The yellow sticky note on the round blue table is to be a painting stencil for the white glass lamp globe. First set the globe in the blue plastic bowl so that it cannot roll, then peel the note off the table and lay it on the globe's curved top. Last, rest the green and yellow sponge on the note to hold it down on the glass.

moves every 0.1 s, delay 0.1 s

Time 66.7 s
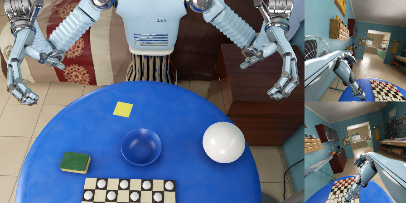C554 R431626359576558471472489405108t516523626i525655627m507655627r489656622l472656603e397674438 L576627362431564465471520594108t516477626i525345627m507345627r489344622l472344603e611673445

hold
Lt500501500i500499500
Lt500504499i500495497m500497498r500498499
Lt500508497i500490494m500492495r500494497l500497497
Lt500511494i500488492m500488493r500489494l500493493
Lt500510494i500490494m500488493r500488492l500491490
Li500495496r500491494l500492491
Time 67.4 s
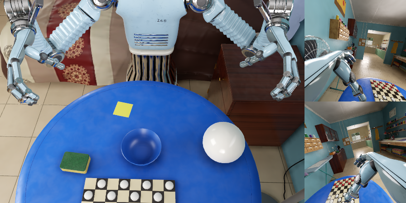C554 R430626359576558471472489405108t516523626i525655627m507655627r489656622l472656603e397674438 L576627362431564465471520594108t516486623i525335622m507337623r489338619l472342601e611673445

Ll500495494
Lm500499499l499495494
Li501500502m500501502r499500502l497497497
Li501493496m499500503r497498501l492497497
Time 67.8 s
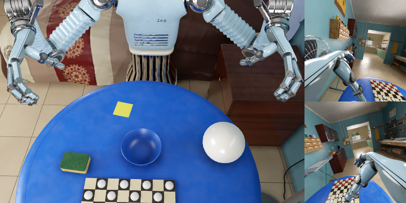C554 R430626359576558471472489405108t516523626i525655627m507655627r489656622l472656603e397674438 L576627362431564465471520594108t516489620i525330618m507330618r488329614l473336594e611673445

Li501492495m499500503r497497501l493497497
Li501492495m499498502r498496499l495497496
Li501495498m500496501r499496499
Li501496498m500496500r500495498l499498497
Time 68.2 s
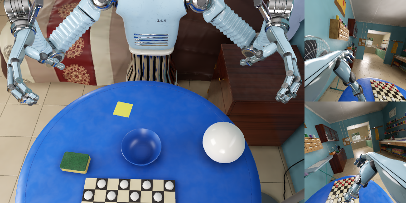C554 R430626359576558471472489405108t516523626i525655627m507655627r489656622l472656603e397674438 L576627362431564465471520594108t516489620i526322614m506329621r485326614l465332590e611673445

Li500496497m500495499r500495498l498497496
Li500495497m500495499r500495498
Lm500495499r500496498l499498497
Lm500495499r500496498l501500500
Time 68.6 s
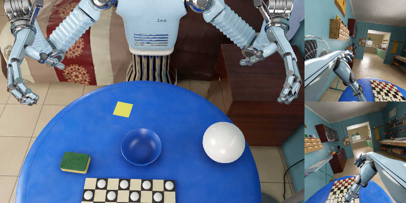C554 R430626359576558471472489405108t516523626i525655627m507655627r489656622l472656603e397674438 L576627362431564465471520594108t516490620i527315610m506322621r485318612l463330587e611673445

Lt500501499m500495499r500496498l501501501
Lm500495499r499496498
Lm500495499l500501501
Li500499499m500495498
R500497501 L500497501m500495498
R500492501e495490506 L500492501m500495498e503490505
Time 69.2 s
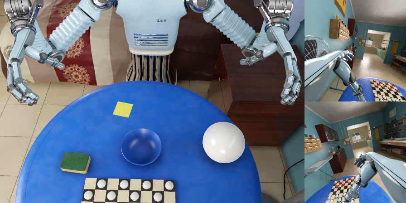C554 R430626359576558471472489405108t516523626i525655627m507655627r489656622l472656603e397674438 L576627362431564465471520594108t516491619i527314609m506312619r484313609l464331589e611673445

R500485501e493482511 L500486501m500495498e504482509
R500480503499500500500e494477511 L500480503499500500500e504477510
R500477502e494474509 L500476502m500498499e505474507
R500475500e494472506 L500476500e504472505
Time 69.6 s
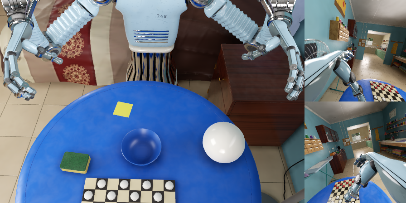C554 R431620360576558471472488405108t516523626i525655627m507655627r489656622l472656603e395666441 L576620362431563465471520593108t516491619i527314609m506306616r484313609l464331589e613666448

R500477500e496474506 L500477500e503474504
R500481500e498478506 L500480500e501478505
R499482500e499479506 L500481500e500479505
R500480501e499478506 L500481501e500478504
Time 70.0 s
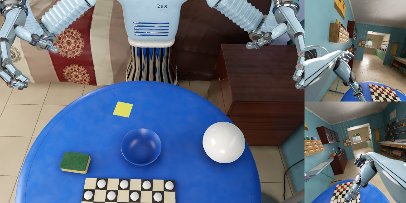C554 R431609359576558471472488405108t516523626i525655627m507655627r489656622l472656603e393654443 L576610362431563465471520594108t516491619i527314609m506305616r484313609l464331589e615654450

R500479501e499477505 L500480501e501478504
R500480500e499478505 L500480500e501478504
R500481500e499478505 L500481500e501478504
R500480500e498477505 L500480500e501477503
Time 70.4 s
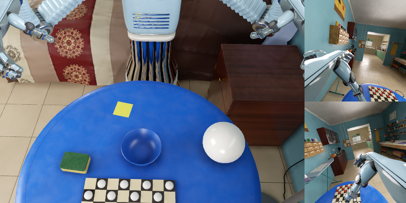C554 R431600360576558471472488405108t516523626i525655627m507655627r489656622l472656603e392644446 L576601362431563465471520594108t516491619i527313609m506305616r484313609l464331589e615644452

R500481500e499478505 L500481500e501478503
R500482500e499478505 L500481500e501478503
R500482500e499478505 L501482500e501479504
R499482500e498478505 L501483500e501479504
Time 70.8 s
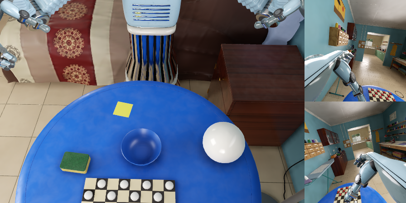C554 R431592359576558471472488405108t516523626i525655627m507655627r489656622l472656603e392634448 L575593362431563465471520594108t516491619i527313609m506305616r484313609l464331589e615635453

R500486500e499481506 L500486500500500500500e500482505
R500492499501500500500e499486507 L499492499e500486505
R500498499e498493505
hold
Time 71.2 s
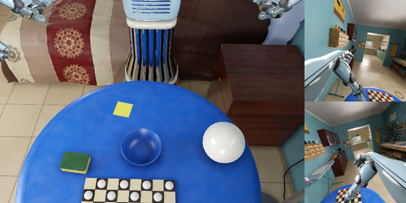C554 R430586359576558471472489405108t516523626i525655627m507655627r489656622l472656603e391626450 L576587362431563465471520594108t516491619i527313609m506305615r484313609l464331589e616627456

hold
hold
hold
L500511501500502497500
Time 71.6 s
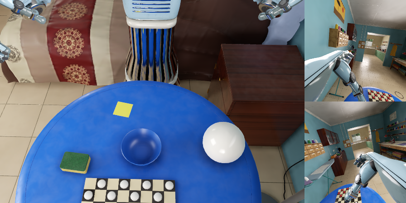C554 R431586359576559471472489405108t516523626i525655627m507655627r489656622l472656603e391626451 L575587362431563465471520594108t516491619i527313609m506305616r484313609l464331589e616627456

L499525501499504493500
L499537501497507490500
L498545501497509488500
L498549501497509488500
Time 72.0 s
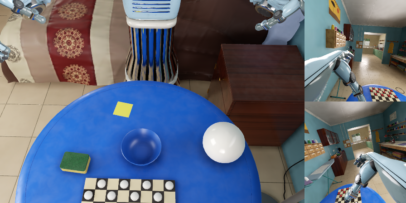C554 R431586359576559471472489405108t516523626i525655627m507655627r489656622l472656603e391626451 L575597362435569468479525595108t516491619i527313609m506305615r484313609l464331589e614632461

L498550501496508487500
L498550501496508487500
L498550501497509487500
L498550501497509487500
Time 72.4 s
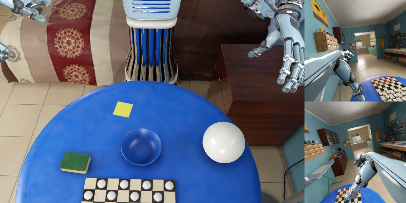C554 R431586359576559471472489404108t516523626i525655627m507655627r489656622l472656603e391626451 L575620363446579471498533594108t516491619i527313609m506305615r484313609l464331589e610641472

L498550502497508487500
L498550502497508487500
L497550502497509487500e491509508
L497550502497509486500e490510506
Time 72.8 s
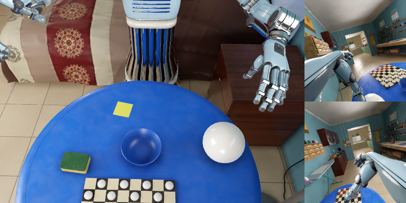C554 R431586359576559471472489405108t516523626i525655627m507655627r489656622l472656603e391626451 L574643363459587473518537591108t516491619i527313609m506305615r484313609l464331589e607645479

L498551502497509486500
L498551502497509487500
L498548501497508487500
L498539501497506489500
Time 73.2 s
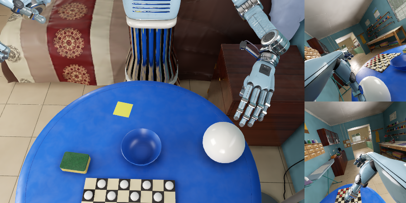C554 R430586359576559471472489405108t516523626i525655627m507655627r489656622l472656603e391626451 L574667364473592473538536585108t516491619i527313609m506305615r484313609l464331589e602649481

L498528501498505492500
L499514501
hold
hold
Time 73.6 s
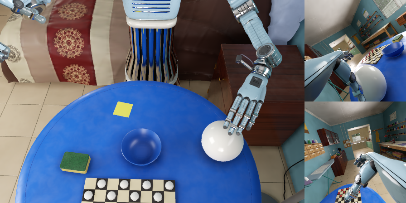C554 R430586359576559471472489405108t516523626i525655627m507655627r489656622l472656603e391626451 L574680364482594471548534581108t516491619i527313609m506305615r484313609l464331589e599652480

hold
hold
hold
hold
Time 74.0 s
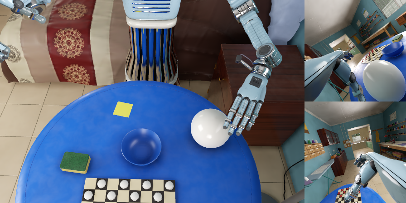C554 R430586359576559471472489405108t516523626i525655627m507655627r489656622l472656603e391626451 L574680364482594471548534581108t516491619i527313609m506305615r484313609l464331589e599652480

L493502509
L485505518
L478507527
L473510530
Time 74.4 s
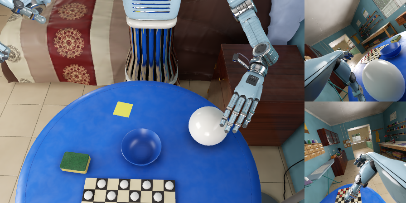C554 R431586359576559471472489405108t516523626i525655627m507655627r489656622l472656603e391626451 L570681368482594471548534581108t516491619i527313609m506305615r484313609l464331589e598653484

L475518521
L481526508
L487529497
L492527491
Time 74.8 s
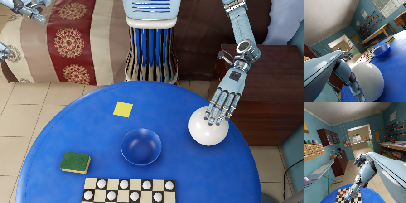C554 R430586359576559471472489405108t516523626i525655627m507655627r489656622l472656603e391626451 L560689377482594471548534581108t516491619i527313609m506305615r484313609l464331589e593656493

L495520492
L497513494
L497510496
L498510496
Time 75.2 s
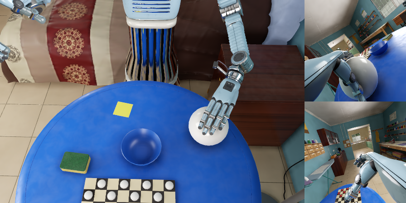C554 R430586359576559471472489405108t516523626i525655627m507655627r489656622l472656603e391626451 L557698374482594471548534581108t516491619i527313609m506305615r484313609l464331589e589659489

L498508497
L499505498
L500503499i500501501
hold
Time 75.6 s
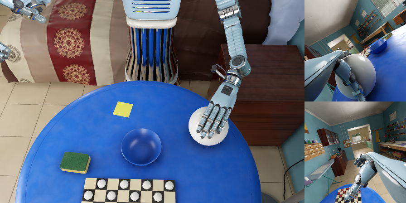C554 R430586359576559471472489405108t516523626i525655627m507655627r489656622l472656603e391626451 L557701373482594471548534581108t516491619i527313608m506305615r484313609l464331589e587660488

R500500500 Li500502503
Li500503503
Li498517510m500522509r504516507l508505506
L500502500m501538511r504521508
hold
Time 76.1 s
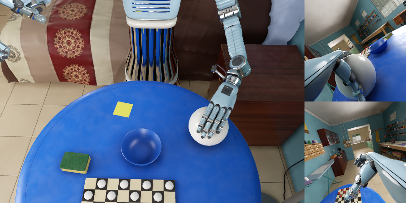C554 R430586359576558471472489405108t516523626i525655627m507655627r489656622l472656603e391626451 L556701373482594471548535581108t516491619i527320613m506318621r486322613l469334592e587660487

Lt500498501i498508505m501519503r502505500l501498498
Lt498495503i498510506m501519505l500498498
Lt497491504i499513508m501521506r502505502
Lt497490504m501522507r502506503
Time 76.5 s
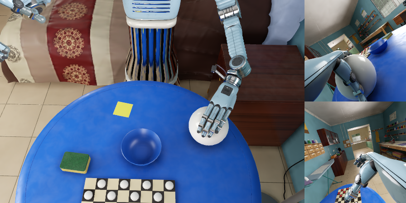C554 R430586359576559471472489405108t516523626i525655627m507655627r489656622l472656603e391626451 L556701372482594471548534581108t518491620i526323613m506321618r486325611l471333591e587660487

Lm501523507l500501502
hold
Li499512507
Ll500499499
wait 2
L501497501
L499490500t498491504i499511507m502524508r503507503l500501501
L494477498
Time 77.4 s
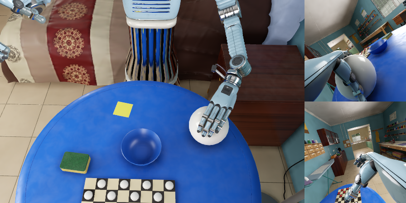C554 R430586359576559471472489405108t516523626i525655627m507655627r489656622l472656603e391626451 L557701373482594472548534581108t517491619i527324613m506321619r487325611l470333591e587660488

L487467496e502499498
L482464494r502507504l502500500e497502495
L477466492499500500500e493505491
L469474490499501500500i499510506m501525508e485509486
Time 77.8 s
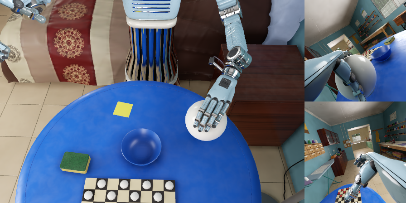C554 R430586359576559471472489405108t516523626i525655627m507655627r489656622l472656603e391626451 L550687371482594472548533581108t517491619i527324614m506321619r487325611l471333591e588659487

L461484488
L457492486499502500500
L456498485
L455501486i499509505l500501501
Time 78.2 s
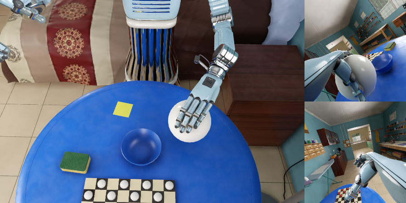C554 R430586359576559471472489405108t516523626i525655627m507655627r489656622l472656603e391626451 L533681365482594472550534580108t517491619i527324614m506321619r487325611l471333591e579664479

L455500486499501501500
L455500486499502500500
L455501486499502500500i499508506m501526509r502508504l500499499e483500477
L455501486e494497474
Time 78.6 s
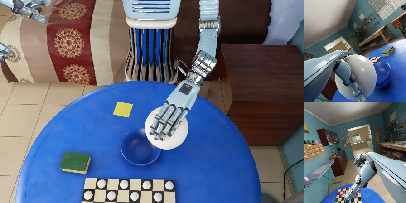C554 R430586359576559471472489405108t516523626i525655627m507655627r489656622l472656603e391626451 L512682359481594472551534579108t517491619i527324613m506321619r487325611l471334592e565667471

L457501487499501500500e496496473
L465500489e495496477
L476499493i500508505r502508505l501501501e496496483
L488500497500501500500e498497491
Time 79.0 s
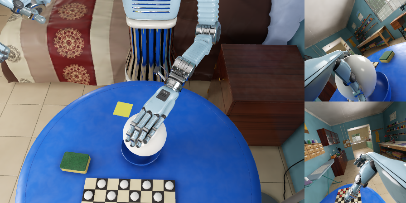C554 R430586359576559471472489405108t516523626i525655627m507655627r489656622l472656603e391626451 L495683353481594472552534578108t517491619i527323614m506322619r487325611l471333591e561666460

hold
hold
Lt497492503i499507504m501527509
hold
hold
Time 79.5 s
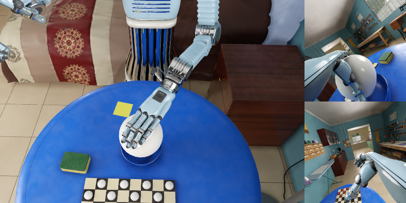C554 R430586359576559471472489405108t516523626i525655627m507655627r489656622l472656603e391626451 L493683353481594472553534578108t517491619i527324613m506322619r487325612l472334591e561665457

L500506500e505499499
L500513500e505499499
L500518500e502500501
L499521501
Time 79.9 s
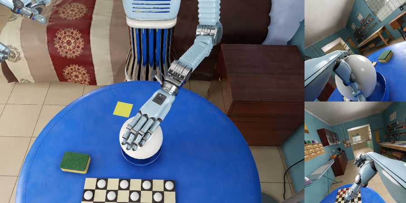C554 R430586359576559471472489405108t516523626i525655627m507655627r489656622l472656603e391626451 L493687353481594472553534578108t516491619i527324613m506322619r487325611l472333591e562665457

L500520501
L501517500i500506504r501509505l500499499
L501513500
L500508501
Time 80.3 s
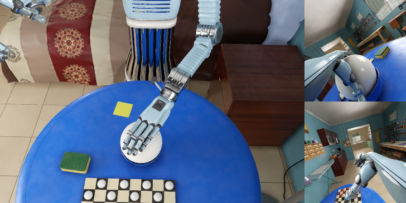C554 R430586359576559471472489405108t516523626i525655627m507655627r489656622l472656603e391626451 L493696353481594472553534578108t516491619i527323613m506322619r487325612l472333590e562665457

L500505501
L500503501
hold
hold
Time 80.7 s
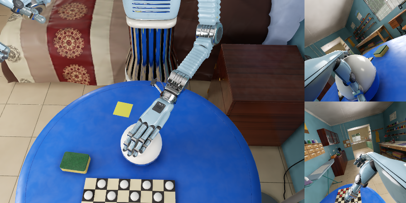C554 R430586359576559471472489405108t516523626i525655627m507655627r489656622l472656603e391626451 L493699353481594472553534578108t516491619i527323613m506322619r487325612l472332590e562665457

Lt500499500i501493494m499493495r498493495l498497497
Lr497493495l498498497
L500499500i500493494m499493495r497493495
Lt500501500i500495496m500494496r499496497l499498498
Li500498499m500498500r501498499l500498498
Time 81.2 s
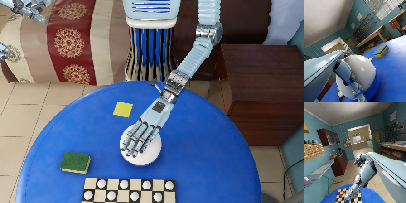C554 R430586359576559471472489405108t516523626i525655627m507655627r489656622l472656603e391626451 L493698353481594472553534578108t517490619i528317608m505315614r484319607l470332590e562665457

Ll500498497
L500501500m501500501r501499500l501500500
Lm501499501
Lm500498500r500499500
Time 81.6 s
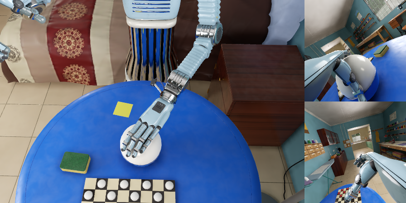C554 R430586359576559471472489405108t516523626i525655627m507655627r489656622l472656603e391626451 L493699353481594472553534578108t517490620i528315606m505312614r485316606l470331588e562665457

Lm500498500r500499500
Lm500497499l500500501
hold
hold
Ri499500500m499492501r500498501 Ll500501502
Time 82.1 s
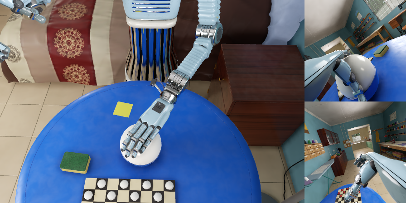C554 R430586359576559471472489405108t516523626i525655627m507655627r489656622l472656603e391626451 L493699353481594472553534578108t517490620i528315606m506308613r485315605l471331589e562665457

Ri496500500m498465500r499479504l501490507
Ri493500500m499429479r500433491l504453517
Ri493500500m501431461r501420466l508417496 Ll500499499
Rm502455458r501439449l507422460 Ll500498497
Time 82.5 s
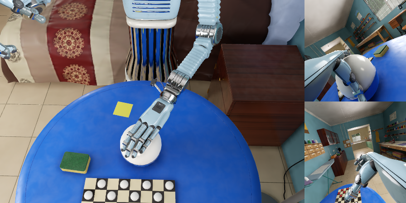C554 R430586359576559471472489405095t516523626i521655627m505614625r488625626l473639614e391626451 L493699353481594472553534578108t517490620i528315606m506308613r485315605l471332590e562665457

Rr501475463l503457445 Ll500497496
Rr501492482l500491466
Rm500499497r501497495l501499490
Rr501499497l501500497 Ll500501501
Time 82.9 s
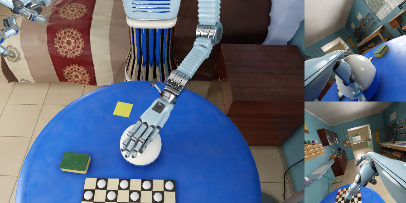C554 R430586359576559471472489405073t516523627i517655627m507569583r490565575l478561567e391626451 L493699353481594472553534578108t517490620i528315606m506308613r485315605l471330587e562665457

Rr501499497
R501501501t500505500i500494500r500500498l501500497 L501499501l500501502
R504507502499497502500t500508502i500488500 L502496502l500501501
R508514504498493505500t500510501i500488500 L503491504
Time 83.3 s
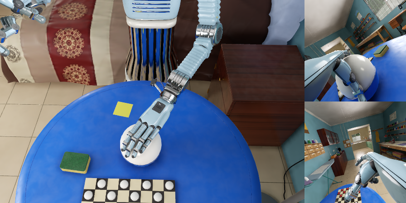C554 R431586359576559471472489405071t516524627i517654627m507569582r491563572l479561564e391626451 L493699353481594472553534578108t517490620i528315606m506308613r485315605l471331588e562665458

R511521507497489507500t500510500i500488500 L504485507i500500501m500499501r500499502l497500500
R514527508497487508500t500513500i500488500 L506479509i500501503m500500503r500501504l495499500
R516529509497486509500t500509500i500488500 L507470510i499501503l495499500
R517529509497486509500i500488500 L510463511i499500501m500499501r500499501
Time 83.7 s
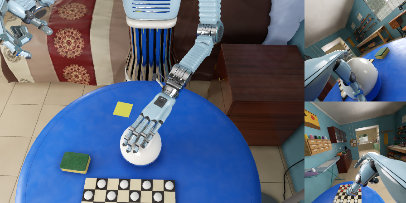C554 R435596362573565480488483402050t516537629i517637627m507569582r491563572l479561563e392631455 L495692356481594472553534578108t517490620i528315608m506307614r485314607l468331588e564666460

R516529509496486509500t500505498i499488500 L518463510500497500500i500499500m500498500l498501501
R516529509496486509500t500507500i500488500 L526468508500495500500r500498499l498499499
R516529509497486509500t500512500i500488500 L534474506499493500500
R516529508497486509500t500512500i500488500 L539479505499492500500l499497496
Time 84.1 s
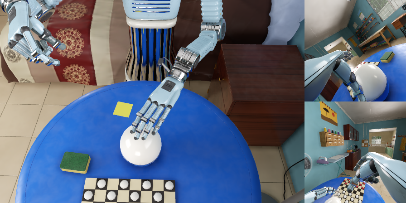C554 R442610366566575491513478403034t516545628i516621627m507570582r491563572l479561563e394636459 L502677360482594471549534580108t517490620i527314609m506306615r485313608l465333591e568666464

R516529509497486510500t500512499i500488500 L541484504499491501500l500499498
R516529509497486510500t500512499i501488500 L542488502499491500500
R517530509497486509500t499512499i500495500 L543491502499491500500l500501501
R517530509497486509500t498511501i500495500e507508499 L544492502499490500500
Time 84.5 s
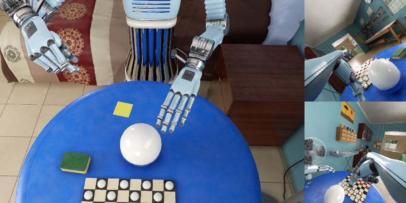C554 R449623370555584501537477410012t517559627i517606627m507570582r491563572l479561563e396639461 L520669361486593467538536585108t517490620i527314609m506306615r485313608l464331588e574665471

R516529510497486509500t499511499i500497500 L544494502499490500500
R516528510497486510500t499508499 L544496502499490499500
R517529509497486510500 L543498502499490499500
R517529509497486509500 L543499503499490500500
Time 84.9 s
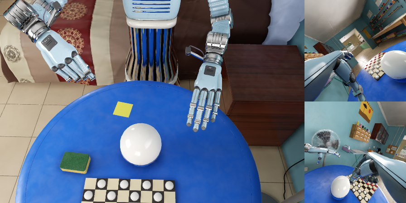C554 R456637375541591507558480421000t518571627i517603628m507570582r491563572l479561563e398642461 L540666361491593464525537589108t517490620i528314609m506306615r485313608l464331589e579664477

R517529510497486509500 L544499503499490500500
R517529510496486509500t498502499i500499500 L544499502499490500500
R516530510496486509500i500499500 L543499502499490500500e500499509
R516530510497486510500t498501500 L543499502499490499500
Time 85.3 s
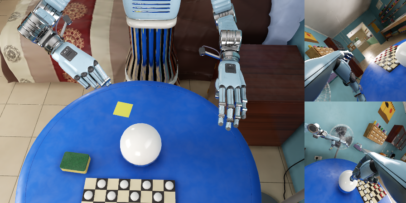C554 R463651379526596510577486437000t518576626i517602628m507569582r491563572l479561563e401644459 L560666362496592462511539592108t517490620i527314609m506306615r485313608l464331589e582662483

R516533510497486510500 L544499503499489499500
R516538510497487509500 L544498503499489500500
R514544508497489507500 L543498502499490500500
R510547506498492505500 L543498502499490499500
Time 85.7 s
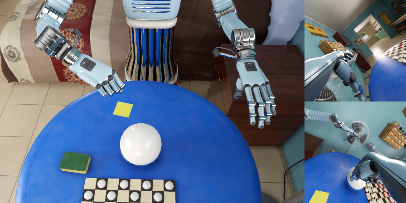C554 R470666383509599509590496456000t518577627i517602628m507569582r491563572l479561563e403646457 L580665362502592460496540592108t517490620i528314609m506306615r485313608l464331589e583662486

R505548504499496503500 L543496502499490499500
R501549502499498501500 L543495502499490499500
R500549500 L543494502499490500500
R500548500e516514508 L542495502499490500500
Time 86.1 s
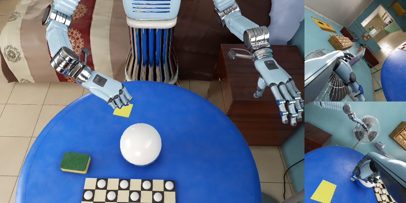C554 R472688385503600508593500464000t518577627i517602628m507569582r491563572l479561563e408651460 L600663363508591459483541589108t517490620i528314609m506306615r485313608l464331589e586661486

R500539500 L534496502499492499500
R500527500 L523497502499494499500
R500514500 L512498501
L503499500
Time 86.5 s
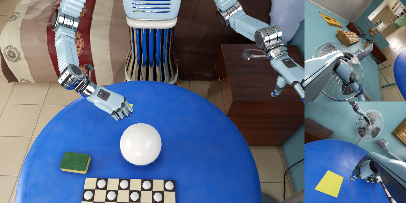C554 R472706384504600508593499464000t518576627i517602628m507569582r491563572l479561563e414655462 L615662363513591460472542586108t517490620i528314609m506306615r485313608l464331589e587660485

Rm499500500
hold
Rt504505499i500499500
Rt509507499
Rt509507498m501500500
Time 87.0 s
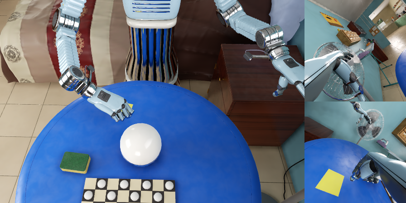C554 R472707384503600508593500463000t519577627i517602628m506569582r491563572l479561563e414655462 L616661363514590460472543586108t517490620i528314609m506306615r485313608l464331589e587660485

Rt509511496m501500500
Rt509509496
Rt508505497
Rt508503498
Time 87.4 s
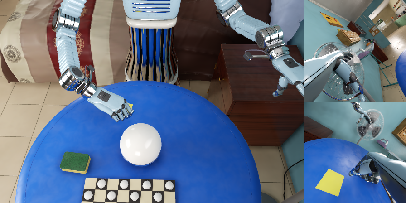C554 R472707384503600508593500463000t531589623i517602628m507569582r491563572l479561563e414655462 L616661363514590460472543586108t517490620i528314609m506306615r485313608l464331589e587660485

Rt508501498
Rt508500499
Rt507501498
Rt507500498
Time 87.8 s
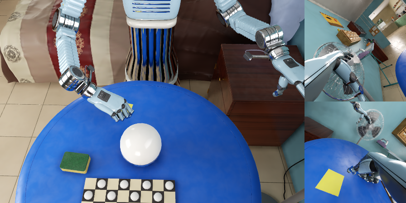C554 R472707384503600508593500463000t542591620i517602628m507569582r491563572l479561563e414655462 L616661363514590460472543586108t517490620i528314609m506306615r485313608l464331589e587660485

Rt507501498
Rt507500498
R500501501t507500498
R500505501t506500498
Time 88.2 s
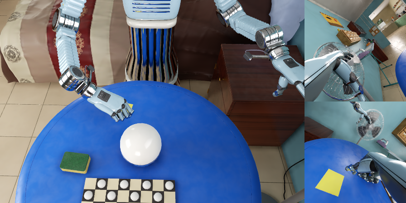C554 R472707384503600508593500463000t551591618i517602628m507569582r491563572l479561563e414655462 L616661363514590460472543586108t517490620i528314609m506306615r485313608l464331589e587660485

R500511501
R500517502
R501520503
R500515502
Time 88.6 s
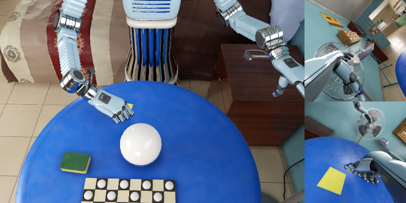C554 R472711385503600508593500463000t557591616i517602628m507569582r491563572l479561563e416656462 L616661363514590460472543586108t517490620i528314609m506306615r485313608l464331589e587660485

R500507501
R500503501
R500503501
R500504501
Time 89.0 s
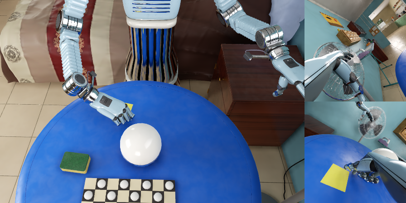C554 R472716386503600508593500463000t557591616i517602628m507569582r491563572l479561563e417657463 L616661363514590460472543586108t517490620i528314609m506306615r485313608l464331589e587660485

R500504501
R500504502
R500504503501500501500
R500504505
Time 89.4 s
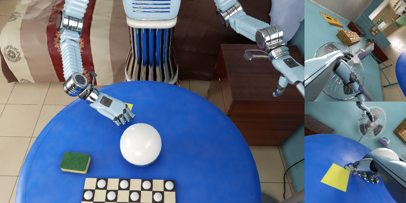C554 R473717386504600507593499463000t557591616i517601627m507569582r491563572l479561563e418658463 L616661363514590460472543586108t517490620i528314609m506306615r485313608l464331589e587660485

R500504506
R500504506
R500504506
R500504506
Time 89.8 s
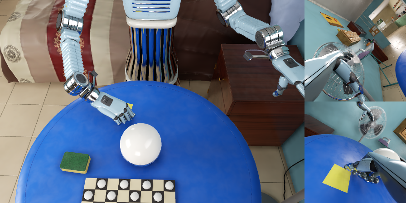C554 R473717387503600508593500463000t557591616i517601627m507569582r491563572l479561563e417658464 L616662363514590460472543586108t517490620i528314609m506306615r485313608l464331589e587660485

R500504506
hold
hold
R499504504
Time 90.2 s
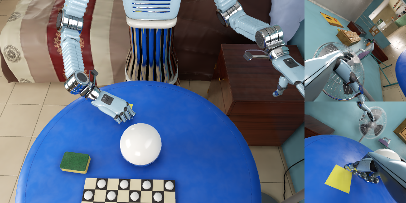C554 R473717388503600508593500463000t557591616i517601627m507569582r491563572l479561563e417658465 L616662363514590460472543586108t517490620i528314609m506306615r485313608l464331589e587660485

R500504505
R500504505
R500504505
R500504505
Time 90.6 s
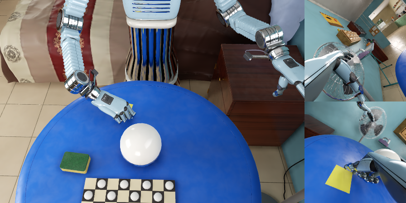C554 R473717388503600507593500463000t557591616i517602627m507569582r491563572l479561563e417658465 L616662363514590460472543586108t517490620i528314609m506306615r485313608l464331589e587660485

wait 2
R500502504503500500500
R500500504504500499500
R500499503505499498500
R501499503506499498500
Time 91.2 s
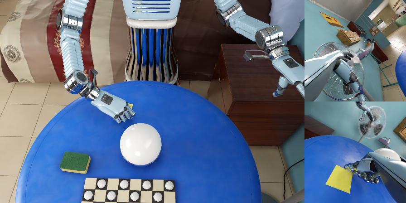C554 R473716389504599510593500462000t557591616i517603628m507569582r491563572l479561563e417658465 L616662363514590460472543586108t517490620i528314609m506306615r485313608l464331589e587660485

R501498502507499498500
R501499502507499498500
R501499502507499498500
R500499502507499498500
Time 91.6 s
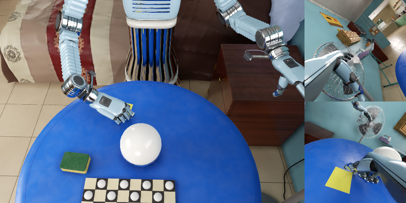C554 R473716388507598518593500463000t557591616i517603628m507569582r491563572l479561563e417657461 L616661363514590460472543586108t517490620i528314609m506306615r485313608l464331589e587660485

R500499503506500498500
R500499503505500498500
R500499504
R500499504
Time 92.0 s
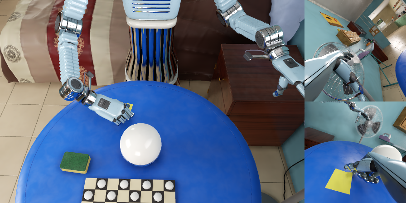C554 R473715388511596526593500462000t557591616i517603628m507569582r491563572l479561563e418656458 L616662363514590460472543586108t517490620i528314609m506306615r485313608l464331589e587660485

R499500504
hold
hold
R500499504
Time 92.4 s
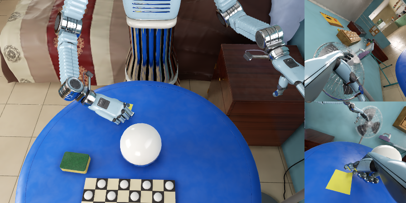C554 R473714389511596527593500463000t557591616i517603628m507569582r491563572l479561563e417656458 L616662363514590460472543586108t517490620i528314609m506306615r485313608l464331589e587660485

R500497505
R499497505
R499498505
R499498505
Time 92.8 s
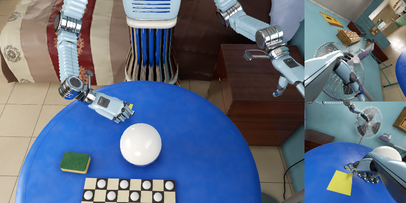C554 R473713390511596527593500463000t557591616i517604628m507569582r491563572l479561563e417656459 L616662363514590460472543586108t517490620i528314609m506306615r485313608l464331589e587660485

R499499506
R499499505
R499499505499500501500
R500499505498500501500
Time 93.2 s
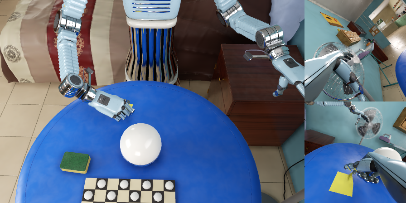C554 R473712392511596527593500463000t557591616i517603628m507569582r491563572l479561563e416656460 L616662363514590460472543586108t517490620i528314609m506306615r485313608l464331589e587660485

R501499506497499501500
R501499506497499501500
R501499505497500501500
R502500505497500501500
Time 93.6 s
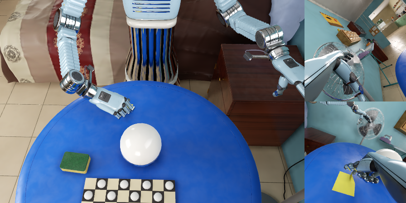C554 R473711394509597523593500464000t557591616i517602628m507569582r491563572l479561563e415656464 L616661363514590460472543586108t517490620i528314609m506306615r485313608l464331589e587660485

R502500505497500501500
R501501505497500501500
R500502504497500501500
R501502502496500501500
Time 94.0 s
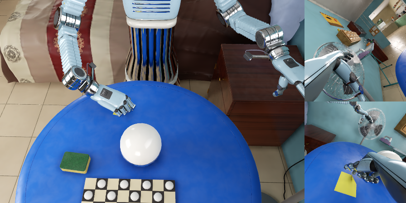C554 R474712396507598519593500463000t557591616i517602628m507569582r491563572l479561563e414657468 L616661363514590460472543586108t517490620i528314609m506306615r485313608l464331589e587660485

R501503501496500502500
R500504500497500501500
R499503499497500501500
R499503498
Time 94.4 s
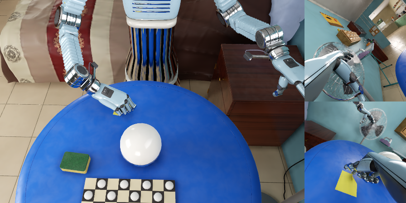C554 R474713396505599513593500463000t557591616i517602628m507569582r491563572l479561563e414657470 L616661363514590460472543586108t517490620i528314609m506306615r485313608l464331589e587660485

R500502498498500501500
R500502497498500501500
R500503497498500500500
R500503498498500500500
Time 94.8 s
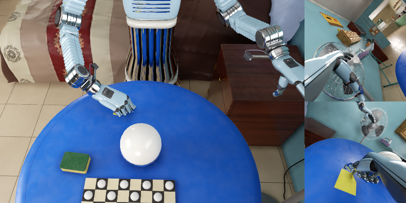C554 R474714395503599510593501463000t557591616i517602628m507569582r491563572l479561563e415658470 L616661363514590460472543586108t517490620i528314609m506306615r485313608l464331589e587660485

R499503499
hold
hold
hold
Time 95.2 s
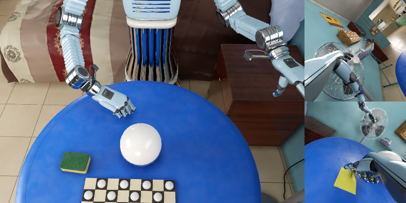C554 R473716394503600508593500463000t557591616i517602628m507569582r491563572l479561563e415658470 L616661363514590460472543586108t517490620i528314609m506306615r485313608l464331589e587660485

Rt493500502
hold
Rt493500502
Rt493500502
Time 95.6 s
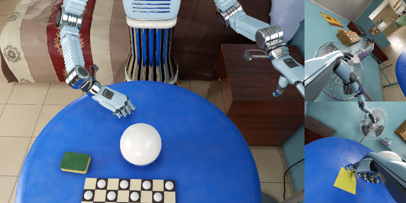C554 R473716394503600508593500463000t551592618i517602628m507569582r491563572l479561563e415658470 L616661363514590460472543586108t517490620i528314609m506306615r485313608l464331589e587660485

Rt493500502
Rt493500502
Rt493500501
Rt493501501
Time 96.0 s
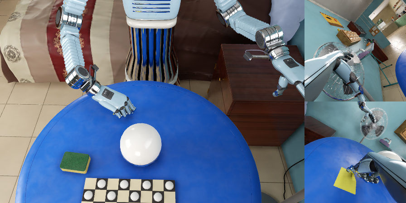C554 R473716394503600508593500463000t543591620i517602628m507569582r491563572l479561563e415658470 L616661363514590460472543586108t517490620i528314609m506306615r485313608l464331589e587660485

Rt493501501
Rt493501500
Rt493501500
Rt492498501
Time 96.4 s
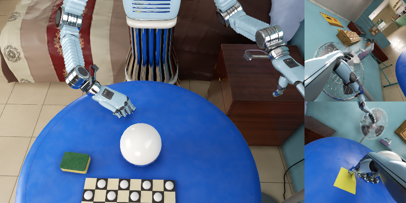C554 R473716394503600508593500463000t534592621i517602628m507569582r491563572l479561563e415658470 L616661363514590460472543586108t517490620i528314609m506306615r485313608l464331589e587660485

Rt492498501
Rt492498501i500498500
Rt492499500
Rt492500500i500497499
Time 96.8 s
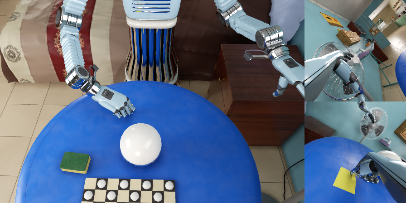C554 R473716394503600508593500463000t526592622i517603628m507569582r491563572l479561563e415658470 L616662363514590460472543586108t517490620i528314609m506306615r485313608l464331589e587660485

Ri501497499
hold
hold
R501498500t491492503i501494499
R501496500
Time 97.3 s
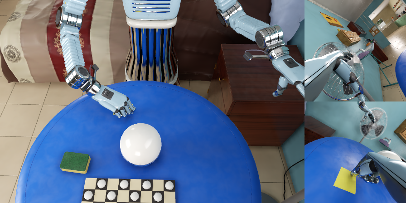C554 R473716394503600508593500463000t525592622i516603628m507569582r491563572l479561563e415658470 L616661363514590460472543586108t517490620i528314609m506306615r485313608l464331589e587660485

R500494500
R500492501i501494499
R500489501
R500490501t492493503i501494499
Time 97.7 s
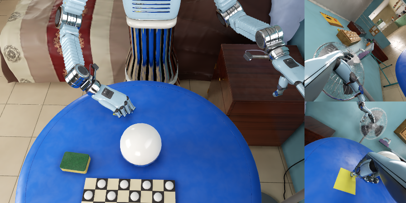C554 R473714394503600508593500463000t524587623i517601629m507568581r491563572l479561563e414658470 L616661363514590460472543586108t517490620i528314609m506306615r485313608l464331589e587660485

R501489500i501493499
R502486501i501497498
R503482502t494506497i502488495m500500498r500500498l501500498
R500481500t498515493i504481492m500499496r500500496l501500496
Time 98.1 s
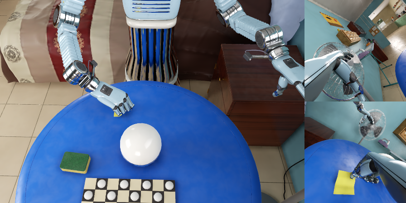C554 R473709394503600508593500463000t520582626i517598628m507568582r491563572l479561563e413657471 L616661363514590460472543586108t517490620i528314609m506306615r485313608l464331589e587660485

R500479499t499519491i504477491
R500479500t499517492r500500496l501500496
R500482500t499516493i501479492m501499496r500500496l501500497
R500486500500500500500t501518491i503477491m501499496l501500497
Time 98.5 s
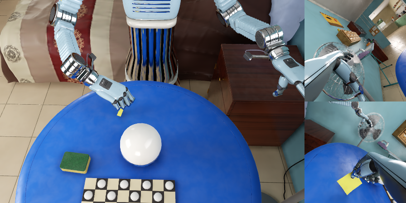C554 R474699394503600508593500463000t519585625i520595627m506568581r491563567l479561559e410655470 L616661363514590460472543586108t517490620i528314609m506306615r485313608l464331589e587660485

R500492500m501499496r499500496l500500497
Ri504479491m500499496r499500496l500500497
Rm500499496l500500497
Rm500499496r500500497l500501497
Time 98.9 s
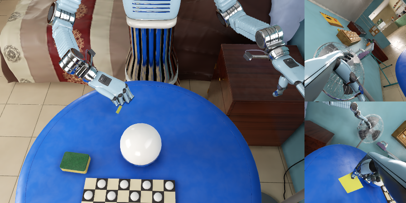C554 R474695394503600508593500463000t519584624i518594627m507570578r491562563l479561555e409654469 L616661363514590460472543586108t517490620i528314609m506306615r485313608l464331589e587660485

R499498501
R500488500i504478490m500499496r500501498l500501497
R500476500
R500463500m501499496r499502499
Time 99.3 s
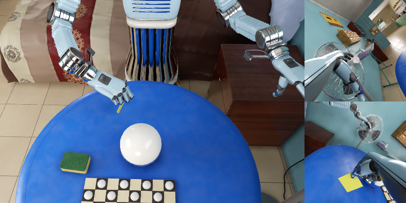C554 R473693394503600508593500463000t519585624i518595627m507568578r491562560l478563552e408653469 L616661363514590460472543586108t517490620i528314609m506306615r485313608l464331589e587660485

R500455500e492491489
R502452497501501500500
R505453492501502501500m501499496r500502499
R510460480502504504500
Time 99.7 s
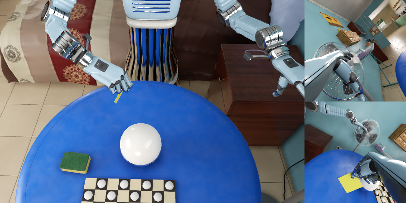C554 R474675393503600508593501462000t519585625i518595627m507567578r490563558l478563551e404649464 L616661363514590460472543586108t517490620i528314609m506306615r485313608l464331589e587660485

R515469469504507506500
R519481460505510507500
R522491456505511508500
R523496455505512508500
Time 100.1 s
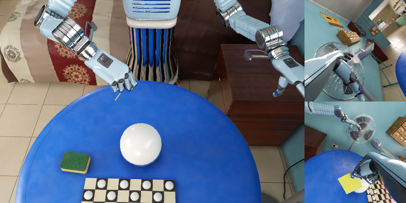C554 R479661381496599514588510453000t519585625i518595627m507567578r491565557l478563551e408642444 L616661363514590460472543586108t517490620i528314609m506306615r485313608l464331589e587660485

R523498455505512508500
R522500454504512509500
R521501456503511509500
R518501464503509507500
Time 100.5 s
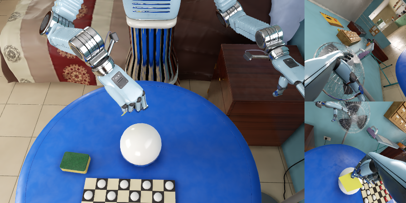C554 R488660361486596525576527440000t519585625i518595627m507567578r491565557l478563551e422634423 L616661363514590460472543586108t517490620i528314609m506306615r485313608l464331589e587660485

R512501475502507505500t502517491
R506501487
hold
hold
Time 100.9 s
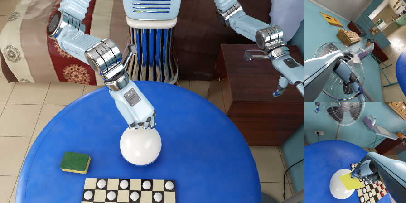C554 R494660349481593531567535434000t520585624i518595627m507566578r491565557l478563551e433627414 L616662363514590460472543586108t517490620i528314609m506306615r485313608l464331589e587660485

R499500501m501499496
R499501500
R499505500
R499509501
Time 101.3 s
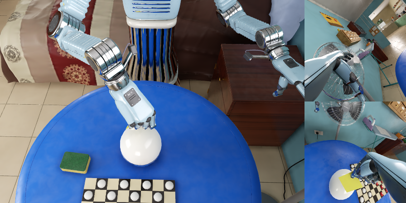C554 R494660349482594530567534434000t520585624i518595627m507565579r491565557l478563551e432627414 L616662363514590460472543586108t517490620i528314609m506306615r485313608l464331589e587660485

R500513502
R500515501499500499500
R500513500497500497500
R500510499495500495500
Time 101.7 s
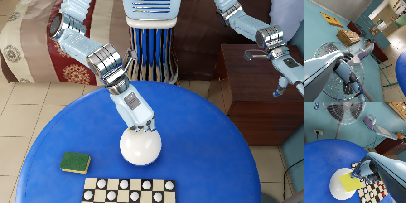C554 R494665349482594530567534434000t520585624i518595627m507565579r491565557l478563551e432630416 L616662363514590460472543586108t517490620i528314609m506306615r485313608l464331589e587660485

R500508498494500494500
R500507498494500494500
R500507498494500493500
R501508498494500493500
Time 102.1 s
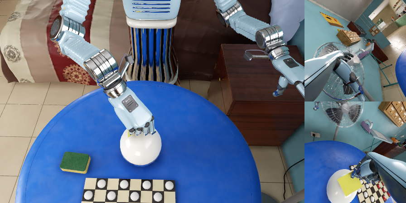C554 R494669348490597522569523432000t520585624i518595627m507565579r491565557l478563551e430635421 L616662363514590460472543586108t517490620i528314609m506306615r485313608l464331589e587660485

R501508498494500493500
R501507498493500494500
R501506498495501495500
R501504499497500496500
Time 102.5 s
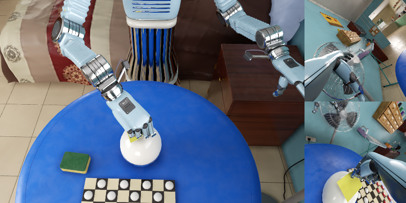C554 R495673346499599512571509430000t520585624i518595627m507565579r491565557l478563551e428641427 L616662363514590460472543586108t517490620i528314609m506306615r485313608l464331589e587660485

R500502499498500498500
hold
hold
R500500501
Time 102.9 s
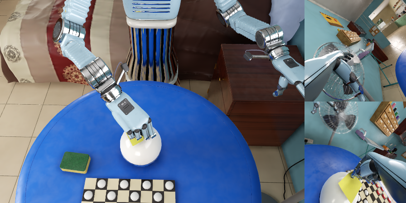C554 R495674346503600509571504430000t520585624i518595627m507565579r491565557l478563551e427643428 L616661363514590460472543586108t517490620i528314609m506306615r485313608l464331589e587660485

Rt502513494i503483494m501499497
R500500500t501505498i501494498m500500499
R500501500t500499500i500501500m500500499
R501503500t500498500i500503500m500500499
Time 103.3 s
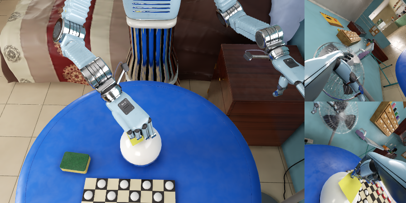C554 R495674346503600509571504430000t521584625i518595627m507565579r491565557l478563551e427643429 L616661363514590460472543586108t517490620i528314609m506306615r485313608l464331589e587660485

R501505499t499494500i499504500m500500499
R500505499t497489501i499508499m500502500r500499506l501499505
R500505499t495489501i498509499r500499505l502498507
R500504500t495494502r500499509l502497506
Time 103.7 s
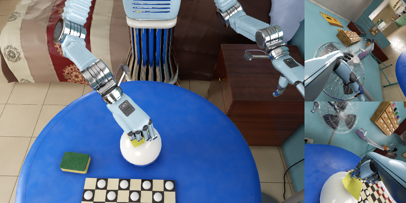C554 R496676345503600509571504430000t521581624i517601627m506564580r491564559l478562552e428643429 L616662363514590460472543586108t517490620i528314609m506306615r485313608l464331589e587660485

R500503500t497498501i499504500m501502501r500500505l501499505
Rm501502501r499501504l501500505
Rt499502499i501497500m501502501r500500505
Rt499505498i501492499m500500497r500499501l501501499
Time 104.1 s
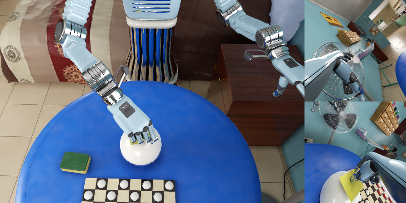C554 R496677345503600509571504430000t518574626i516608627m507568580r491564567l479560560e428643429 L616661363514590460472543586108t517490620i528314609m506306615r485313608l464331589e587660485

Rt499508497i502488498m500499496r500500496l501500496
Rt499505498i501491499m500499496r500500496
R500501500t499502500i500497500m500499496r500500496l501500497
R500501500t498500501i499502501m500499496r499500496l501500497
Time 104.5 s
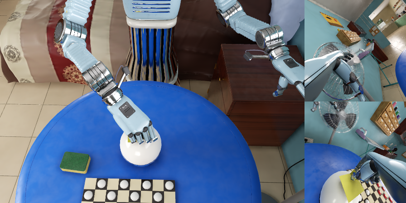C554 R496678345503600509571504430000t518579624i518599626m507569578r491563566l480560558e428643429 L616662363514590460472543586108t517490620i528314609m506306615r485313608l464331589e587660485

hold
Rm501499496l500501499
Rr500501500
Rr500500502l501500501
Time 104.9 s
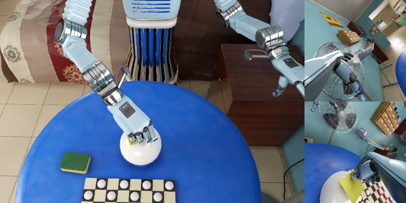C554 R496677345503600509571504430000t518579625i517601627m507570576r490563563l479561555e429643429 L616661363514590460472543586108t517490620i528314609m506306615r485313608l464331589e587660485

Rt500500499i499508500m500499500r500499500l501500500
Rt500501500i498513502r500500499
Rt500499500i498513502
Rt499499501i498513501
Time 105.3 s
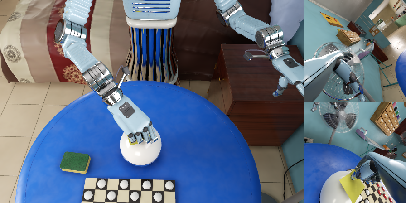C554 R496678345503600509571504430000t518580625i516607628m507570576r491563563l479561555e429643429 L616661363514590460472543586108t517490620i528314609m506306615r485313608l464331589e587660485

Ri498514500
Ri498514500
R500502500i498514499m500499499
Ri498514499
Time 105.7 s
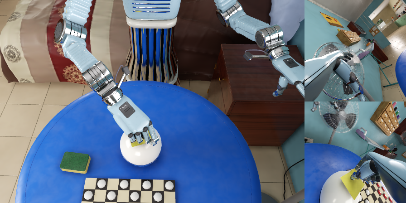C554 R496677345503600509571504430001t518579626i514623629m507570576r491563563l479561555e429643429 L616661363514590460472543586108t517490620i528314609m506306615r485313608l464331589e587660485

Ri498511498
Ri499506498
hold
hold
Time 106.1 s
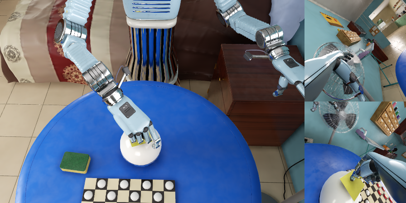C554 R496678345503600509571504430011t518577627i512637627m506572575r491563563l479561555e429643429 L616662363514590460472543586108t517490620i528314609m506306615r485313608l464331589e587660485

Ri500499500
Rt498489503i505491501m501498504r500497506l500500503
R499498501t497455499i504503501
R499494501t497450496i503507500
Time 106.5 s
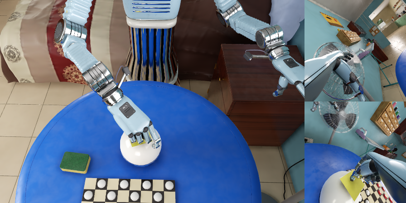C554 R496677345503600508571504430011t519576627i513634627m507572575r491562564l479561556e429643429 L616661363514590460472543586108t517490620i528314609m506306615r485313608l464331589e587660485

R500484500t498453490i501509500m500500502r500501502l501500502
R499473500t500489498m500499502l501500502
R489471499498504502500t500503500m500499503r500501501l501500502
R479475497496509504500t500509502m500499502r499501501l500500502e490497502
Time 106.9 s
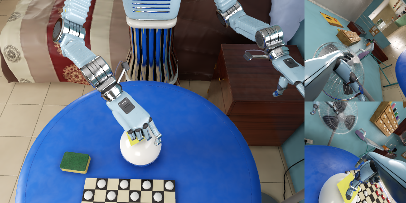C554 R496671345503600508571504430062t516527625i516642627m507570579r491561569l479561559e427641427 L616662363514590460472543586108t517490620i528314609m506306615r485313608l464331589e587660485

R471485497495512506500r499501501l500500502
R468496497495514507500r500501501
R467501496495515508500t500501500r500501501l501500501
R467502495495515508500
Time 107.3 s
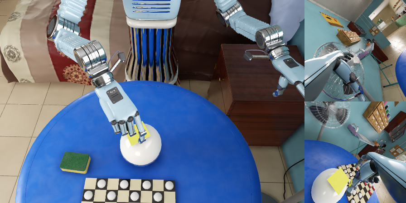C554 R483664344495600502557504418053t517535627i516642627m507569581r490562571l479561561e422641430 L616661363514590460472543586108t517490620i528314609m506306615r485313608l464331589e587660485

R467502495494514508500l501499501
R466503496494514508500
R466502496494514508500
R467502496494515508500
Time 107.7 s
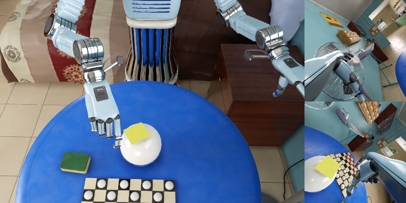C554 R468665342483598496537502407053t517536627i516642627m507569581r491563572l480561562e418643435 L616661363514590460472543586108t517490620i528314609m506306615r485313608l464331589e587660485

R467503495495515508500
R467504495495514509500
R467504495494514509500
R467505495494515508500
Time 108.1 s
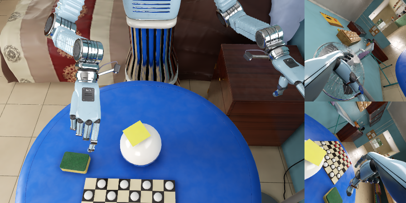C554 R452665340470595493515497401053t517536627i516642627m507569581r491563572l480560563e417645438 L616661363514590460472543586108t517490620i528314609m506306615r485313608l464331589e587660485

R467511495494515508500
R468519495495514508500
R474530496496511507500
R481540497497508505500
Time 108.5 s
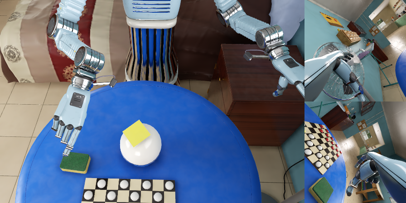C554 R437670338458590493493490401053t517536627i516642627m507569581r491563572l480560563e418648441 L616661363514590460472543586108t517490620i528314609m506306615r485313608l464331589e587660485

R491547499498504503500
R498549501
R501541501e508507505
R501530501e505504502
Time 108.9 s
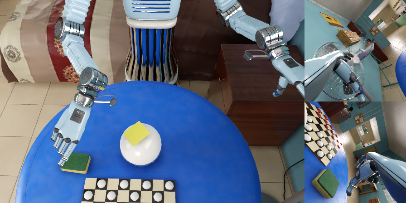C554 R432689337453588494486486402053t517536627i516642627m507569581r491563572l480560563e423653445 L616661363514590460472543586108t517490620i528314609m506306615r485313608l464331589e587660485

R500516500
R500506501
hold
hold
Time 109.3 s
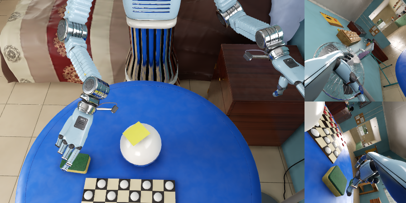C554 R432697337453588494487486402053t517536627i516642627m507569581r491563572l480560563e424654445 L616662363514590460472543586108t517490620i528314609m506306615r485313608l464331589e587660485

hold
hold
hold
hold
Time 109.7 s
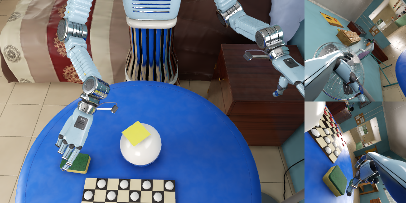C554 R432697337453588494487486402053t517536627i516642627m507569581r491563572l480560563e424654445 L616661363514590460472543586108t517490620i528314609m506306615r485313608l464331589e587660485

hold
hold
hold
hold
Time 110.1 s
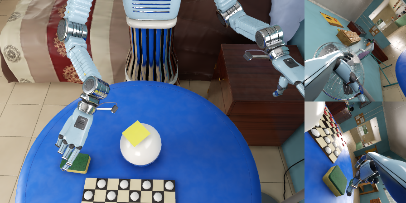C554 R432697337453588494487486402053t517536627i516642627m507569581r491563572l480560563e424654445 L616661363514590460472543586108t517490620i528314609m506306615r485313608l464331589e587660485

hold
hold
hold
hold
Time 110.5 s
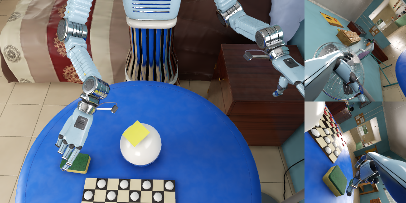C554 R432697337453588494487486402053t517536627i516642627m507569581r491563572l480560563e424654445 L616661363514590460472543586108t517490620i528314609m506306615r485313608l464331589e587660485

hold
hold
hold
hold
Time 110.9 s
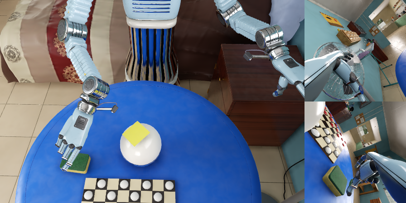C554 R432697337453588494487486402053t517536627i516642627m507569581r491563572l480560563e424654445 L616661363514590460472543586108t517490620i528314609m506306615r485313608l464331589e587660485

hold
hold
hold
hold
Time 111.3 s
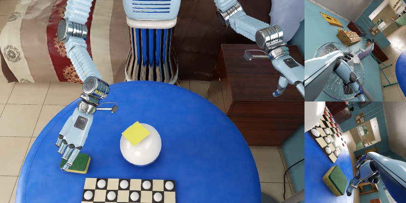C554 R432697337453588494487486402053t517536627i516642627m507569581r491563572l480560563e424654445 L616661363514590460472543586108t517490620i528314609m506306615r485313608l464331589e587660485

hold
hold
hold
hold
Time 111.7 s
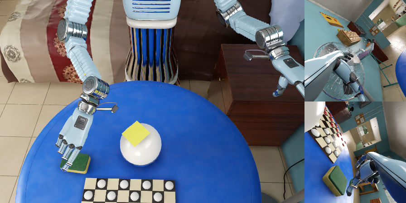C554 R432697337453588494487486402053t517536627i516642627m507569581r491563572l480560563e424654445 L616661363514590460472543586108t517490620i528314609m506306615r485313608l464331589e587660485

hold
hold
hold
hold
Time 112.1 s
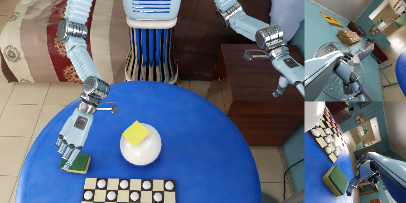C554 R432697337453588494487486402053t517536627i516642627m507569581r491563572l480560563e424654445 L616661363514590460472543586108t517490620i528314609m506306615r485313608l464331589e587660485

hold
hold
hold
hold
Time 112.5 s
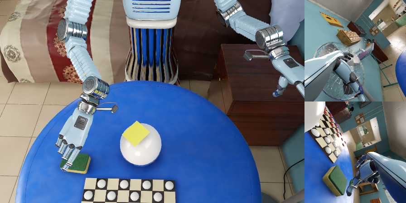C554 R432697337453588494487486402053t517536627i516642627m507569581r491563572l480560563e424654445 L616661363514590460472543586108t517490620i528314609m506306615r485313608l464331589e587660485

hold
hold
hold
hold
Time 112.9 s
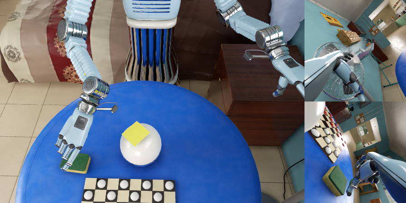C554 R432697337453588494487486402053t517536627i516642627m507569581r491563572l480560563e424654445 L616661363514590460472543586108t517490620i528314609m506306615r485313608l464331589e587660485

hold
hold
hold
hold
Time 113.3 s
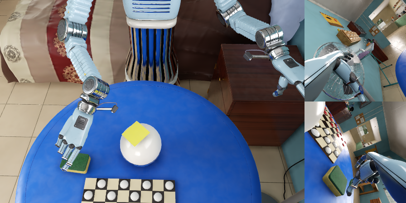C554 R432697337453588494487486402053t517536627i516642627m507569581r491563572l480560563e424654445 L616661363514590460472543586108t517490620i528314609m506306615r485313608l464331589e587660485

R501507500
R501515499
R501521499
R501522500
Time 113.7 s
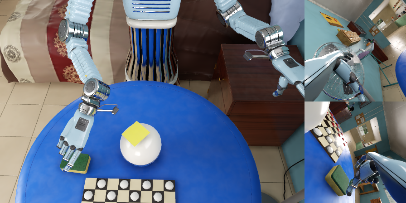C554 R432701337453588494487486402053t517536627i516642627m507569581r491563572l480560563e426654445 L616661363514590460472543586108t517490620i528314609m506306615r485313608l464331589e587660485

R501519501
R500516501
R500514500
R500513500
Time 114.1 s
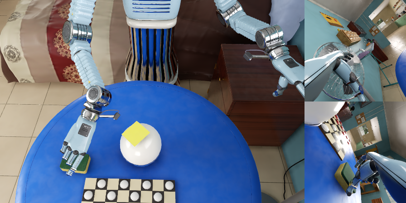C554 R432709337453588494487486402053t517536627i516642627m507569581r491563572l480560563e429656445 L616661363514590460472543586108t517490620i528314609m506306615r485313608l464331589e587660485

R500510500
R500507500
hold
R500501501
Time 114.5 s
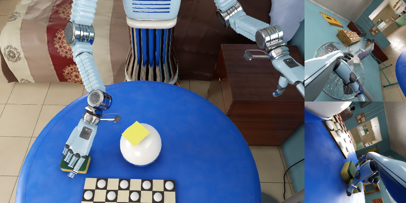C554 R432714337453588494487486402053t517536627i516642627m507569581r491563572l480560563e431656445 L616661363514590460472543586108t517490620i528314609m506306615r485313608l464331589e587660485

hold
hold
Rt500506501i500494500
Rt500512501i500488500
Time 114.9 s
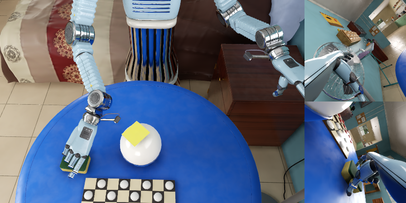C554 R432714337453588494487486402053t517536627i516642627m507569581r491563572l480560563e431656445 L616661363514590460472543586108t517490620i528314609m506306615r485313608l464331589e587660485

Rt500512501i500488500
Rt500512500i500488500
Rt499512500i500490500
Rt499502500i500497500m500499499r500500499l500500499
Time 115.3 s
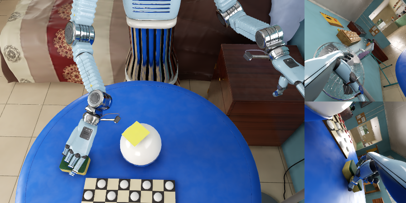C554 R432714337453588494487486402032t517549628i516628627m507569582r491563572l480560563e431656445 L616661363514590460472543586108t517490620i528314609m506306615r485313608l464331589e587660485

R500500500t499503500i500494500m500499496r500500496l501500497
Rt500503500l501500496
Rm500499496r500500496
Ri501495500m500499496r500500496l501500497
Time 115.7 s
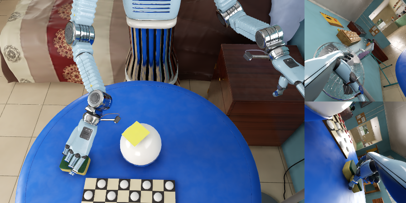C554 R432714337453588494487486402028t517552628i516624627m507569580r491562568l480561559e431656445 L616662363514590460472543586108t517490620i528314609m506306615r485313608l464331589e587660485

Rr500500496l501500497
Rt499503500m501499496r499500496l500500497
Ri500495500m501499496r499500496l500500497
Rt499503500l500500497
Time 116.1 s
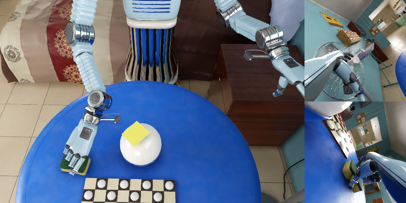C554 R432714337453588494487486402026t517553628i516623627m507569579r491562564l479561555e431656445 L616661363514590460472543586108t517490620i528314609m506306615r485313608l464331589e587660485

Rt499503500m500499496r500501498l500501497
Rt499504500r500502498
hold
R500499500m501499496r499502499
R500493500m501499496
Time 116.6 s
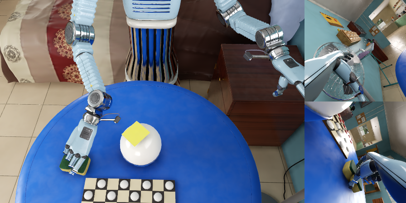C554 R432714337453588494487486402025t517554628i516623627m506569577r491563561l479562552e431656445 L616661363514590460472543586108t517490620i528314609m506306615r485313608l464331589e587660485

R500484500r499501499
R502473501i500495500m501499496
R506463502e489495500
R510455502i501495500e490494498
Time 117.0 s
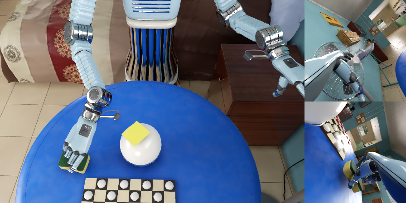C554 R433707337453588494487486402024t517555628i516622627m507569577r490564560l478562552e429656446 L616662363514590460472543586108t517490620i528314609m506306615r485313608l464331589e587660485

R513450502t499503500e494495495
R515449503e497494492
R516449503e499493489
R517450504500500500500m500499496e501492487
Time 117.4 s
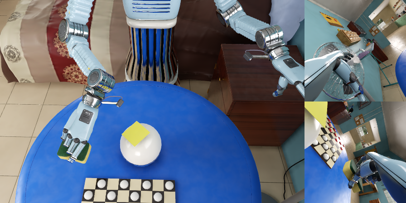C554 R438686338453588493487486402023t517555628i517621628m507569576r490564560l478562552e425653444 L616662363514590460472543586108t517490620i528314609m506306615r485313608l464331589e587660485

R520453504500498500500
R528466506500492500500
R536480509501486500500m501499496
R538492510501483501500
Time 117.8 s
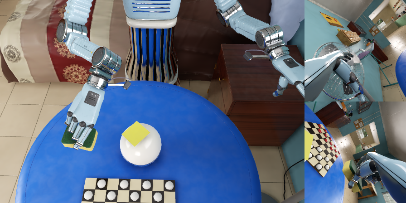C554 R448667340454588490493485401023t517555628i517621628m506569575r490564560l478562552e426651440 L616662363514590460472543586108t517490620i528314609m506306615r485313608l464331589e587660485

R537499510500482500500m501499496
R537502510500481500500
R537502510500481500500
R537501510500482499500
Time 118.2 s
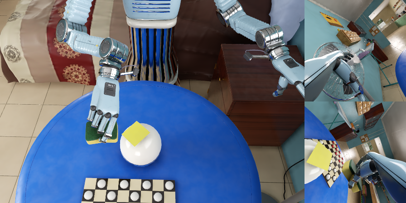C554 R465666344457588479520486403023t517555628i517621628m507569575r490564560l478562552e425651441 L616662363514590460472543586108t517490620i528314609m506306615r485313608l464331589e587660485

R538501510500482499500e495496497
R537501509500481499500
R535502509500482500500
R529502508500486500500
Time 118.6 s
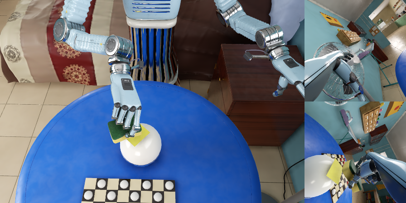C554 R482666347465588468546486412023t517555628i517621628m507569575r490564560l478562552e423650440 L616662363514590460472543586108t517490620i528314609m506306615r485313608l464331589e587660485

R521501505500489499500
R511500502
hold
hold
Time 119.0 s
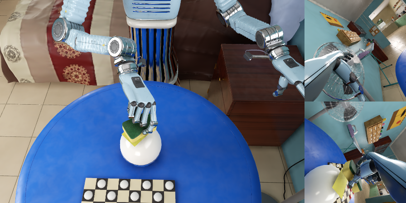C554 R492667349471588462560486421023t517555628i517621628m507569575r490564560l478562552e423649439 L616661363514590460472543586108t517490620i528314609m506306615r485313608l464331589e587660485

hold
R499504501
R499509501
R499513501
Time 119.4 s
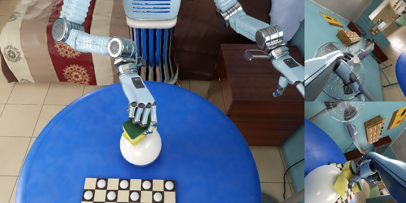C554 R492668349471588462560486421023t517555628i517621628m507569575r490564560l478562552e423649439 L616662363514590460472543586108t517490620i528314609m506306615r485313608l464331589e587660485

R498514501
R499511501500499500500
R500508501
R500505500
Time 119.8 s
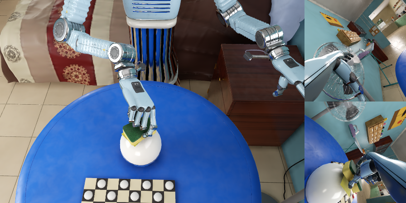C554 R492674349471588462560486421023t517555628i517621628m507569575r490564560l478562552e423651441 L616661363514590460472543586108t517490620i528314609m506306615r485313608l464331589e587660485

R500503500
hold
hold
R500500500
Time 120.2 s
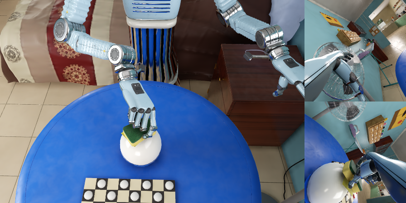C554 R492675349471588462560486421023t517555628i517621628m507569575r490564560l478562552e423651442 L616661363514590460472543586108t517490620i528314609m506306615r485313608l464331589e587660485

hold
hold
R500500500500501500500t499498500i500501500m500499498r500500502l501500502
Rt499491499i500510500m500500502r500499506l501499505
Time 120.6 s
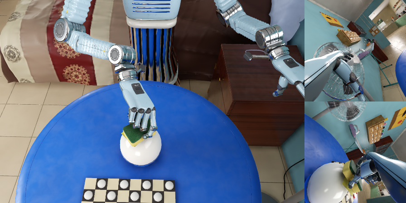C554 R492675349471588462560486421023t517555628i517621628m507569575r490564560l478562552e423651442 L616661363514590460472543586108t517490620i528314609m506306615r485313608l464331589e587660485

Rt499486499i500515500m500500503r500499511l501499508
Rt499487499i500513499l501499504
Rt499490499i500509499m501501503r500501506l501500502
Rt499496500i500503500r500501502l501500502
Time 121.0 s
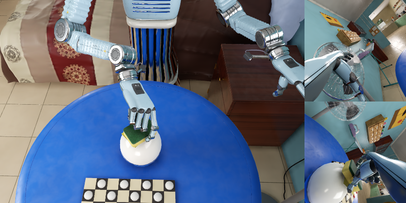C554 R492675349471588463560486421045t517541627i516637627m507568578r490562570l479561559e424652442 L616661363514590460472543586108t517490620i528314609m506306615r485313608l464331589e587660485

Rm500501503
Ri500499500m500500502l501500502
R500496500i500499500l501500502
R500492500
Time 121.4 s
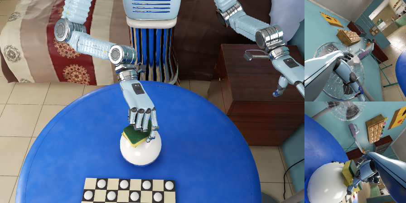C554 R492675349471588463559486421048t516539628i516639627m507569581r490563572l479561562e424652442 L616662363514590460472543586108t517490620i528314609m506306615r485313608l464331589e587660485

R499487500
R499483500
R499478501
R497473502
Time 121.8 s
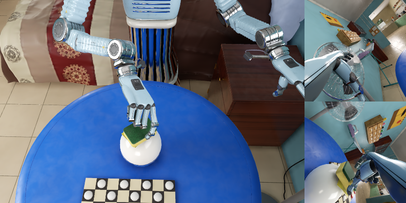C554 R491668349471588462560486421048t516539628i516638627m507569581r490563572l479561563e423650440 L616661363514590460472543586108t517490620i528314609m506306615r485313608l464331589e587660485

R487472505
R475475508
R466478511
R463482513
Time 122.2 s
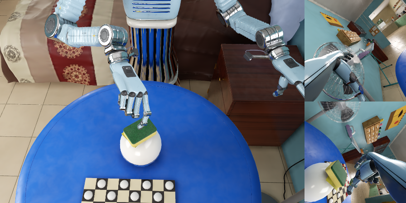C554 R484657352471588462560486421048t516539628i516638627m507569581r490563572l479561563e417646439 L616662363514590460472543586108t517490620i528314609m506306615r485313608l464331589e587660485

R468487511
R477491508
R488495504
hold
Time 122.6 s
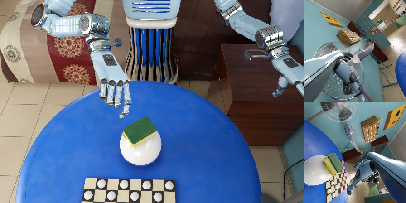C554 R472651357471588462560486421048t516539628i516638627m507569581r490563572l479561563e406641445 L616661363514590460472543586108t517490620i528314609m506306615r485313608l464331589e587660485

hold
hold
hold
hold
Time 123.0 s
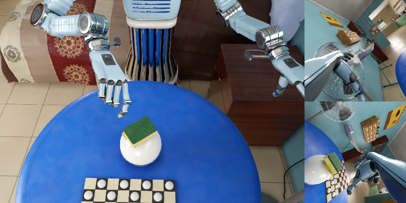C554 R472651357471588463560486421048t516539628i516638627m507569581r490563572l479561563e405640445 L616661363514590460472543586108t517490620i528314609m506306615r485313608l464331589e587660485

hold
hold
hold
hold
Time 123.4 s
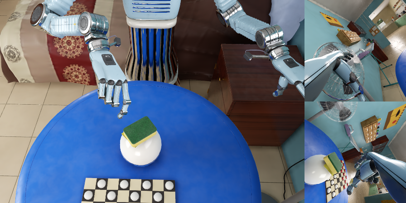C554 R472651357471588463560486421048t516539628i516638627m507569581r490563572l479561563e405640445 L616661363514590460472543586108t517490620i528314609m506306615r485313608l464331589e587660485

hold
hold
hold
hold
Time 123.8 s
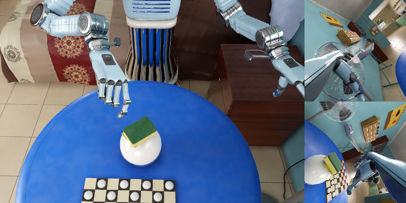C554 R472651357471588463560486421048t516539628i516638627m507569581r490563572l479561563e405640445 L616661363514590460472543586108t517490620i528314609m506306615r485313608l464331589e587660485

done
